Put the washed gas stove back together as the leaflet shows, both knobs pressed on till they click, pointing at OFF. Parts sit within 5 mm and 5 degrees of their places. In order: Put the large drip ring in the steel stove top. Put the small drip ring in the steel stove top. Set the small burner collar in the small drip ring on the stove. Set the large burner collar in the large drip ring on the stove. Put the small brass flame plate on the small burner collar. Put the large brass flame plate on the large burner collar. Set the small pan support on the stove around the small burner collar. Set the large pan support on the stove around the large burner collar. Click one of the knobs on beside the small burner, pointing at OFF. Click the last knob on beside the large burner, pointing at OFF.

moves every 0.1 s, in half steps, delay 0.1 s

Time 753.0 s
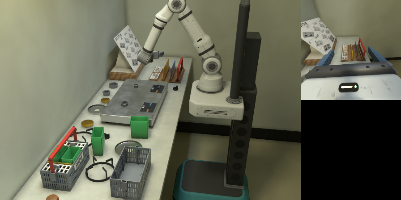C527 R504670764527519594596491474110e535579701

hold
B500500503
B501500512
B502500527
B502500544
R499500498 B503501561
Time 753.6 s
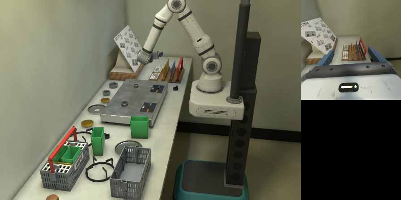C527 R501670760524519595597491478110e535579699

B504502575
R497500497 B505502587
B505503598
B507505606
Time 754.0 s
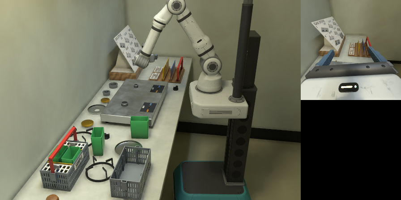C527 R490670744508519598599491494110e533579689

R499500496500498500500 B507506610
B506506611
B506508607
B507513592
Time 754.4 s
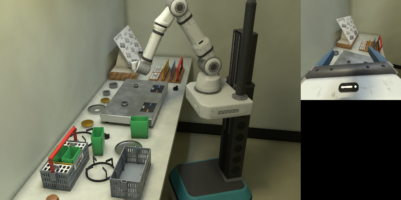C527 R478670716482520596598492520110e533578673

B505512582
R502500507 B503512574
B504516561
R497502495 B504517550
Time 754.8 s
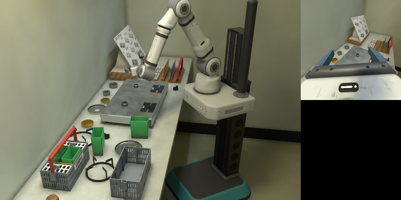C527 R474670695465519592593492537110e536578663

B503517539
R500498506500502500500 B504518522
R499500502 B504519513
B506519515
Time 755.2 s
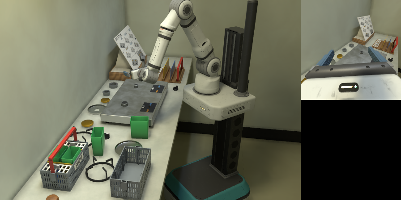C527 R472670686459519589590491543110e537579658

B509519524
B513520533
B516520540
R498500499 B519520550
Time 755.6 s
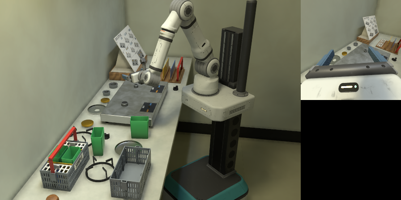C527 R470670672451519585585491552110e537579651

R500500500 B522521560
B524521571
R501500498 B525522580
B527524585
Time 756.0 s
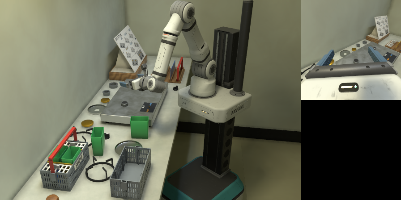C527 R468670646436519575575491566110e537579637

R501500496 B528525590
B528525593
B528527594
B528531587
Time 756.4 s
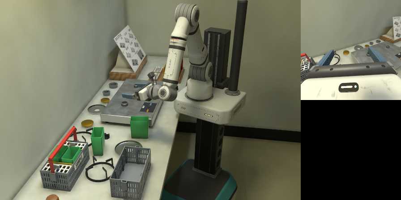C527 R473670611420519557557491582110e542579619

B526531583
B522531579
B521535564
B517537555
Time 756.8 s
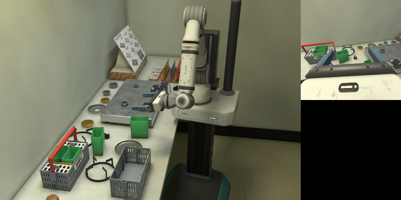C527 R484670579410519538537491592110e550579603

B512537549
R496498509 B510540534
B506542522
B502542513
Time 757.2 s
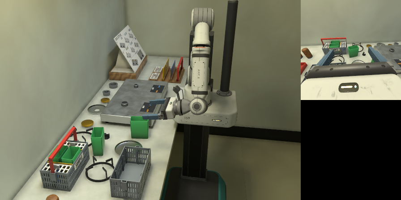C527 R493670563405519526525491597110e555579595

hold
hold
hold
R499500502
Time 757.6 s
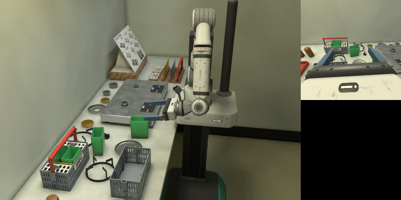C527 R492670564406519527525491596110e555579595

hold
hold
hold
R498512508499502498500 B500500500
R495528517497504495460
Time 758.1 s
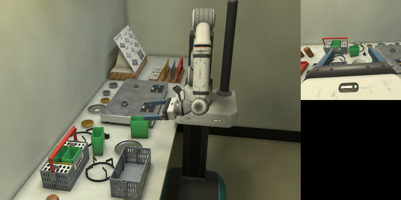C527 R492670565406519527525491596110e555579596

R493554535496508491460
R487574548493512486460
R487590557489518479500
R489594559486522474460
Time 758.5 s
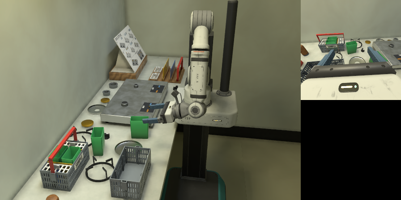C527 R490683572409527532531493595097e551582591

R489592559484524473460
R490590555482524473460
R492590554482522473462
R493588552482522475500
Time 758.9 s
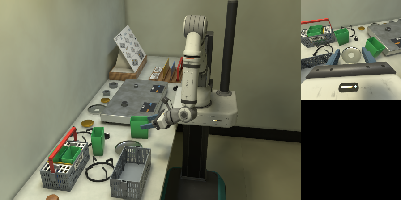C527 R488702584422548541545496589061e542586588

R490592553479522476500
R490594555479522476500
R491590551484516481500
R491578543487512486500
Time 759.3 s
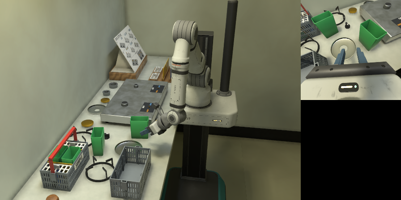C527 R486721595439565544558499582036e530592585

R494556530492508492500
R497534518495504495500
R500514506
hold
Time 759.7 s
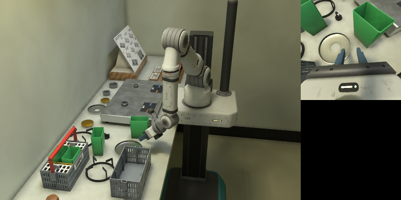C527 R485731601444571544562500579036e524597583

hold
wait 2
R490500506
R480502513
R464510526498502499500
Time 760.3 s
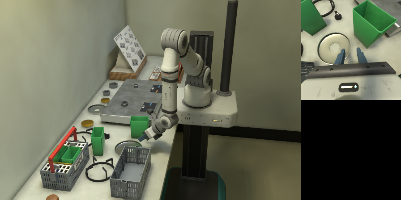C527 R483732602444571544561500579036e522597584

R454518531
R462530525
R480536513
R495534503
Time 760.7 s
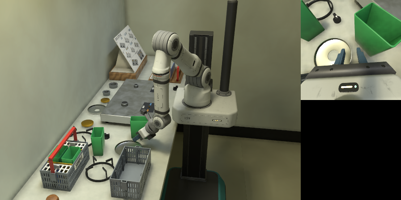C527 R476737607445571543562500578036e513602585

R498526499
R500514500
hold
hold
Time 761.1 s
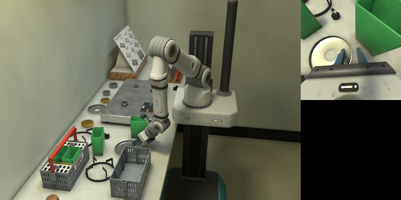C527 R476741607445571543562500578036e511606583

hold
R500500500500500500464
hold
hold
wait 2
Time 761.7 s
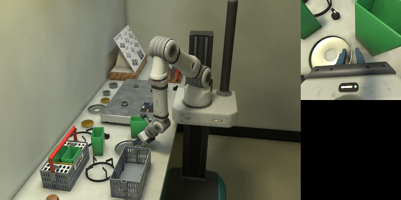C527 R476741607445571543562500578019e511606583

hold
hold
hold
hold
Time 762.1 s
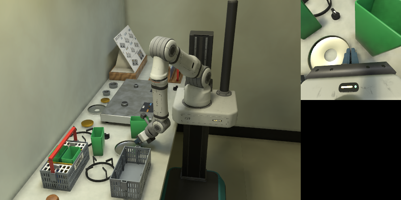C527 R476741607445571543562500578003e511606583

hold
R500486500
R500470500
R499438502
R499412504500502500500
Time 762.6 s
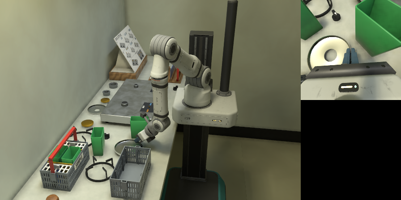C527 R476737607445571543562500579003e514600587

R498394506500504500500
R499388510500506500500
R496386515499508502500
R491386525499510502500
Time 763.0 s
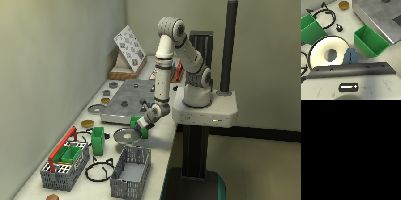C527 R476715608446571545564500577003e526581604

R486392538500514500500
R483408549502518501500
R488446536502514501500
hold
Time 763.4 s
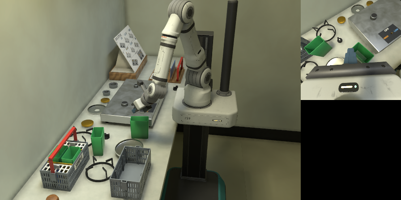C527 R473695616451571550572501570000e535571620

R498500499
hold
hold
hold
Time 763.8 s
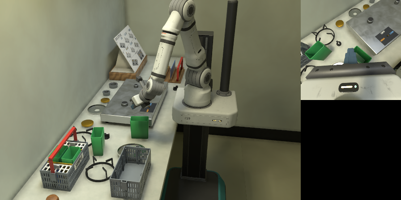C527 R473694617451571551573500569000e534572620

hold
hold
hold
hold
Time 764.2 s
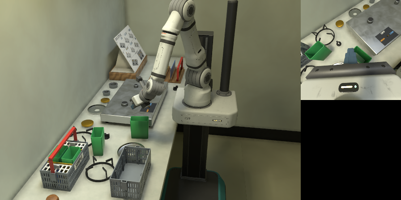C527 R473694617451571551573500569000e534572620

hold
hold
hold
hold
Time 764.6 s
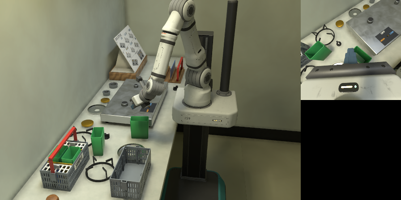C527 R473694617451571551573500569000e534572620

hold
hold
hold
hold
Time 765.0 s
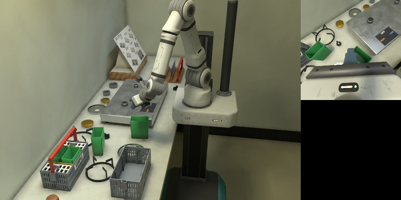C527 R473694617451571551573500569000e534572620

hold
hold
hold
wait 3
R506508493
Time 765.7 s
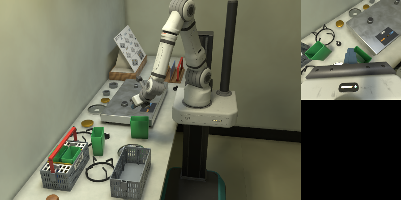C527 R473694617451571551573500569000e534572620

R510518484500496500536
R520536470500492500500
R527552460500488500500
R532568449500482500500
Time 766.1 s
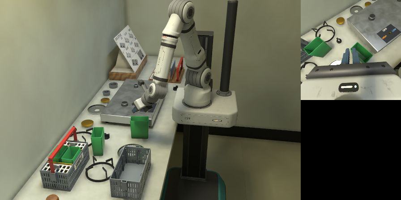C527 R477701612449571549569500572017e532575613

R533574445500478500500
R535578445500476500500
R533580447500476500500
R529578454501478498500
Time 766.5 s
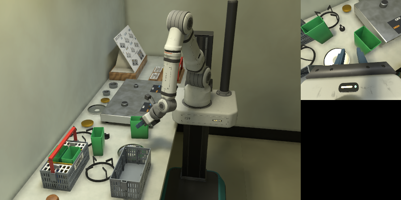C527 R483717600441570540557500582036e530585595

R522572464499482498500
R514556479498488499500
R507538489
R503518497
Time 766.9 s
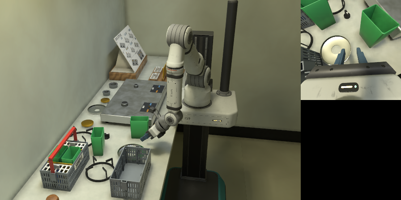C527 R487729595438570535549500587036e528595583

hold
hold
hold
hold
hold
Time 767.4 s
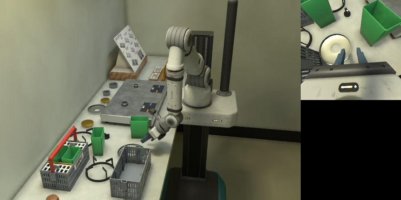C527 R487729595438571534549500587036e528595583

R490500506
R479504511
R461516521
R454528525
R466540520
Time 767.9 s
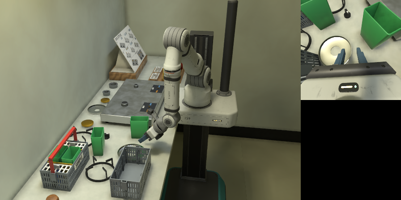C527 R482732598438571534549500587036e521598584

R483544508
R496538501
R500526500
R499514502
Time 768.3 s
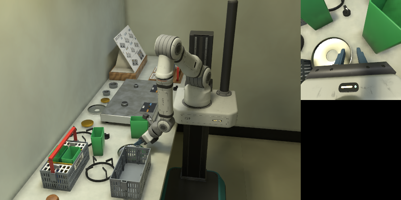C527 R478740600438571534549500587036e516605580

hold
hold
hold
R500500500501500498464
hold
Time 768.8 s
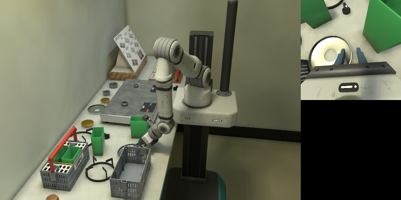C527 R478741600438571534549500587036e516606580

hold
hold
hold
hold
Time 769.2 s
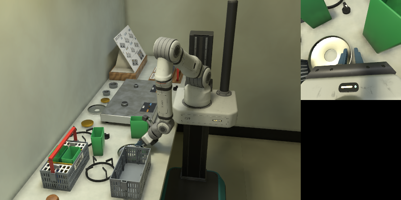C527 R478741600439571535549500587012e515606580

hold
hold
hold
hold
R501494502
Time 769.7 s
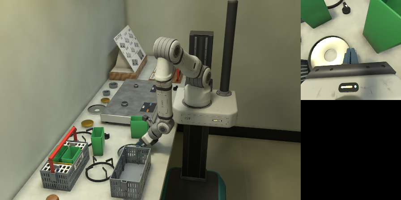C527 R478741600439571535549500587001e515606580

R498488508
R494480521
R492470531
R493450525
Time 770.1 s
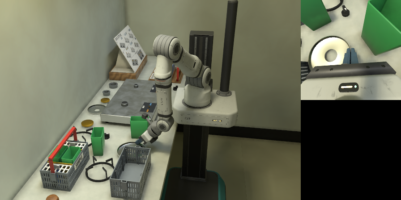C527 R477737603439571535549499587001e515602584

R496430514
R499420504
R499416504
R499412510499504502500
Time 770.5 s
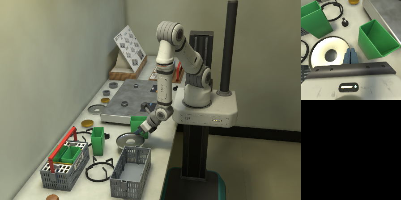C527 R476722605439571534549500587001e522588596

R500408523499510502500
R500412548500518500500
R498422570500526500500
R497442588500534500500
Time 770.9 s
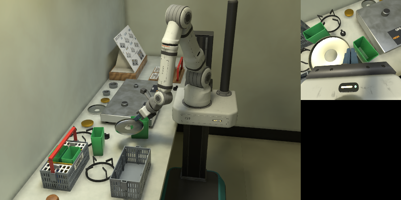C527 R476704614443571541558500581001e531575613

R499462597502538501500
R499480599502538501500
R499490597500538500500
R499496597500540500500
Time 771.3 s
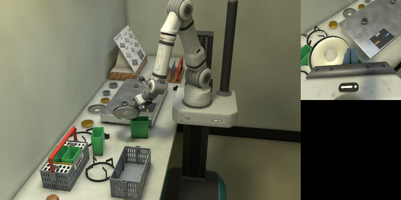C527 R476699634456571555578500563001e531571624

R500502595500540500500
R498508593502540501500
R499512591502540501500
R500514593501540502500
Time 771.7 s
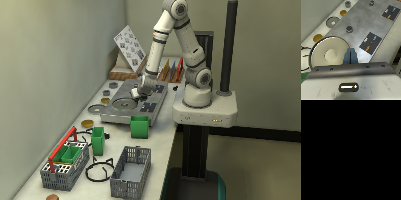C527 R476700653474571565592499538001e525572630

R500518593499538502500
R500524595500538500500
R500530595500538500500
R499544589502534501500
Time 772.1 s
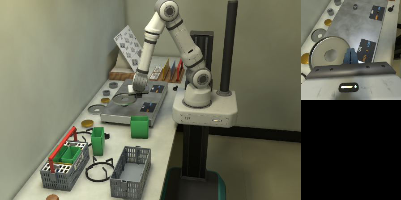C527 R477705673492571570599499512001e514576638

R499554576502528501500
R499552549500518500500
R497538526499510502500
R500520508
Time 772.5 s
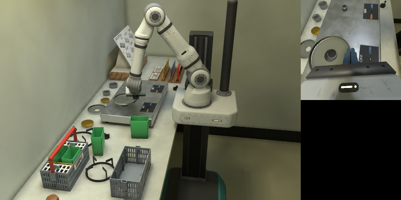C527 R477715685503571570600499497001e502583644

R499506502
R500500500500500500500
hold
hold
R495500503
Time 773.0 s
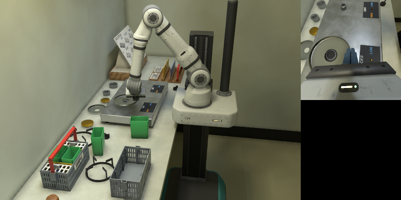C527 R477716685503571570600500496001e501584644

R490504506
R490510508
R492518506
R497520503
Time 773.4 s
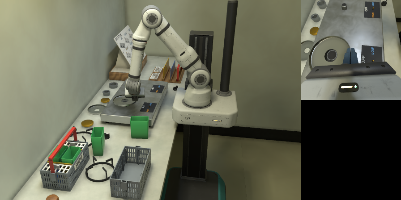C527 R475717686503571570600499496001e499586645

R499520502
R500520500
R500520500
R498520499
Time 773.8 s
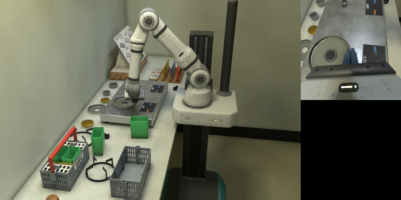C527 R475721687503571570600499496001e495589645

R498518499
hold
hold
R500502500500500500522
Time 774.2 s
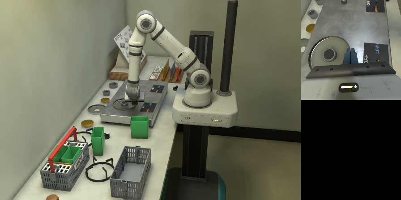C527 R475724687503571570600500496001e493591645

R500498500
hold
hold
hold
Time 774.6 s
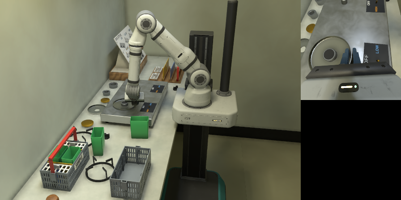C527 R475724687503571570600500496020e493591645

hold
hold
hold
R501484498
R496466499500500500512
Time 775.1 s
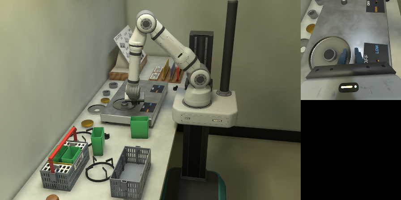C527 R475723686503571570600500496023e494590645

R474446504500498500500
R446440509500494500500
R413456514500488500500
R394480518500484500500
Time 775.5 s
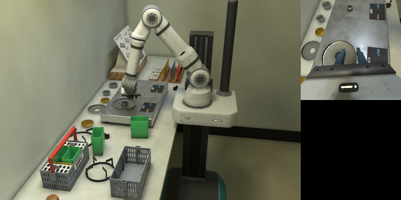C527 R465712688500571570600500501035e501584646

R381500518500480500500
R378506517500478500500
R378510515500476500500
R377512511499476502500
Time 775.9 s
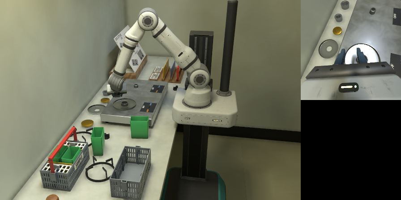C527 R440713692490571570599499515035e493590649

R378514507501474502500
R377514503501474502500
R378518499499476502500
R383526496499478502500
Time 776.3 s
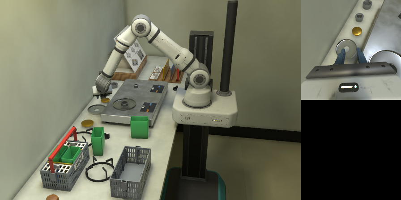C527 R416716693478571567595500531035e485600650

R400546494500482500500
R421564494500484500500
R450562495
R476548498499494502500
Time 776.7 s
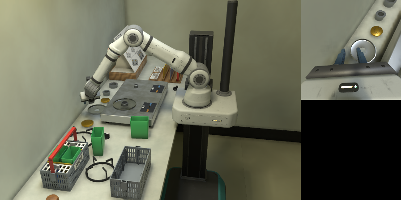C527 R399726692472571565591499541035e475613651

R492526498499496502500
hold
hold
hold
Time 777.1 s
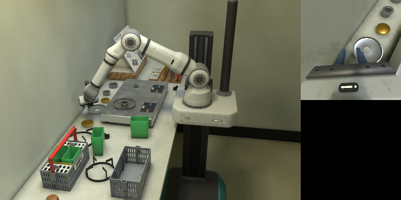C527 R398730692470571564591500542035e474615651

R500502508
R499506518
R500522525
R500538525
R500544516
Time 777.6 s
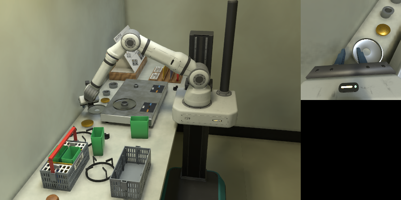C527 R398732696470571564591500542035e472618654

R498538508
R500530500
R500522500
R500512500
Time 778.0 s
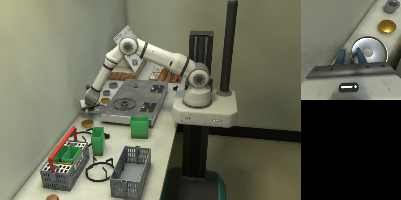C527 R398740697470571564591500542035e470623654

R500504500
hold
hold
R500500500500500500464
hold
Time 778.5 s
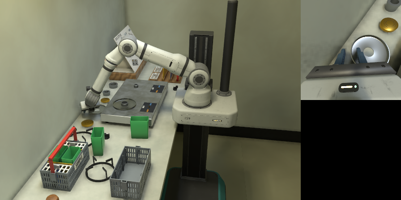C527 R398741697470571564591500542035e470624654

hold
hold
hold
hold
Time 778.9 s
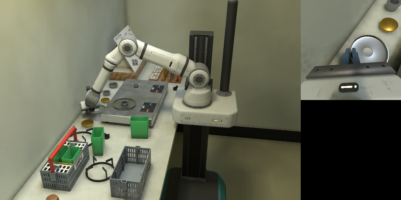C527 R398741697470571564591500542004e470624654

hold
hold
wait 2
R500488500
R502470501
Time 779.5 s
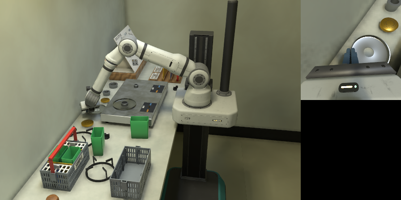C527 R398741697470571564591500542003e470623654

R503438503500498500500
R509412506
R517396515500496500500
R528394526
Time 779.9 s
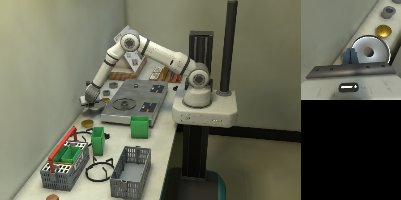C527 R399727698469571563590500543003e477611655

R545404541
R560418553
R576442565500502500500
R583464571500504500500
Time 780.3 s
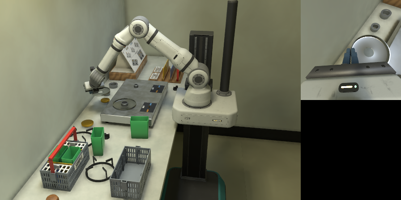C527 R409709707468571563590501544003e489595660

R588486575501506498500
R589498577502508499500
R591508578500508500500
R591514578500510500500
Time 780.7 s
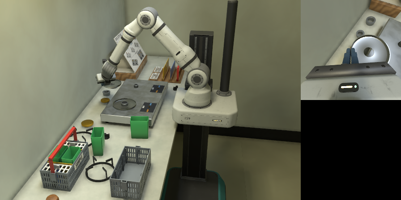C527 R427706722471571565591500541003e498589668

R591518578501512498500
R589522577502512499500
R584526574500512500500
R578530566500512500500
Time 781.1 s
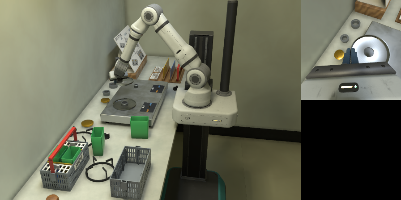C527 R445710738476571567594500534003e503589678

R560528549500510500500
R537522531502508499500
R517514513
hold
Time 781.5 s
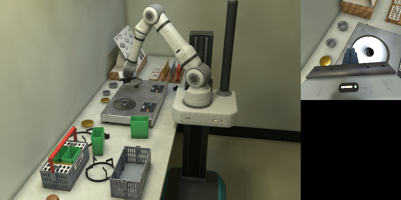C527 R456715747480571568596500528003e503591684

R500498500500500500500
hold
R500498500
R505502503
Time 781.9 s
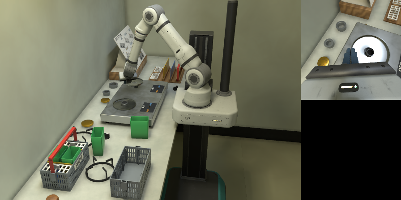C527 R456716747481571568596500527003e503591684

R511504507
R513512507
R509520504
R506524502
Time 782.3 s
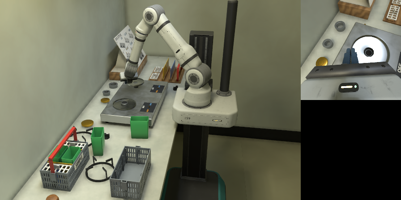C527 R458717749480571568596500527003e503592686

R502522501
R500520500
R500520500
R500520500
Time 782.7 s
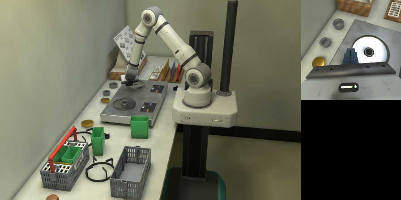C527 R459722749480571568596500527003e500595688

R500518500
R500512500
hold
hold
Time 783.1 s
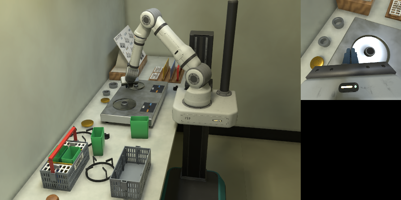C527 R459724749480570569596500527003e499596688

R502504499498500499521
R502500499
R502498499
hold
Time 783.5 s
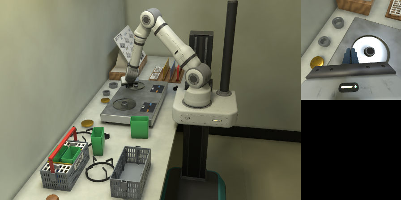C527 R459724749480571568596500528013e500596688

hold
hold
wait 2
R498486499
R498470501500500500540
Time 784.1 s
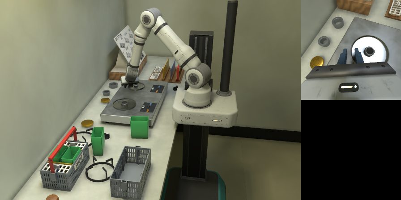C527 R459724749480571568596500527024e500595688

R489446501500502500540
R477434502500504500540
R445446506500506500540
R417474509500508500536
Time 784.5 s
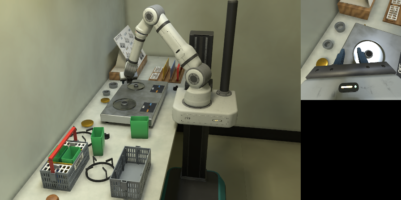C527 R456712749482571568597500526048e504590683

R400504511500510500500
R398522510500510500500
R404536512500510500500
R408546511500510500500
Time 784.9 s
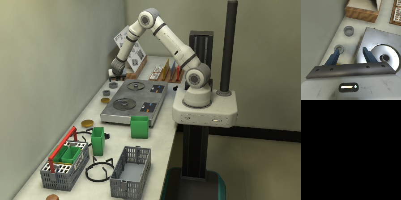C527 R436714752487571569598500519079e492601683

R421556508500510500500
R436560506500508500500
R462552504
R482538504
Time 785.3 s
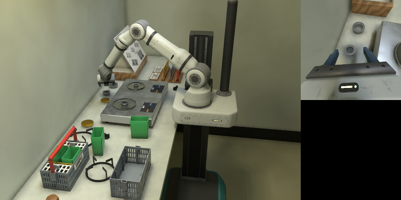C527 R421725754492571570599499512079e482616685

R498518501
R500506500
hold
hold
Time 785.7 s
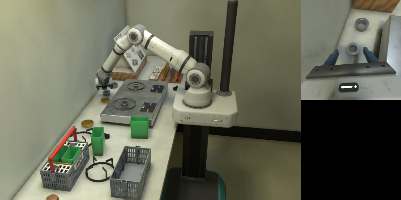C527 R420729754491571570599500512079e481618685

R502500509
R505504520500502500500
R506518531
R505532535
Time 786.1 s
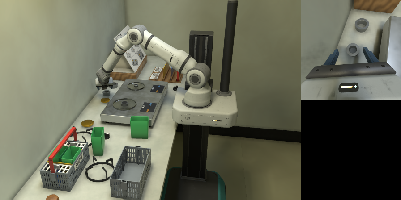C527 R420730756492571570599500512079e481619687

R504542526
R503544511
R499536502
R498526499
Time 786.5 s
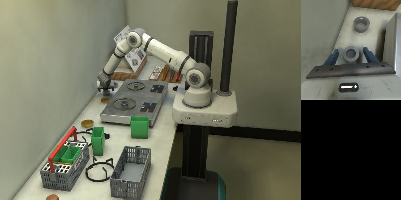C527 R421738761492571570599500512079e479626690

R500516500
hold
hold
hold
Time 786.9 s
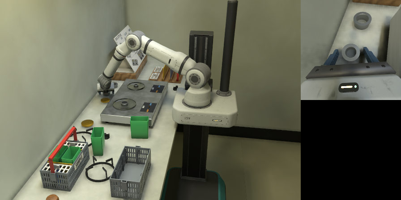C527 R421741761492571570599500512079e478628691

hold
R501500498500500500460
R501498498500500500460
R500498500500500500460
hold
R500500500500500500460
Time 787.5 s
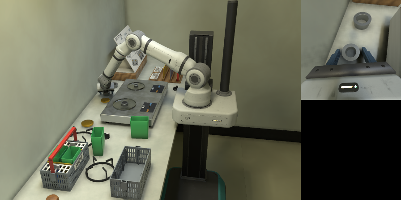C527 R421740761492571570599500512061e478627691

R500500500500500500460
R500500500500500500460
R500500500500500500490
R500500500500500500490
R500500500500500500490
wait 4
R500486500
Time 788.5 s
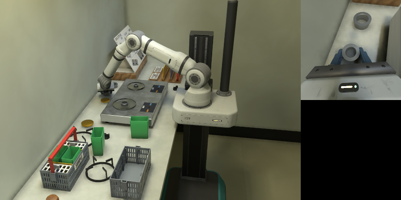C527 R421740761492571570599500512052e478627691

R501468498
R505438497
R512418493
R529406485
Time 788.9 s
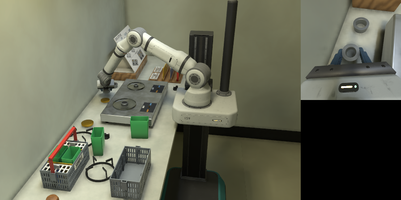C527 R422730760492571570599500512052e482619689

R548412475
R569432465
R586456456
R591476454
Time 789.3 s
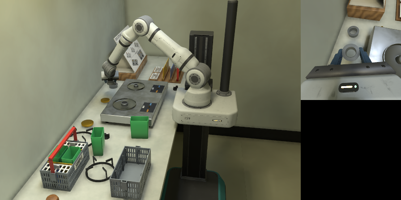C527 R435716753491571570599500512052e492602684

R586488456
R564500467
R543506478
R519506491
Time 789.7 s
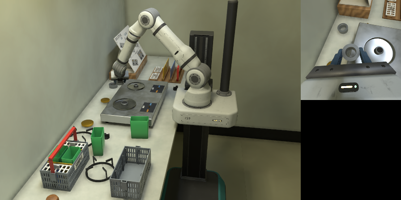C527 R448714746492571570599500512052e497594681

hold
hold
R500500500
R502498501
R512498503
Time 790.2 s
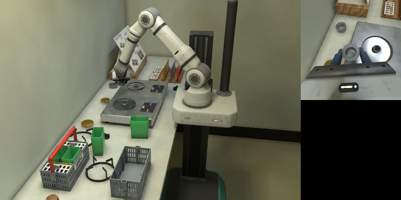C527 R449715746492571570599500512052e498594681

R523500506
R546500512
R565500519
R576502524
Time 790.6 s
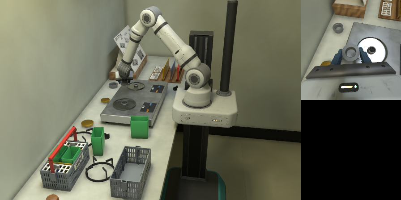C527 R458715748492571570599500512052e501592683

R578504525
R567508520
R554512516
R533518509
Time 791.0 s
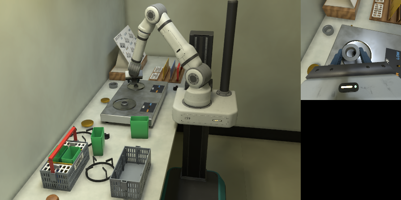C527 R471717753491571570599500512052e507590688

R514520504
R502520501
R500520500
R502522501
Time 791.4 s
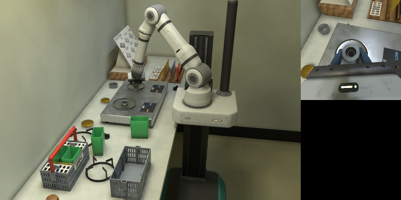C527 R473721753492571570599500512052e505593690

R500520500
R499512502
hold
hold
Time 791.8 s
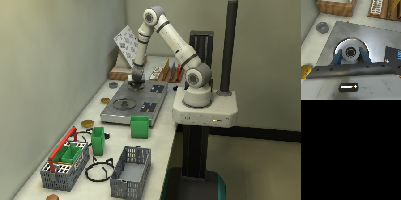C527 R473723753492571570599500512052e504594691

R499504502500500500517
R499502502
hold
R500498500
hold
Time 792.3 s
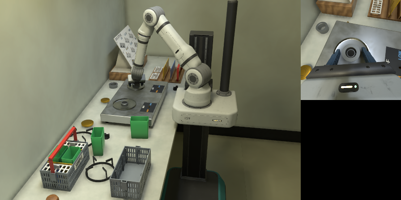C527 R473723753492571570599500512069e504594691

hold
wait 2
R500486500
R498470501500500500522
R482452514
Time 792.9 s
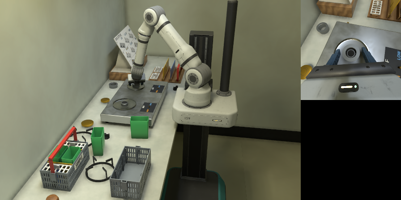C527 R473720753492571570599500512069e505592690

R463446530500502500500
R439462550500504500500
R424486563500506500500
R414504568500508500500
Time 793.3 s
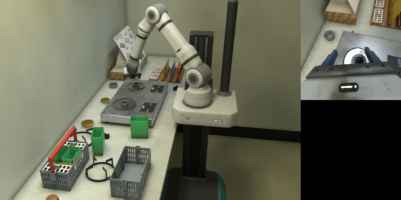C527 R462713762494571570600500509091e505593690

R414508568500508500500
R412510566500508500500
R411512563499510502500
R408518560499510502500
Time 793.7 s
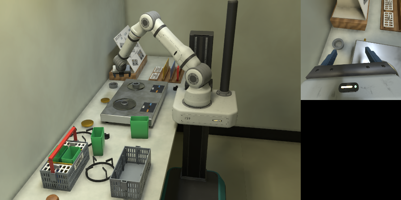C527 R445715776499571570600500502091e496605696

R411526555502508501500
R425544542502506501500
R442560530
R466558518500502500500
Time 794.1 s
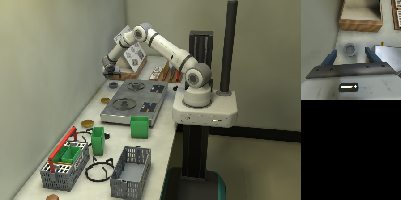C527 R429723785502571570600500497091e487623701

R485542509500502500500
R498520501
hold
hold
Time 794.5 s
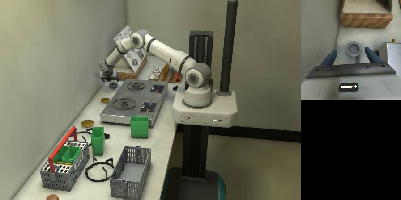C527 R427729787503571570600500496091e484629702

R500500500
R501500502
R504502507
R508504517
R513516528502500501500
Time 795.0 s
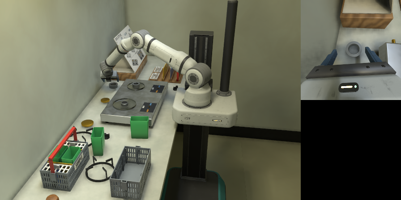C527 R428729788503571570600500496091e485630703

R516530533
R510540523
R504542509
R499536502
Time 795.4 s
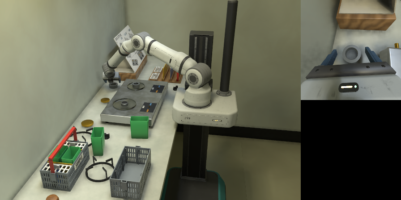C527 R430736793503571571600500496091e485636706

R502528501
R502514501
hold
R499500498
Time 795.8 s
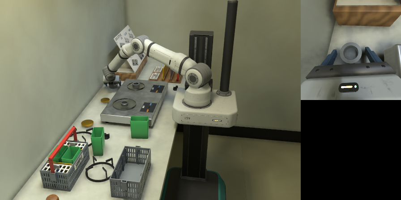C527 R431740793503570571600500496091e484638707

hold
hold
hold
R500500500499500502460
R500498500499500502460
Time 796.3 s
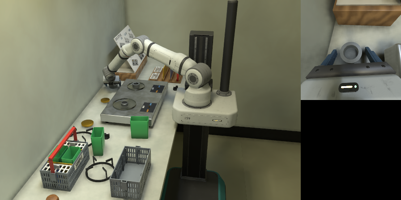C527 R430740793502571571600500496091e484638707

R500498500500500500460
hold
R500500500500500500460
R500500500500500500460
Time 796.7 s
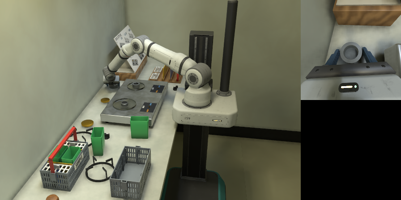C527 R430740793502571571600500496064e484638707

R500500500500500500460
R500500500500500500490
R500500500500500500490
R500500500500500500490
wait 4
R501484498
R498468491
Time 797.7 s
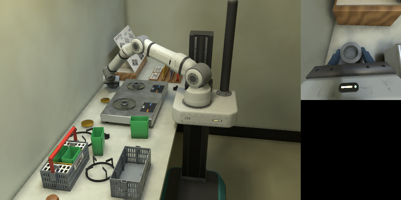C527 R431740793502571571600500496064e484638707

R491442471500498500500
R485430448500496500500
R477432422500492500500
R474448404500490500500
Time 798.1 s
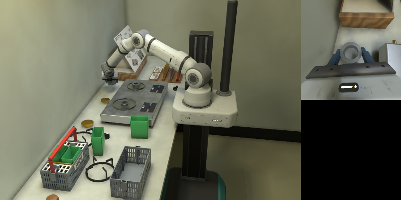C527 R428727783500571571600501499064e485625700

R470462395500490500500
R469472390500490500500
R469478389501490498500
R472482387501488498500
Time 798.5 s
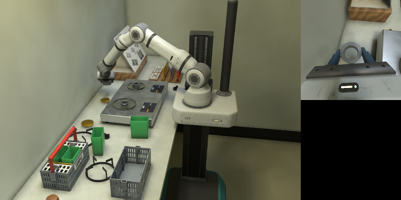C527 R421721761495570571600500507064e483615688

R476482386500488500500
R483482386500488500500
R491482386498490499500
R497482385498490499500
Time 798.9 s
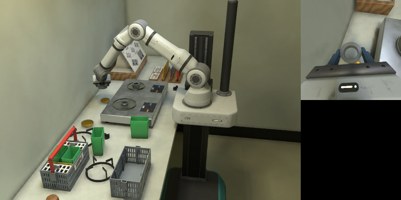C527 R417717738489570570599500515064e483608675

R505482386500490500500
R512482385500490500500
R517482387500488500500
R525482389500488500500
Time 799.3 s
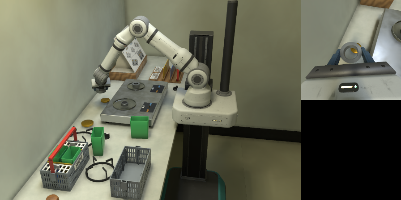C527 R419714714483570569597500523064e486600662

R531484390500488500500
R537484390498488499500
R539488390498488499500
R539490392501486498500
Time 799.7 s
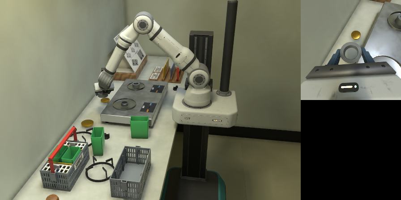C527 R426711692477570567595501532064e492592650

R537502398501484498500
R533512407500486500500
R526522432500490500500
R515522458500492500500
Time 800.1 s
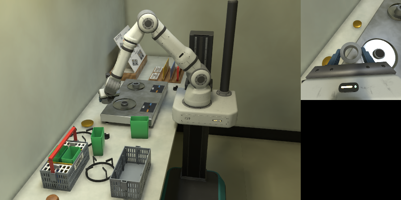C527 R432712673471570565591500541064e495590639

R505516481
hold
hold
hold
R509498506
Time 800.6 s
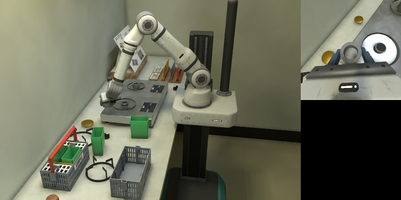C527 R433715671470570564591500542064e494591638

R519498513
R535498526
R549500536
R559502542
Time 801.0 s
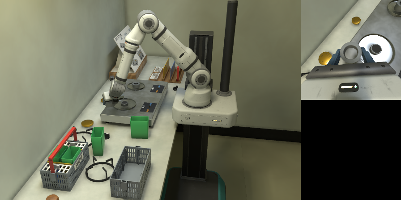C527 R439715675470570564591501542064e496588641

R562502545500502500500
R562504545
R559506542
R549510534
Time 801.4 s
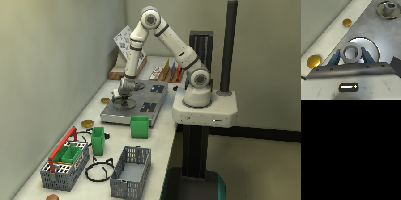C527 R452716684470570564591501542064e499586646

R535514526
R517518513
R505518503
R500518500
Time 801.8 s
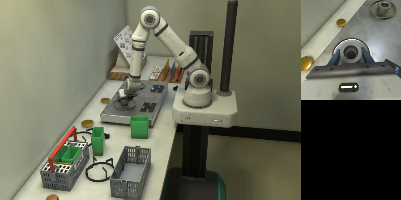C527 R457719688470570565591501542064e497587649

R501520498
R501522502
R499520502
hold
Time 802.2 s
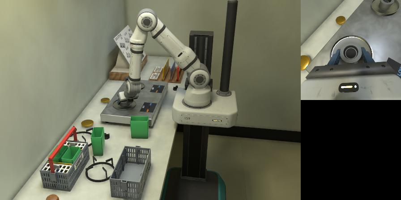C527 R456722687470570564591501542063e494590648

hold
hold
R499504502498500499518
R499502502
hold
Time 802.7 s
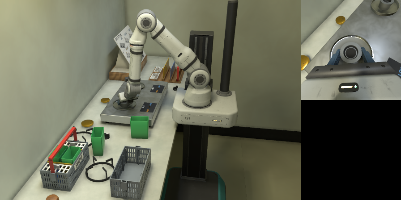C527 R457723687470570565591500542067e493590648

R499498502
hold
hold
hold
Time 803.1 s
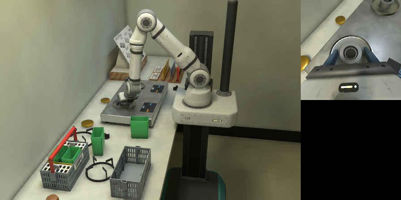C527 R456723687470571564591500542081e494590649

hold
R500488500
R498472501500502500505
R486454515500504500500
R469446531502510501500
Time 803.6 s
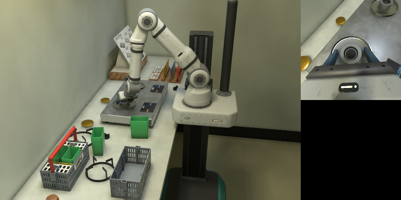C527 R456719688471570565591500541084e498587649

R449456553502518501500
R435474566504526501500
R429488574504532501500
R429494574504534501500
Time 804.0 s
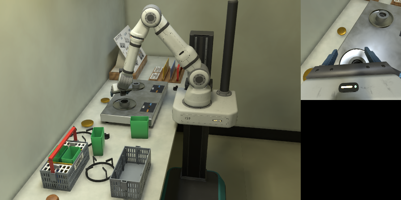C527 R445711699480569569596500528086e497588654

R431498573506536502500
R431502573506536502500
R432510571506536500500
R432518571504534499500
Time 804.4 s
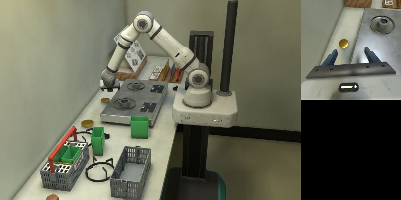C527 R431711714498567574600500502086e486599661

R440534563504528499500
R449544553504522501500
R467542533504514501500
R483532518502508501500
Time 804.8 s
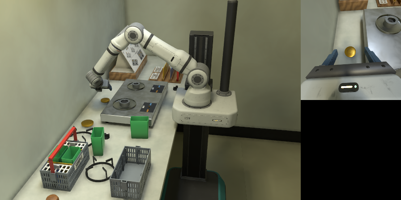C527 R420719727514565575598500483086e476616667

R495518505
hold
hold
hold
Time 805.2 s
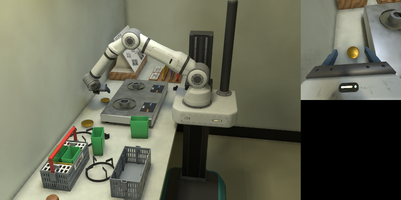C527 R419722728515564575598500480086e474618668

hold
R502502507
R508506517
R514522526
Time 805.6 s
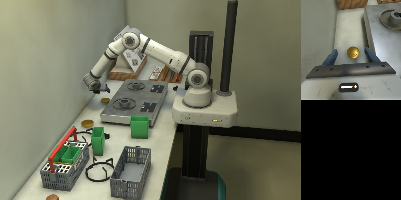C527 R419722729515564575598500481086e474619669

R515538531
R510554525
R506562516
R502558507501500502500
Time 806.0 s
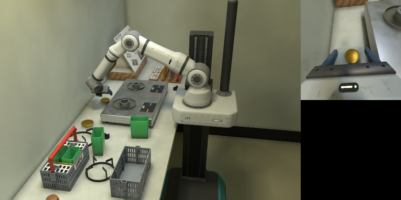C527 R422732734515564575598499481086e472625672

R501546502
R500532500
R500522500
R501514498
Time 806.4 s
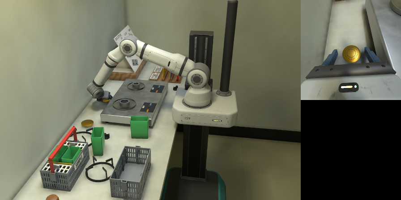C527 R422740735514564575598501481086e470630673

hold
hold
hold
R500498500500500500460
R500498500500500500460
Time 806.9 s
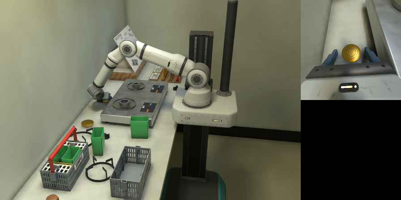C527 R422741734514564575598501481086e470631673

R500498500500500500460
R500500500500500500460
R500500500500500500460
R500500500500500500460
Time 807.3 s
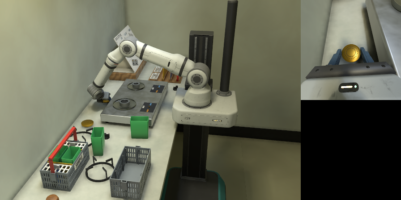C527 R422741734514564575598501481059e470631673

R500500500500500500490
R500500500500500500490
R500500500500500500490
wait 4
R500486500
R500470500
R501440496500498500500
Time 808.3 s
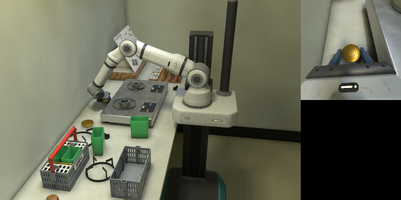C527 R422738734514564575598501481059e471629673

R503416488500494500500
R504400476500492500500
R508402463500488500500
R511414443501484498500
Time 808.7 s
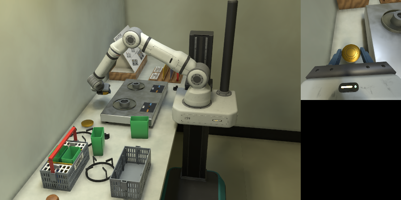C527 R423720730510564576599501486059e478613669

R516430425501482498500
R520450410500480500500
R524466403500476500500
R530476400500474500500
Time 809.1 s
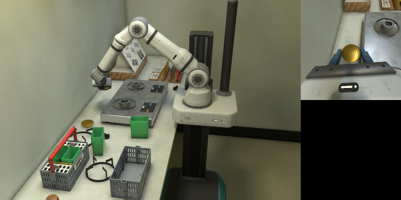C527 R426709713499564577600501501059e486599658

R536480402500476500500
R546482405500476500500
R551484408500476500500
R558484412500476500500
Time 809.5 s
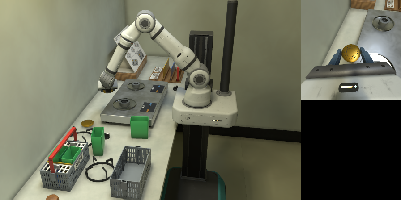C527 R435705693485564575598501519059e495589648

R563484417500478500500
R569484419500478500500
R570488421500478500500
R567496427501480498500
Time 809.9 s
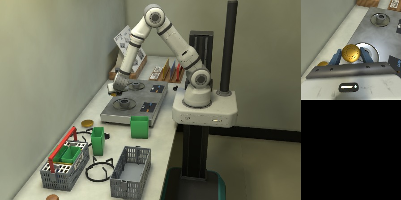C527 R448702676472564572594501535059e506581639

R560506435501482498500
R544512452500486500500
R529512470500492500500
R512508487
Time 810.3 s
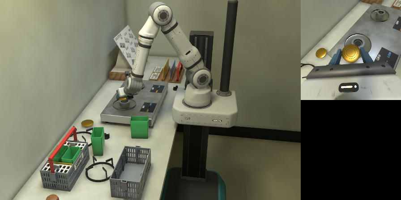C527 R458704665465564569589501545059e510579633

hold
hold
hold
B498500496
R500500500500498500500 B491500484
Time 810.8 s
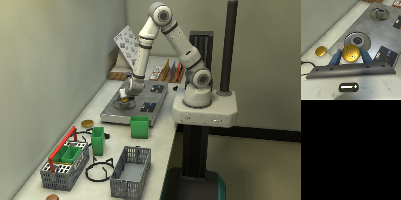C527 R458704665465564569589501545059e510579633

B481501465
R502500507 B471501444
B464501428
R499498502500502500500 B460501415
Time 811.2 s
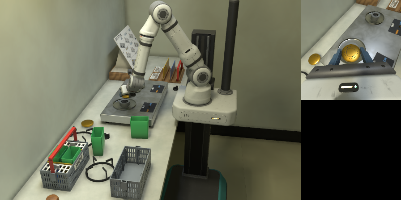C527 R462705685471564571593501537059e511579648

R501498502 B459502407
B463502404
R500500500 B469503410
B478504426
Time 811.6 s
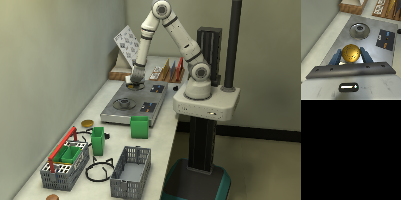C527 R471704719485564575598501519059e512579674

B488505454
R500498494
hold
hold
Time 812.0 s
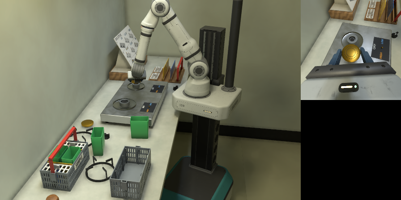C527 R473704728490564576599500512059e512579681

R502500501500498500500
hold
hold
hold
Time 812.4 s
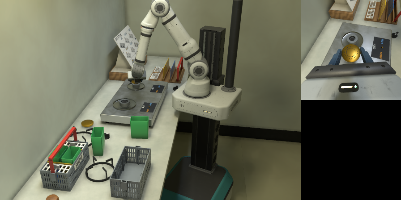C527 R474705728490564576599500513059e512579681

hold
R502504501 B500500500
R510528501
R516548502500502500500
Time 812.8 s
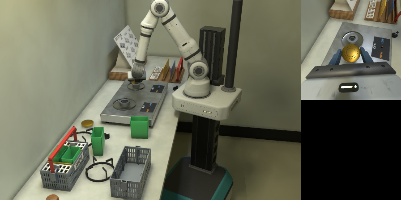C527 R474706727490564576599501513059e509580680

R514540504
hold
R502500499
hold
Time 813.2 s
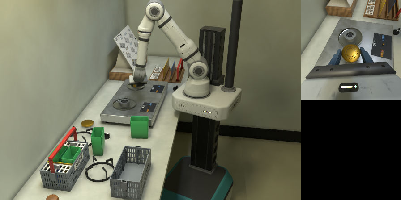C527 R476712728490564576599501512059e505584681

R499500502
R499500510
R496500524
R492500547
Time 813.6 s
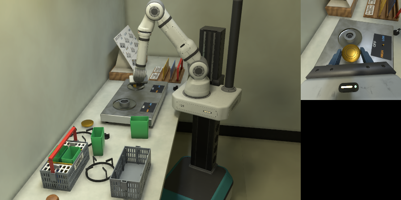C527 R476712731490564576599501512059e505584683

R491500566
R490502578
R490504578
R488510569
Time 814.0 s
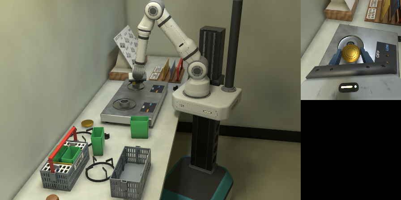C527 R474713745491564576599500512059e505585693

R492516554
R496520530
R499520512
R499520502
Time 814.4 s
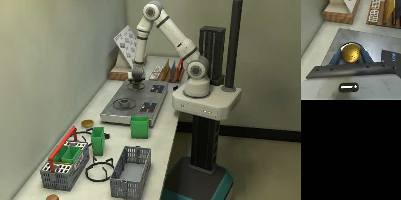C527 R473717753491564576599501512059e502589699

R500518500
R501512498
R501506498
hold
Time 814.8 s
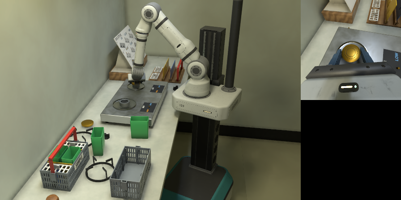C527 R473718753490564577599501512059e500591700

hold
R501504498498500499517
R501500498
hold
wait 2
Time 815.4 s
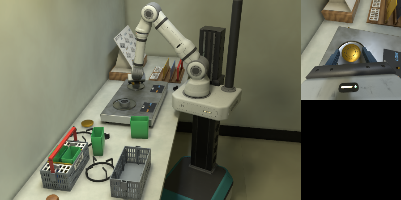C527 R473718753491564576599501512076e500591700

hold
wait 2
R500484500
R500466500500502500522
R502438499500512500500
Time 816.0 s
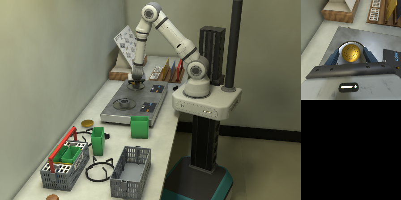C527 R472716753491564576599500512076e503588699

R505418495500524500500
R506408485500538500500
R510412472500548500500
R510426445498558499500
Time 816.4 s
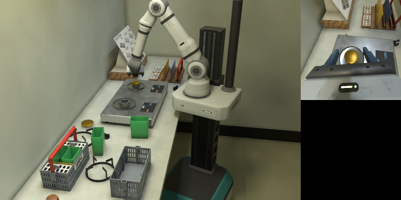C527 R474700751506564577600501492086e513579692

R513446419498564501500
R514478400498568499500
R513506396498570499500
R504526400496570499500
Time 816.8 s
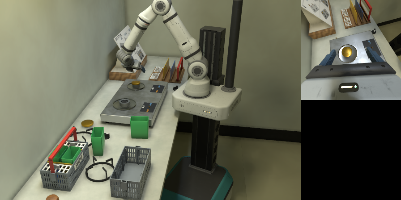C527 R477691735537565566587501450098e510580685

R494530403498570499500
R484530411498570499500
R474530417500572500500
R465528422499572502500
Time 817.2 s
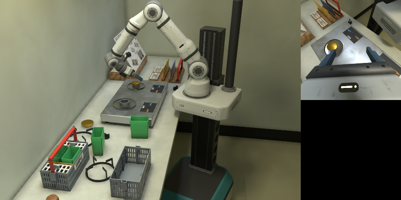C527 R475697715563567540553500415098e498590685

R457526427499572502500
R451524433499570502500
R448522439500570500500
R445520442500572500500
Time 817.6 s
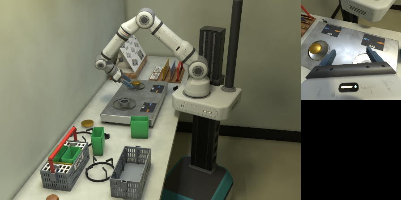C527 R466701701573568505507500400098e489599688

R443520443500572500500
R439520449499572502500
R435518450499570502500
R432518453502572501500
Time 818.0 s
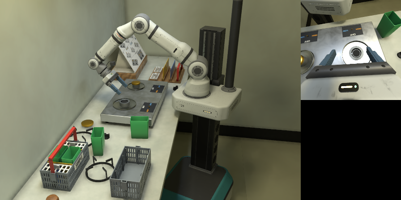C527 R453705689566569470459500409098e485606693

R429518454502572501500
R427520456502572501500
R422518457502572501500
R418520458502572501500
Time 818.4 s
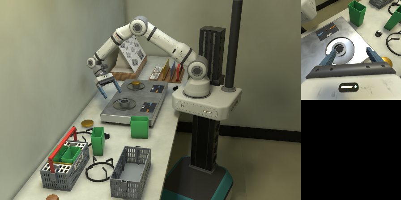C527 R439708679544569443421500439098e483609696

R412524456501572498500
R406528455501572498500
R403532454502570499500
R405538454502564501500
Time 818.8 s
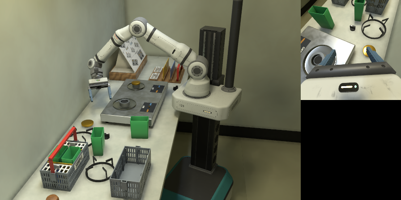C527 R420712670512570429401500484098e482611695

R412544458502554501500
R435544471502538499500
R461536483502524499500
R485522494
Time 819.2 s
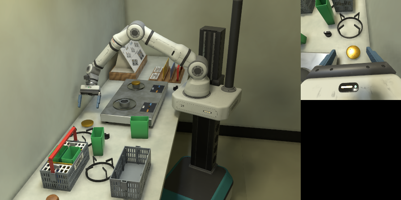C527 R404720662489571430401500516098e478615691

R496510499500504500500
hold
hold
hold
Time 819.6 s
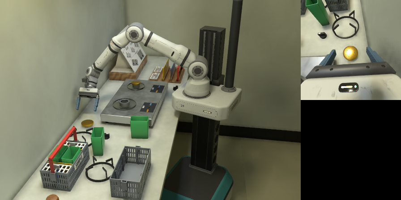C527 R403722662487571431402500519098e478616691

hold
R502502492
R502508484
R502526478
R502546478
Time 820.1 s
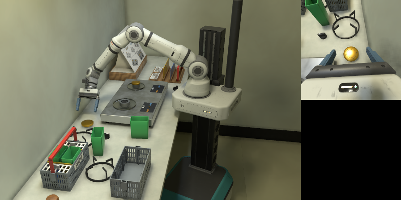C527 R404724659487571431402500519098e477617690

R502560484500502500500
R501564490
R501556496
R501544498
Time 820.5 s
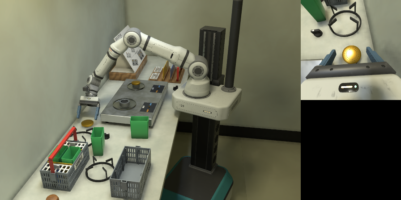C527 R404736657486571431402500520098e473625689

R500532500500500500500
R500524500
R499512502
hold
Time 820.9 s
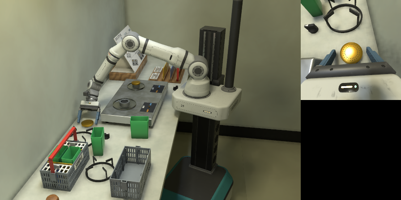C527 R404741657486571431402500520098e472629689

hold
hold
R500500500500500500460
R500500500500500500460
R500500500500500500460
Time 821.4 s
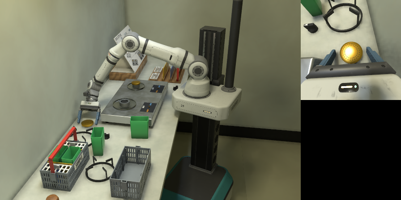C527 R404741657486571431402500520091e472629689

R501500498500500500460
R501500498500500500460
R500498500500500500460
R500498500500500500490
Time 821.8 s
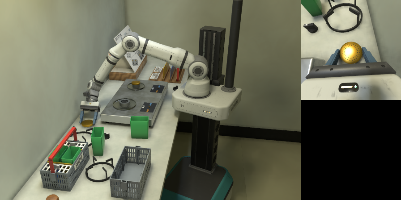C527 R404741657486571431402500520070e472629689

R500498500500500500490
R500498500500500500490
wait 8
R501484502
R501466504
R503440513500504500500
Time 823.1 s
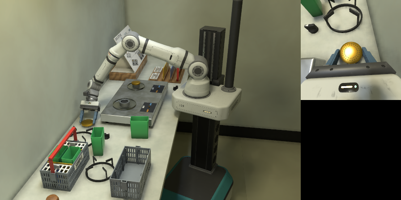C527 R404739657486571431402500520070e473627689

R505422526500508500500
R511418553500516500500
R516428574500520500500
R521448592500524500500
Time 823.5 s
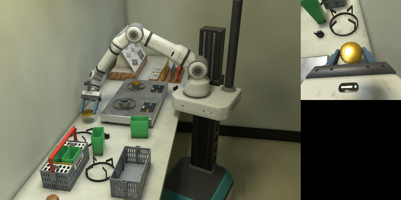C527 R406724667479571433404500530070e480613693

R525462600500526500500
R533470602500528500500
R540472599500530500500
R550474592500530500500
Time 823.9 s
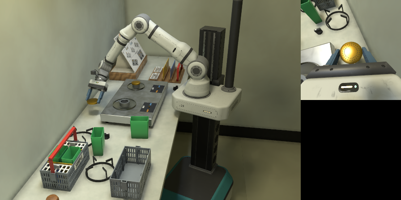C527 R412717687466571438412500548070e489604703

R560474586500528500500
R568474580500526500500
R573476577500526500500
R574484571500524500500
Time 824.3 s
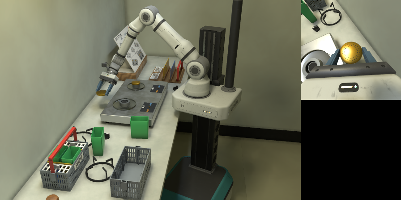C527 R426712704454571446423500564070e500595710

R568494563500522500500
R552504547501516498500
R532508529501510498500
R513506512
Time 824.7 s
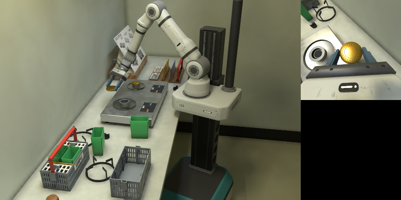C527 R437712714449571452432500573070e507591715

hold
hold
R500498500
R502498499
R506498491
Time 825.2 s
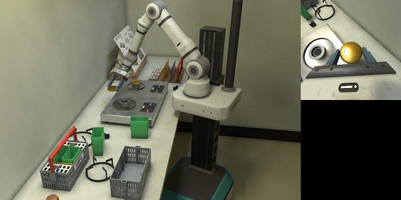C527 R437712714449571452432500573070e508591715

R516498479
R529500460
R540500442
R547500432
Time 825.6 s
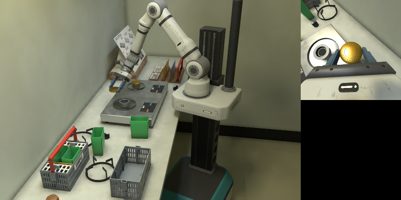C527 R442712707448571452432500573070e509588711

R550500428
R550504426
R549506430
R543510439
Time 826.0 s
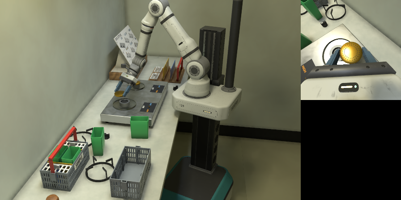C527 R452713692448571452432500573070e511584705

R536512450
R523518469
R510520486
R502522499
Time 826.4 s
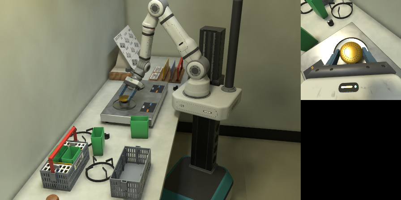C527 R457717685448571452432500573070e509585703

R500520500
hold
hold
hold
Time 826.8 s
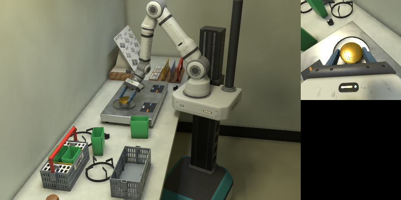C527 R457718685448570452432500573071e507586703

R502506501501502498517
R502500501
R502498501
hold
hold
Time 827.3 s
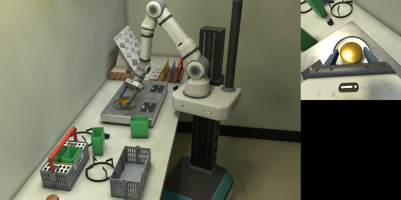C527 R457718685448570452432500574087e508586703

hold
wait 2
R500500500500500500460
R500500500500500500460
R500500500500500500460
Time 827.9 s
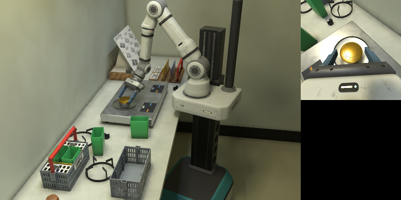C527 R457718685448571452432500574078e508586703

R500500500500500500460
R500500500500500500460
R500500500500500500490
R498500499500500500490
R495500497500500500490
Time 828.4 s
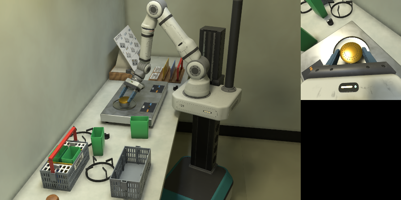C527 R457718685448571452432500574070e508586703

R495500495
R497502497
R500506500
R500508500
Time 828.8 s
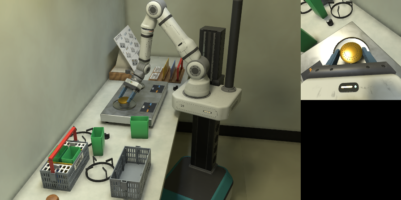C527 R456718684447570452432500574070e507586703

R500510500
hold
hold
hold
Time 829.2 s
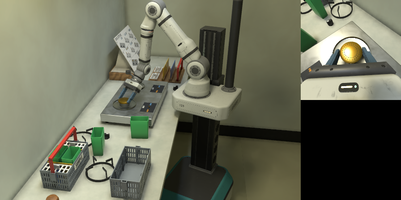C527 R456719684447570452432500574071e506587703

R500502500502498499517
R500500500
R500500500502500499500
hold
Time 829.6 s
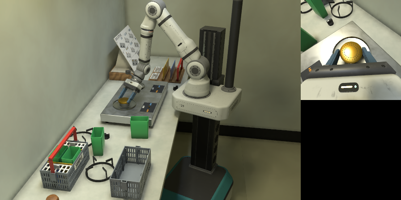C527 R456719684448570452432500573079e506587703

hold
hold
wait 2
R500486500
R496470499500502500460
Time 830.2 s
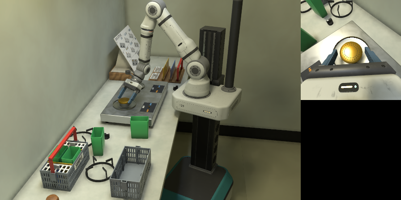C527 R456719684448571452432500573088e507586703

R481450501500508500460
R462438502500516500460
R445440504500526500460
R436452506500534500464
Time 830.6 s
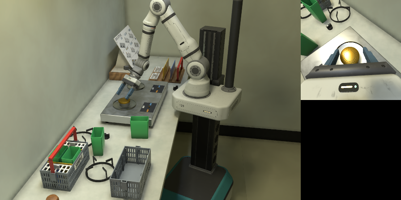C527 R451708685444571456438500579067e515579696

R432462507500538500500
R431466509500538500500
R431466509500536500500
R434470507500532500500
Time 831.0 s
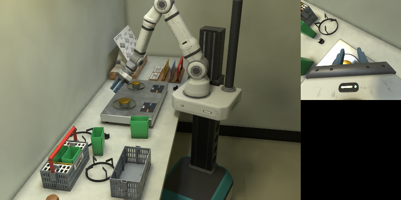C527 R437700686435571472460500592036e518576689

R443478506500524500500
R460488504499514502500
R479494503499506502500
hold
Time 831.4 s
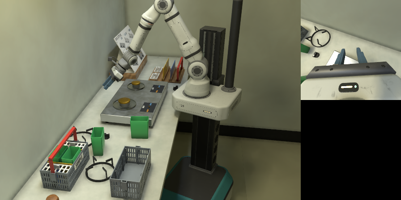C527 R427697687432571482474500597036e516577687

hold
hold
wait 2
R500502500
hold
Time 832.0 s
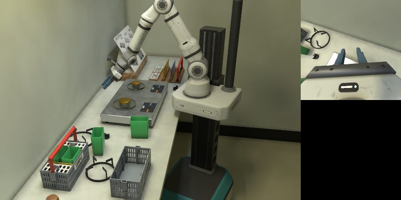C527 R427697687431571482475500597036e516577687

hold
hold
B499500501
B494500507
B485500519
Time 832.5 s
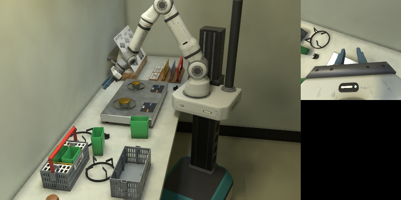C527 R427697687431571482475500597036e517577688

R502500501 B474499535
B464499550
R501500498 B456498564
B450497575
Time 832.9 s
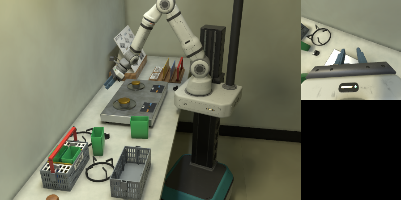C527 R432697688433571478468500595036e523577695

B448497582
R500500500 B450497583
B455496581
R501500496 B462495573
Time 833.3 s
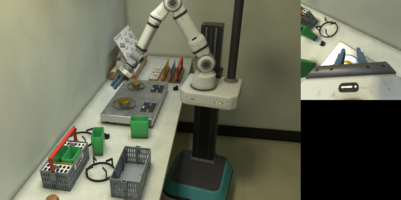C527 R444697684437570467454500589036e533577704

B471494556
R498500501 B482494536
hold
R498502501 B502491503
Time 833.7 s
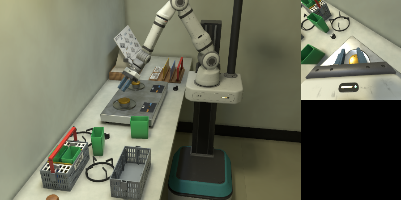C527 R454697676442570459443500582036e538577707

B509491500
R500500500 B514491500
B519491502
B523492505
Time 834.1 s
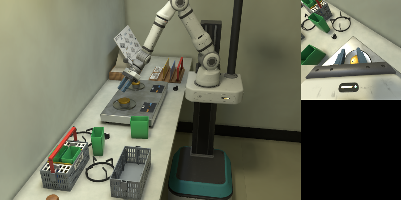C527 R452697674441570460444500583036e536577703

B528492509
B533493512
B538493514
B542494516
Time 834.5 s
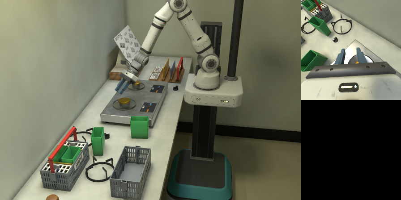C527 R449697665441570461445500584036e533577691

B546495516
B549496517
B552496516
B554497516
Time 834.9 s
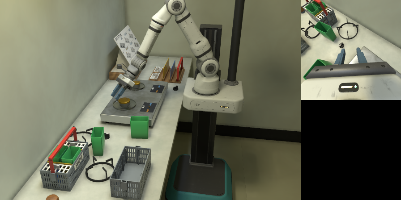C527 R445697646441571461445500584036e529577672

B556498515
B558498515
B560499515
B560500514
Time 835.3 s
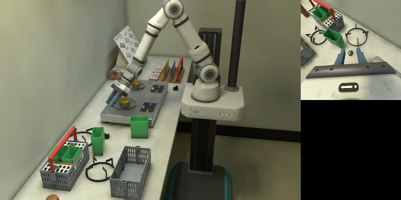C527 R440697624441571461445500584036e524577649

B560500514
B560501513
B560501513
B558502513
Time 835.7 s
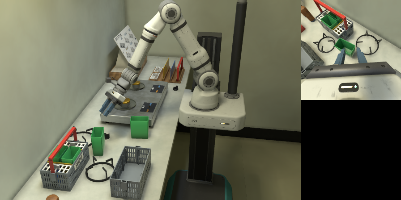C527 R435697600441571461445500584036e519577625

B556502512
B554503511
B552503509
B548503507
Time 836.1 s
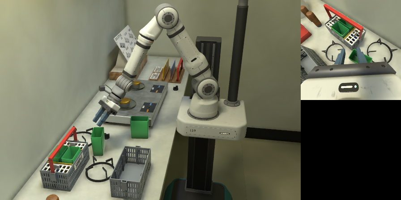C527 R430697576441571461445500583036e515577602

B545503504
B541504503
B537504500
B532504497
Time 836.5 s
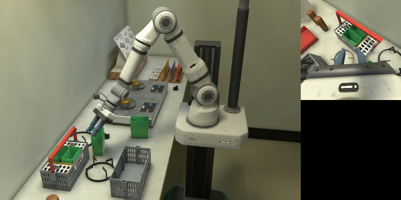C527 R427697556442571460443500582036e511577585

B528504494
B523504493
B518504492
B512504492
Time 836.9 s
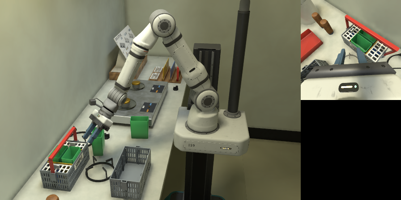C527 R426697545442571459443500582036e510577575

B507504492
hold
hold
hold
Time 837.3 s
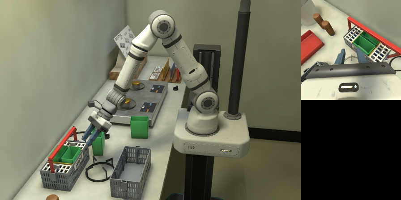C527 R425697543442571460443500582036e509577574

hold
hold
hold
R501514498 B500500500
R499534496
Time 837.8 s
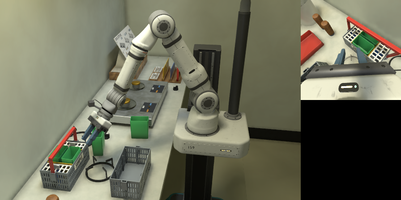C527 R425697543442570460443500582036e509577574

R498562491
R499580489
R499588489
R498582491500502500500
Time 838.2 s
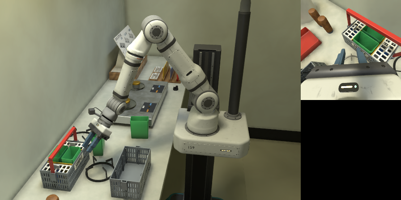C527 R425710542442571460443500582036e497586570

R500562494
R501540496
R501518498
hold
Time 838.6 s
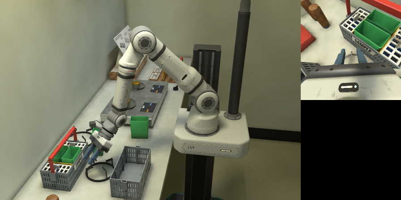C527 R425722540441570460444500583036e489592568

hold
hold
hold
R503510503
R505522505502500499500
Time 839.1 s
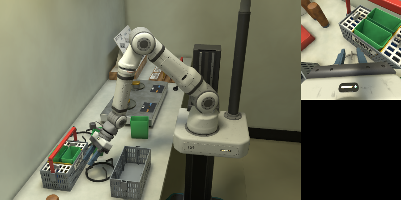C527 R425722540441570460444500583036e489593568

R505534505502498499500
R501540502
R501538502
R500530500
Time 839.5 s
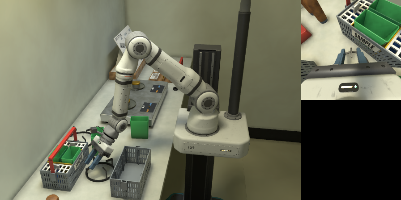C527 R425730541442571460443500582036e484598568

R500516500
hold
hold
hold
R500498500500500500464
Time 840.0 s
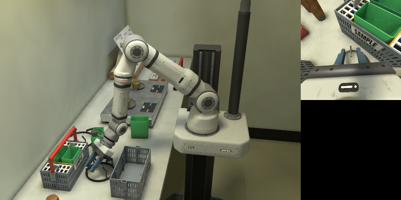C527 R425732541442571460443500582036e482600568

hold
hold
R500500500
hold
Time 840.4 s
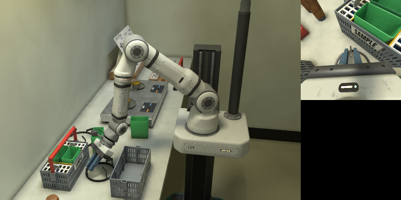C527 R425732541442571460443500582007e482600568

hold
hold
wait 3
R500490500
R500478500
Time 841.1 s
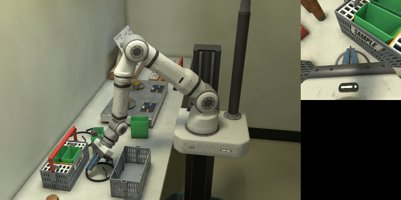C527 R425732541442571460443500582004e483600568

R500452500500496500500
R502432501500492500500
R501416502500488500500
R503414503500486500500
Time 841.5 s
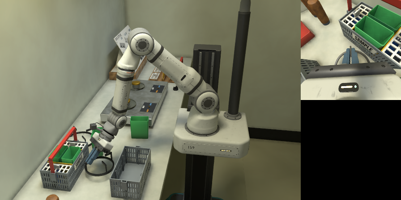C527 R426719541444571458439500580004e491590570

R503414505500482500500
R504414507500480500500
R503414511500478500500
R505412514500478500500
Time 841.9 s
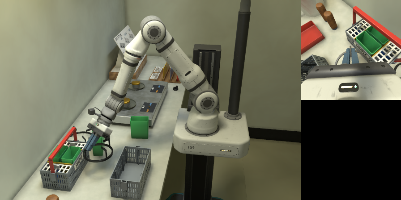C527 R426702543450571450429500571004e504580576

R507408522500474500500
R512406532500470500500
R514408547500468500500
R517416562500466500500
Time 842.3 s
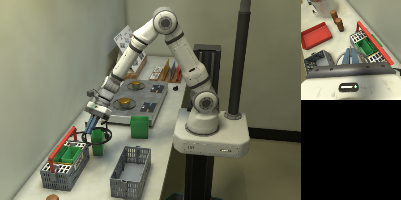C527 R428683549460571442417500556004e515573582

R520432580500466500500
R523452593500468500500
R523480601500470500500
R521508601500472500500
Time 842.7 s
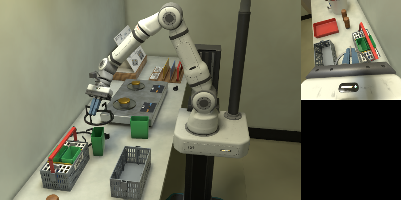C527 R433673568474571435407499536004e519572590

R518544581500476500500
R512570555500482500500
R507568527500488500500
R503548511500492500500
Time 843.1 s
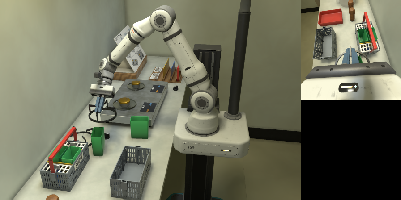C527 R436684580483571431403500523004e510578598

R501522502
R502508501
hold
hold
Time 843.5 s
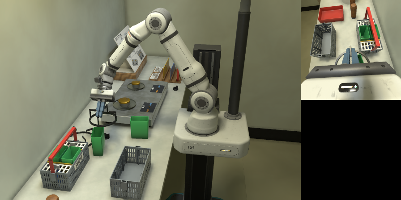C527 R436687580484571431402500522004e507579598

hold
B496500495
B490500485
B483500471
B476501456
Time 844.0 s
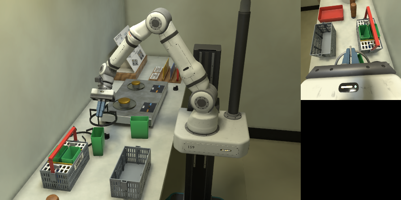C527 R437687584484571432403500523004e508579603

R499500502 B469501441
B462502428
R501498504500502500500 B457503417
R501498504 B453504406
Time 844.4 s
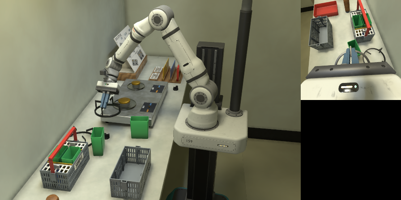C527 R439687612476571434406500534004e514579624

B450505399
B448507393
R501498502 B447509389
B448510390
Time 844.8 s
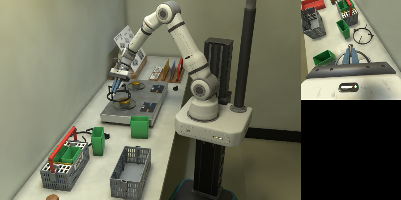C527 R451687659462571441416500554004e527579656

B450512397
B450516411
R505498497 B453517422
R501498496 B459517429
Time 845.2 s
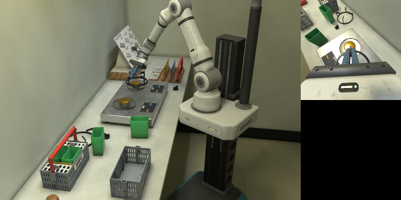C527 R475687709447571453433500574004e546579685

B462520445
B467523460
R503496497 B474522468
B482523479
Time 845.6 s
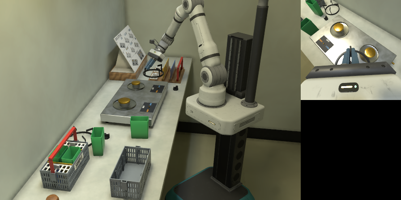C527 R498686738440571463447499585004e561579701

R495502497501498498500 B489525495
hold
hold
hold
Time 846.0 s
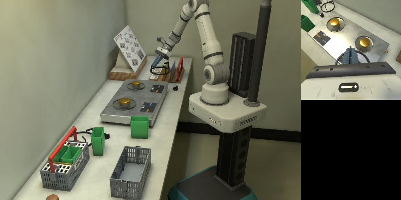C527 R502687743439571464449500586004e564579703

hold
hold
hold
R488506507 B500500500
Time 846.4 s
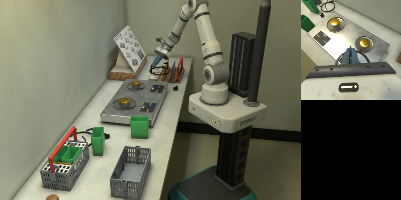C527 R502687743439571464449500586004e564579703

R475516516
R454532531500498500500
R437542543
R429548550500498500500
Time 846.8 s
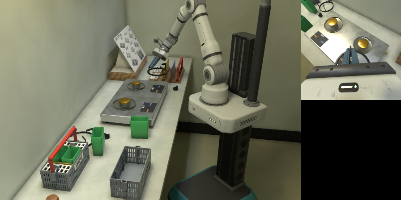C527 R496692747440571464448500586004e558586710

R432548546502498501500
R447540536
R465528524
R485514510500500500500
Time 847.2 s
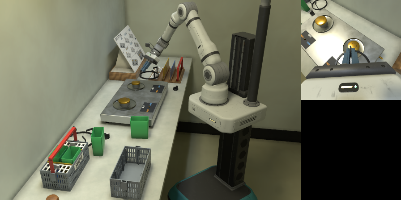C527 R483701756440571463447499585004e550596718

R497504503
hold
hold
hold
R491498494
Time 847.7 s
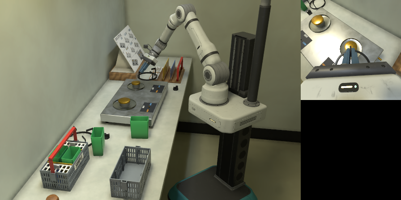C527 R482702757440571463447500585004e550596719

R481498487
R462502473
R447504465
R437510457
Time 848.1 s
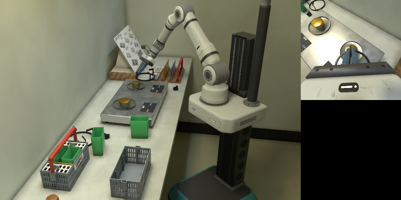C527 R475703752440571463447500585004e546596717

R435516456
R446528463
R460536473500502500500
R479536486
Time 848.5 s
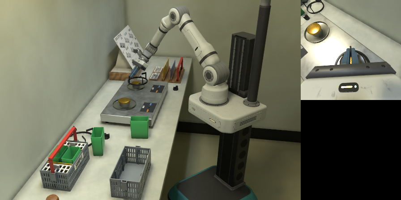C527 R464708745440571463447500585004e539599714

R493530494
R500522500
R502520501
R500520500
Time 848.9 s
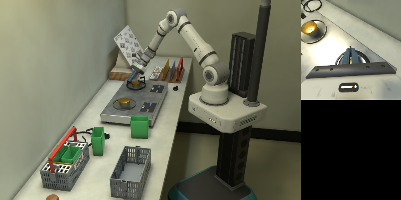C527 R463714744440571463448500585004e536603716

R500518500
R500512500
hold
hold
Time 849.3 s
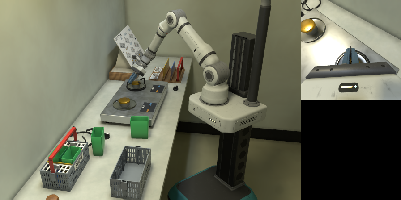C527 R463715744440571463447500585004e536604717

R502504501500500500520
R502502501
hold
R500500500
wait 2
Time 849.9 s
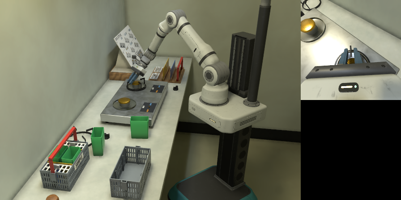C527 R463715744440571463447500585024e536604717

hold
hold
R500484500
R499468496500500500512
R492446475
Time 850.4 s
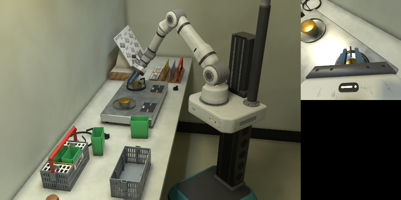C527 R463712744440571463448500585024e537602716

R482436450500496500500
R471446422500494500500
R463470403500494500500
R458490392500494500500
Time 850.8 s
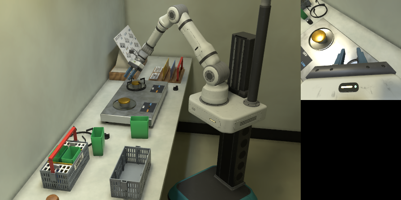C527 R457702730441571462445499584036e536593705

R457498387
R459504390
R459508390498498499500
R458510392
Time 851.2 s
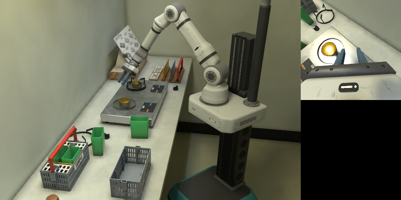C527 R448703707442571460443499582036e531590694

R458512392500500500500
R458514392500502500500
R458514392
R458516392498504499500
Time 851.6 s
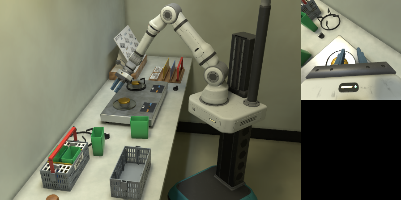C527 R439706685442571461444500583036e525590683

R458516392
R458518392
R458518392500502500500
R458520394
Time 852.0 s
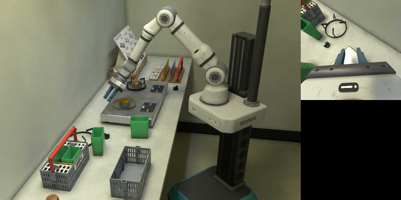C527 R431709663441571462445500584036e518592671

R460520392499502502500
R460524394
R460526394
R460532401500498500500
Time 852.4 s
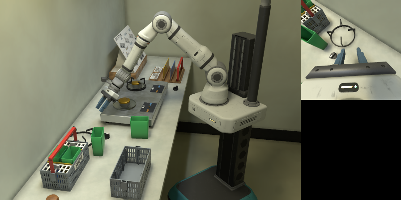C527 R422714641440571462446500584036e512597659

R466538410500496500500
R476536436
R485526461
R494512482
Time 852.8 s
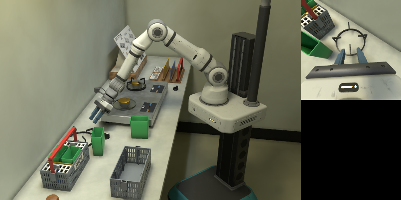C527 R416721627441571461445500583036e506604651

hold
R500500500
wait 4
R499498502
hold
hold
hold
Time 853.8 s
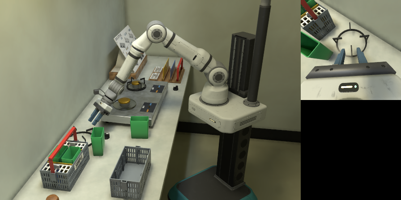C527 R416722626441571461445500583036e506605650

R489504493
R478512488
R477532486
R484548490498498499500
R493548496
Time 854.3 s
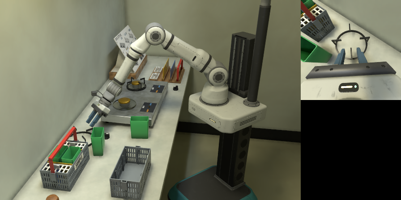C527 R413726624441571461445500583036e502611649

R498536501500500500500
R500518500
hold
R502502501
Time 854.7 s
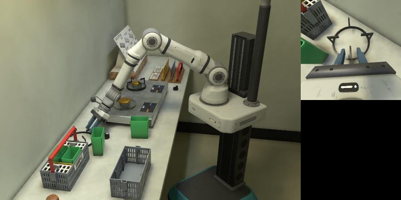C527 R412732624441571460444500583036e499614649

hold
hold
R500498500500500500464
hold
hold
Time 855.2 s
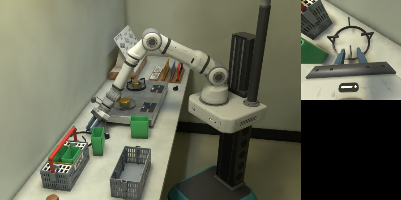C527 R412733624442571461444500583035e499614649

R500500500
hold
hold
hold
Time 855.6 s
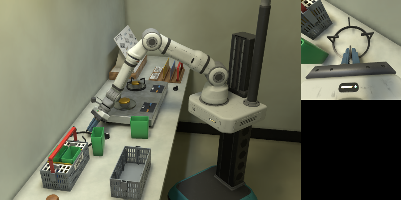C527 R412733624441571461444500583005e499614649

hold
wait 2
R500488500
R501472502
R504442509
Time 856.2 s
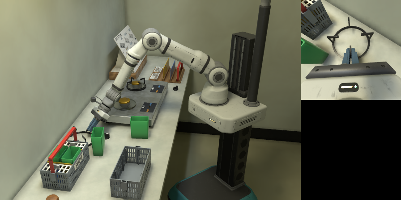C527 R412731624442572461444500583004e500613649

R508418523498498501500
R517410544
R526416565
R533432585499500502500
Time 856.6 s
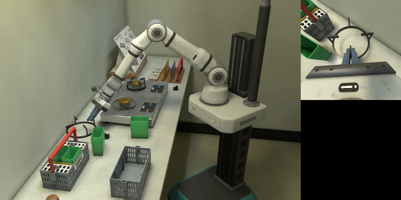C527 R415715632443571460443501582004e509601654

R539446597
R545460603
R550464602
R557468598
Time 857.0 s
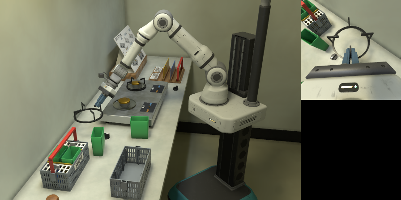C527 R425706652442571460443501582004e517592665

R562468595
R572468589
R578468582
R585470576501500502500
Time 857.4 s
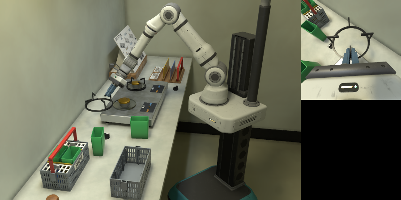C527 R439699670442571460443501582004e528585674

R589472571
R594476568499502502500
R594486566500504500500
R586510560500506500500
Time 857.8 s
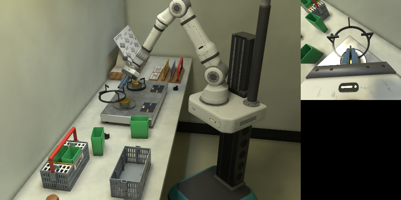C527 R458695684442571461444500583004e541578679

R571532552500506500500
R547544533
R525538517
R509522504
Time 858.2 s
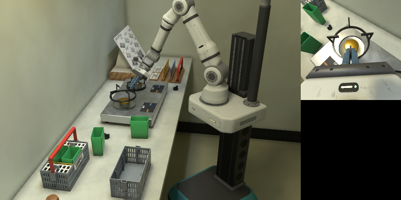C527 R468702692441571463447500585004e542580686

R501506502499500502500
hold
R500498500
R500500500
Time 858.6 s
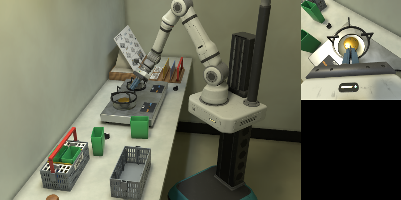C527 R469703692441571463447500584004e541581686

R502506501
R503516503
R503528503
R501536502
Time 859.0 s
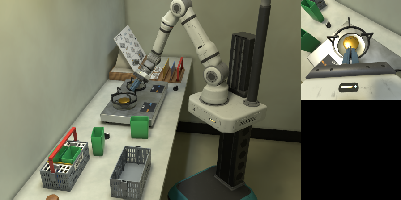C527 R469707692441571463446500584004e539582688

R501534502
R501526502
R502520501
R500518500
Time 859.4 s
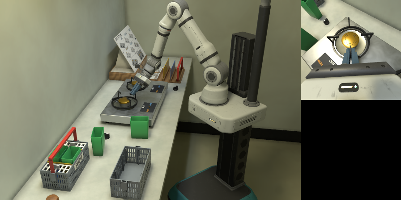C527 R469713692441571463447500585004e535586691

R500518500
R500516500
hold
hold
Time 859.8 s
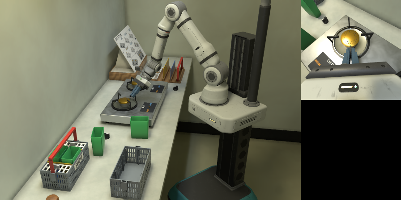C527 R469716692440571463447499585004e533588693

R501504498499500498520
R501500498
hold
R500500500500500500500
R500500500
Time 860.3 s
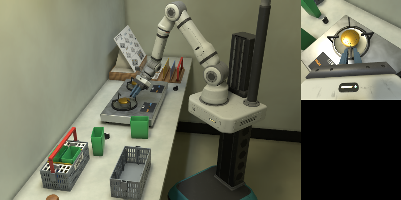C527 R469716692440571462447500584024e533588693

hold
hold
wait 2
R500484500
R500466500500500500531
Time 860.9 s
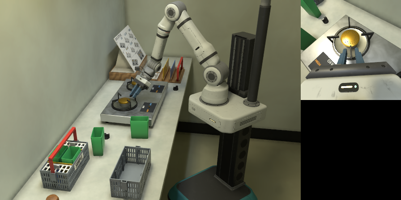C527 R469716692440571462447500585024e534588692

R498436493500498500500
R492416483501492498500
R478416457503482497500
R465434431503472497500
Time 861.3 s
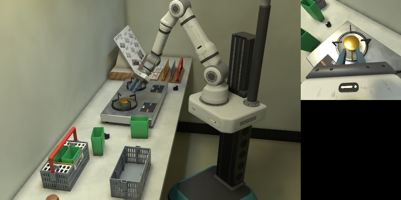C527 R468702690442572461444500583039e542579684

R453470411503464497500
R449502404503462495500
R449528402505462495500
R449538402505462495500
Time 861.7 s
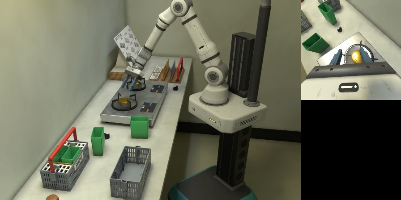C527 R458698672456575450425500566055e535581676

R453546405505462495500
R454550409505462497500
R453552411507464498500
R453554413507466498500
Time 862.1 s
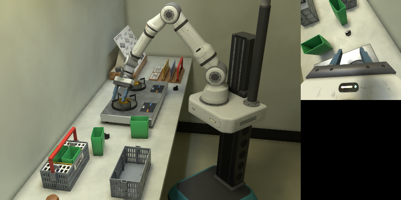C527 R449707653473578444410500544055e520590670

R453554413507470498500
R455556414504472499500
R457558418504474499500
R463558430502478499500
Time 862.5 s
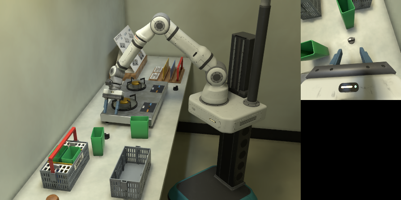C527 R439719635487581443403500523055e507603661

R472548449502486501500
R483532469501492502500
R493514486
R497504497
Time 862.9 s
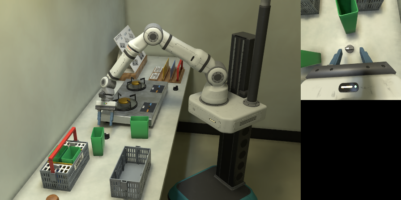C527 R434728626492582443401500514055e501611656

R499500502500500500500
hold
hold
R502502492
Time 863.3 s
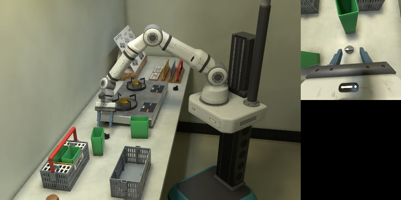C527 R434728626492582443401500514055e501611656

R506506485
R508522479498502499500
R508538479
R506544487
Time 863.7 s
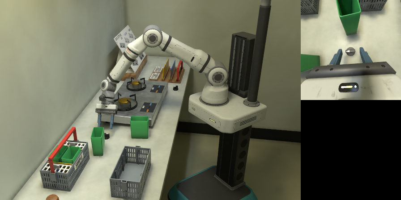C527 R435732622492582443401500515055e500613654

R502538494
R500530500
R500522500
R500512500
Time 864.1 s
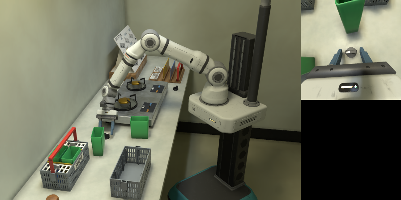C527 R435739622492582443401500514055e497617654

hold
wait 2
R500500500500502500460
R500500500500502500460
R502500501500500500460
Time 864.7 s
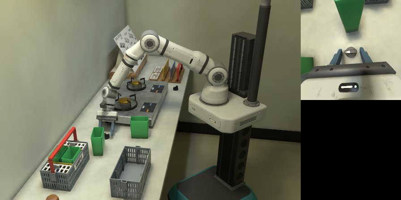C527 R435740622491582443401500515055e497618654

R502500501500498500460
R500500500500500500460
R500500500500500500490
R500500500500500500490
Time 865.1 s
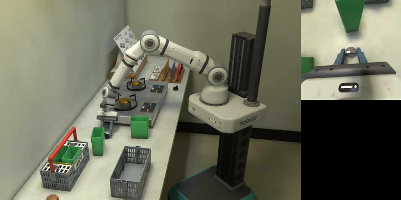C527 R435740622492582443401500515037e497618654

R500498500500500500490
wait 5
R500484500500498500500
R501466502500494500500
R507434506500480500500
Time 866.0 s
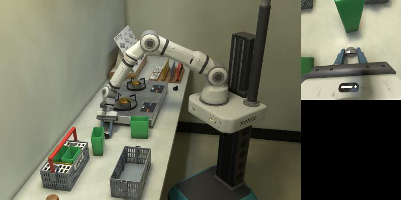C527 R435738622492582443401500514037e498616654

R513410512500466500500
R524394525500452500500
R535396538500444500500
R545406555500436500500
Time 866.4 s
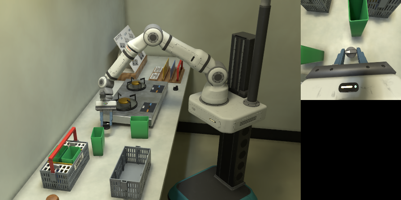C527 R439719625507582443401500488037e504607656

R552418568501432498500
R558436577501430498500
R561450584500428500500
R562464587500428500500
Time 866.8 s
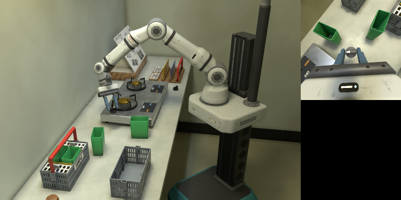C527 R449704639532582452417500445037e507602661

R560472588501428498500
R560482588501428498500
R558488588501428498500
R558492588500428500500
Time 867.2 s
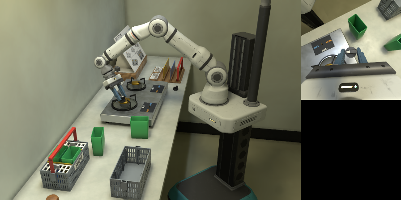C527 R461699657551582473453500412037e510600663

R556494587500428500500
R555500589500428500500
R553502590500428500500
R553506590500428500500
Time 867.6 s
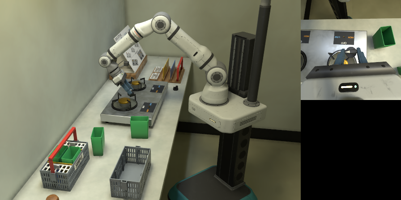C527 R473697675558582501501500400037e515595664

R552506592502428501500
R554508595502428501500
R555510597500428500500
R556512602500430500500
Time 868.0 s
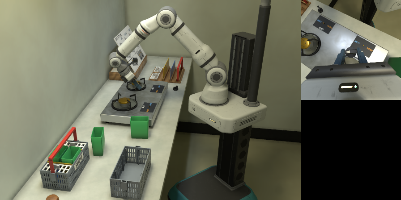C527 R483699694550582528549500413037e523587665

R555514604500430500500
R557518604502434501500
R558522602502440501500
R559526598500448500500
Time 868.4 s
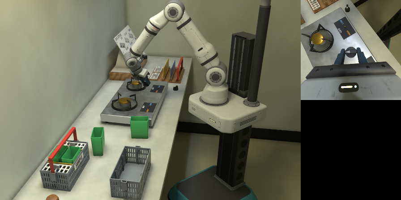C527 R495701715532581548583500444037e533581671

R556534595500454500500
R552546586500462500500
R545556572500470500500
R531552547500480500500
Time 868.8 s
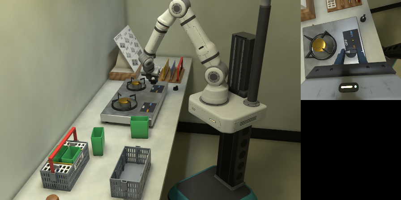C527 R505709733517581556596500471037e537581680

R517544523500486500500
R507524506
R502510501
hold
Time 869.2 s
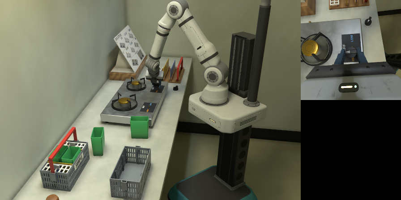C527 R508716738512581557598500479037e535583684

hold
R504502507
R510502517
R512508526
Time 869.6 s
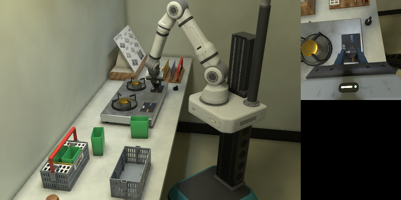C527 R509716739512581557598500479037e535584685

R512514526
R508520519
R502520507
R500520500
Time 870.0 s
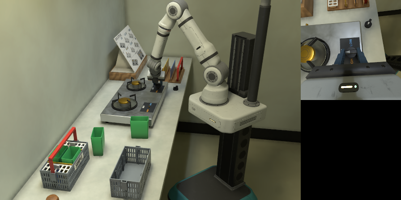C527 R511719744512581557598500479037e534586689

R500520500
R500512500
hold
hold
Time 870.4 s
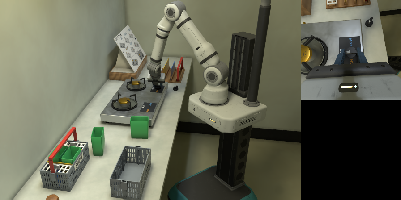C527 R511722743512581557598500479037e532588690

R500510500
R500514500
R500520500
R500526500
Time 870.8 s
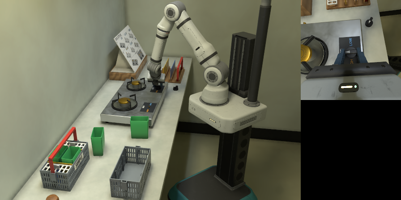C527 R511722743512581558598500479037e532588690

R502528501
R502530501
R502532501
hold
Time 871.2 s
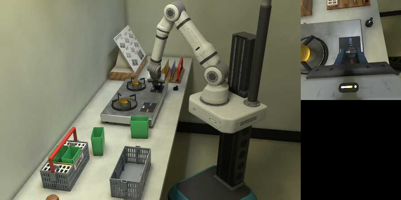C527 R511722743512580559598501479037e531588690

hold
R502522501
R502512501
R502504501
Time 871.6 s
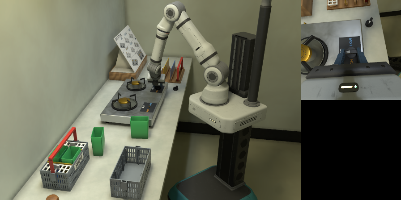C527 R511722743512580558598500479037e531588690

R500496500
R500494500
hold
hold
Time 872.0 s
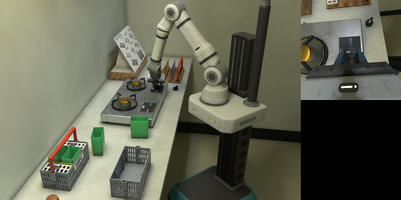C527 R511722743512581557598500479037e532588690

R502496501498502499518
hold
hold
hold
hold
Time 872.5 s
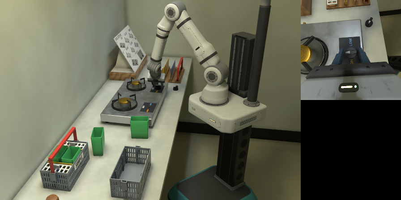C527 R511722744512581557598500479055e532587690

hold
hold
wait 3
R501502498
hold
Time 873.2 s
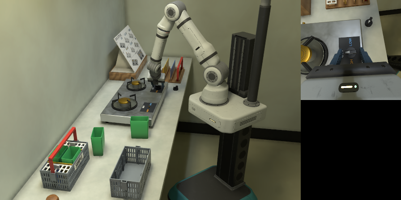C527 R511722743513581557598500479055e532587690

hold
hold
R500486500
R499470502500500500471
R507446506496504501500
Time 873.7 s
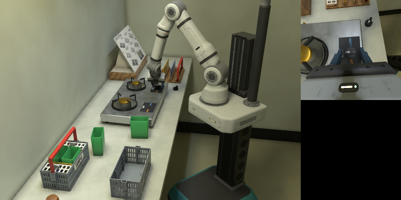C527 R511719743513581557598500479055e534586689

R519434515491508504500
R534444534484518506500
R549470548480524507500
R554496556475526508500
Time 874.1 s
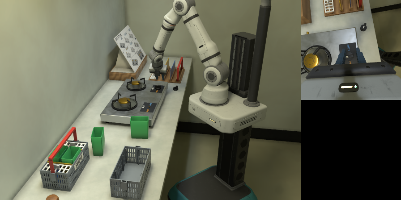C527 R518709749515587547595500468026e546579689

R552508553475526510500
R549516548477526510500
R547520548476526512500
R546524545476526514500
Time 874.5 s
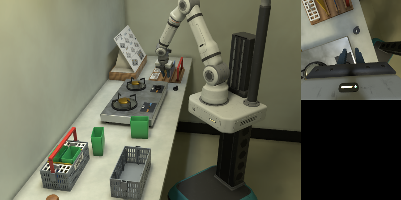C527 R528712760515595528587500451026e552581699

R547528548476524514500
R547534548477524515500
R547540550479524517500
R544550547481522516500
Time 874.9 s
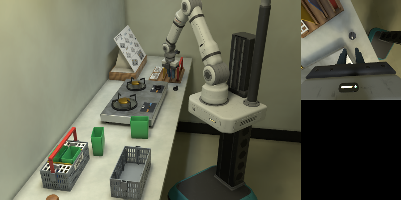C527 R538719769508599509577500436026e558587712

R537558541484518514500
R522552526489512510500
R511538513495508505500
R503518503
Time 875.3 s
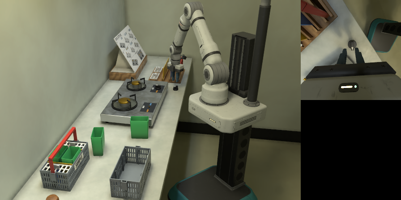C527 R543729775501600500571500429026e561595723

hold
hold
hold
hold
R502506494499500502500
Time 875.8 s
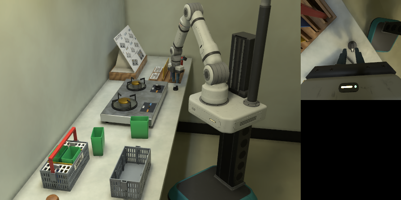C527 R543730775501600500570500429026e561595723

R503514490499502502500
R503530490499506502500
R499540496500506500500
R501542498500504500500
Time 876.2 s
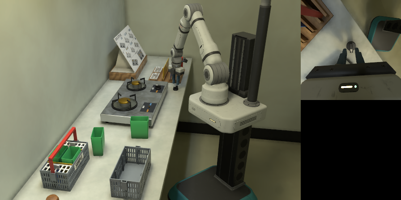C527 R544735774500600500568500427026e560598725

R500532500500502500500
R501526498
R500520500
R500512500
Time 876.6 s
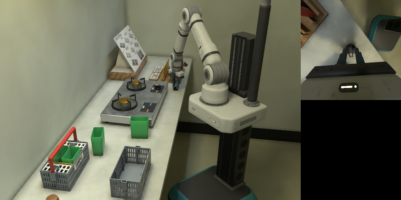C527 R544741774500600500567500426026e559602728

hold
hold
R500502500500500500474
hold
hold
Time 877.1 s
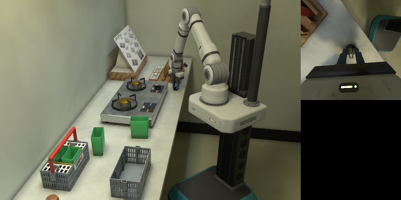C527 R544741774500600500567500426022e559602729

hold
hold
hold
hold
hold
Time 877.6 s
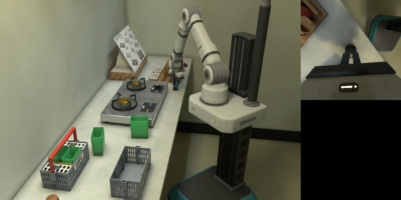C527 R544741774500600500567500426011e559602729

R500488500
R499470498500502500500
R494442490500510500500
R489420480500516500500
R479412463500522500500
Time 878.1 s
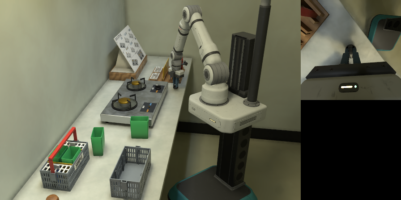C527 R543733773500600500564500423011e560595722

R469418444500526500500
R459432427500528500500
R455444418498528499500
R451460413498530499500
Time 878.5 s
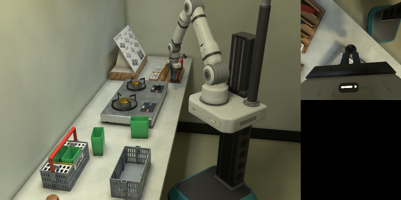C527 R536717761500600501549501413011e560583707

R448470408498534501500
R446480405498534501500
R449486404498536499500
R446492405500536500500
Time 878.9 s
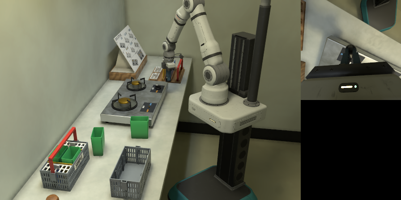C527 R526712742500600500528500404011e556577695

R446496405499534502500
R447498403498532501500
R447500403498532499500
R444502405498530499500
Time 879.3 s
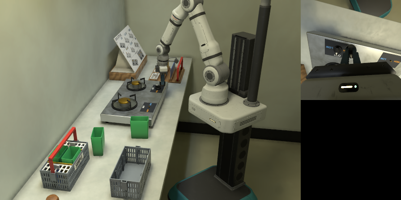C527 R515711722500600500504500400011e552575684

R445504403499528502500
R446504405499524502500
R446506405498520501500
R446508405498516499500
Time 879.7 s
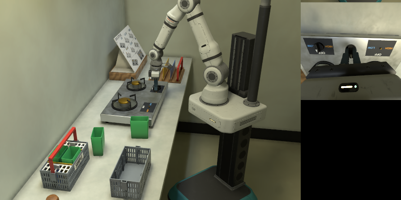C527 R504711703500600501485501401011e547574676

R446512405498512499500
R449518410
R455524420498504501500
R465524443
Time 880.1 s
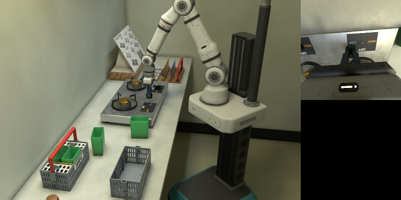C527 R493714684500600501478501402011e539577668

R478520465
R490512485
hold
R500500500
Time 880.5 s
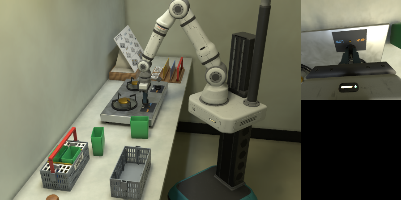C527 R489718678500600500477500403011e535579666

hold
R502500501
R510500501
R519502499
R528508497
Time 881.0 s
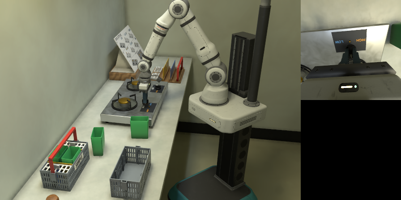C527 R490718678500600500478500403011e536578666

R530514496
R521520497
R509522498
R502522501
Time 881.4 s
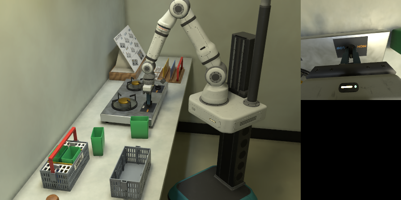C527 R495721677499600500478500403011e535579667

R500520500
hold
R502506501
hold
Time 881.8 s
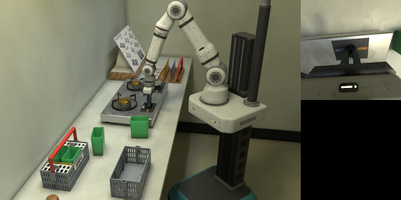C527 R495724677500600500478500403011e533580667

R503504503500500500500
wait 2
R503510503
R503514503
R503520503
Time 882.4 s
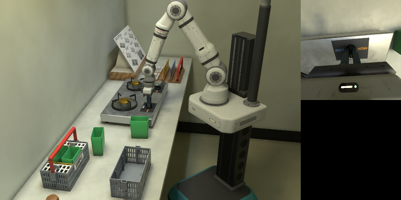C527 R495724677500600500478500403011e532580667

R503526503
R503530503
R503532503
hold
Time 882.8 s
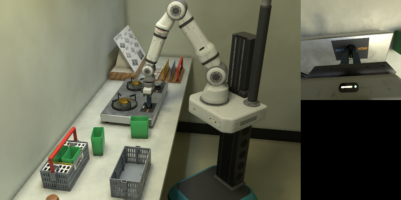C527 R495724677500600500478500402011e532580667

hold
R503540503
R503546503
R503548503
R496502501
hold
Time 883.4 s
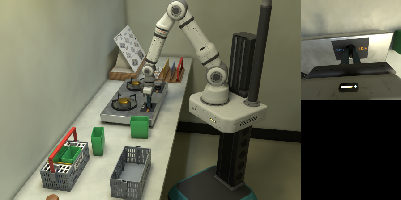C527 R495724677500600500478500403011e533580667

hold
hold
hold
R497496503
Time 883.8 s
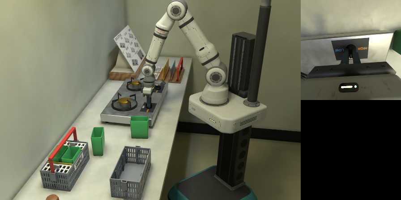C527 R495724677500600500478500402011e533580667

R499492504
hold
R499490504
hold
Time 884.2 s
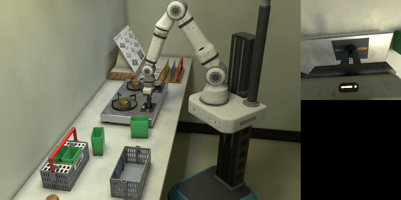C527 R495724677500600500478500403011e533580667

hold
R499494504500500500515
R499498504
hold
hold
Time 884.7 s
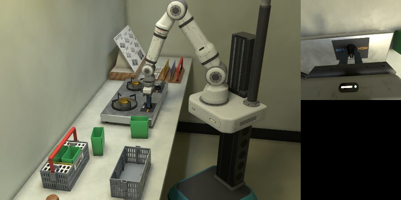C527 R495724677500600500478500402026e533580667

R498502499
hold
hold
hold
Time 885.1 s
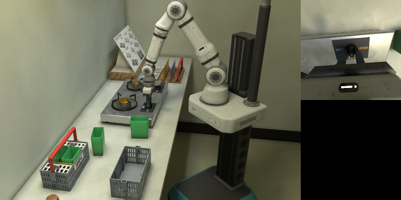C527 R495724677500600500478500402026e533580667

R502482501
R502460501500500500540
R502426501499500502540
R501402498500500500540
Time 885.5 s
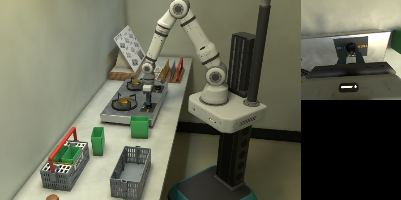C527 R495716677500600500478500403034e540576666

R501388498500500500540
R501390498500500500540
R500414500500500500540
R500442500500500500538
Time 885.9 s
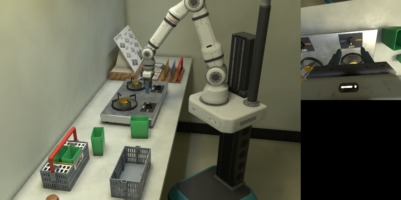C527 R495695677499600500478500403070e558568661

R498474499
R498492499
R500500500
hold
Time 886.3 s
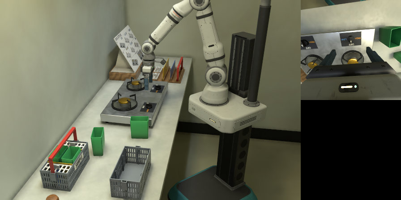C527 R495691677499600500478500403099e560567661

hold
hold
hold
hold
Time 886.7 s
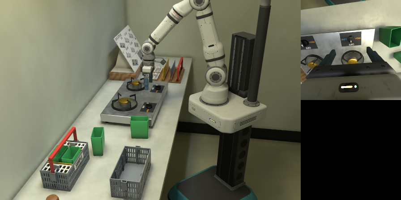C527 R495691677499600500478500403099e560567661

hold
hold
hold
hold
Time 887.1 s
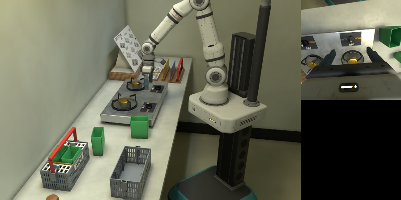C527 R495691677499600500478500403099e560567661

done
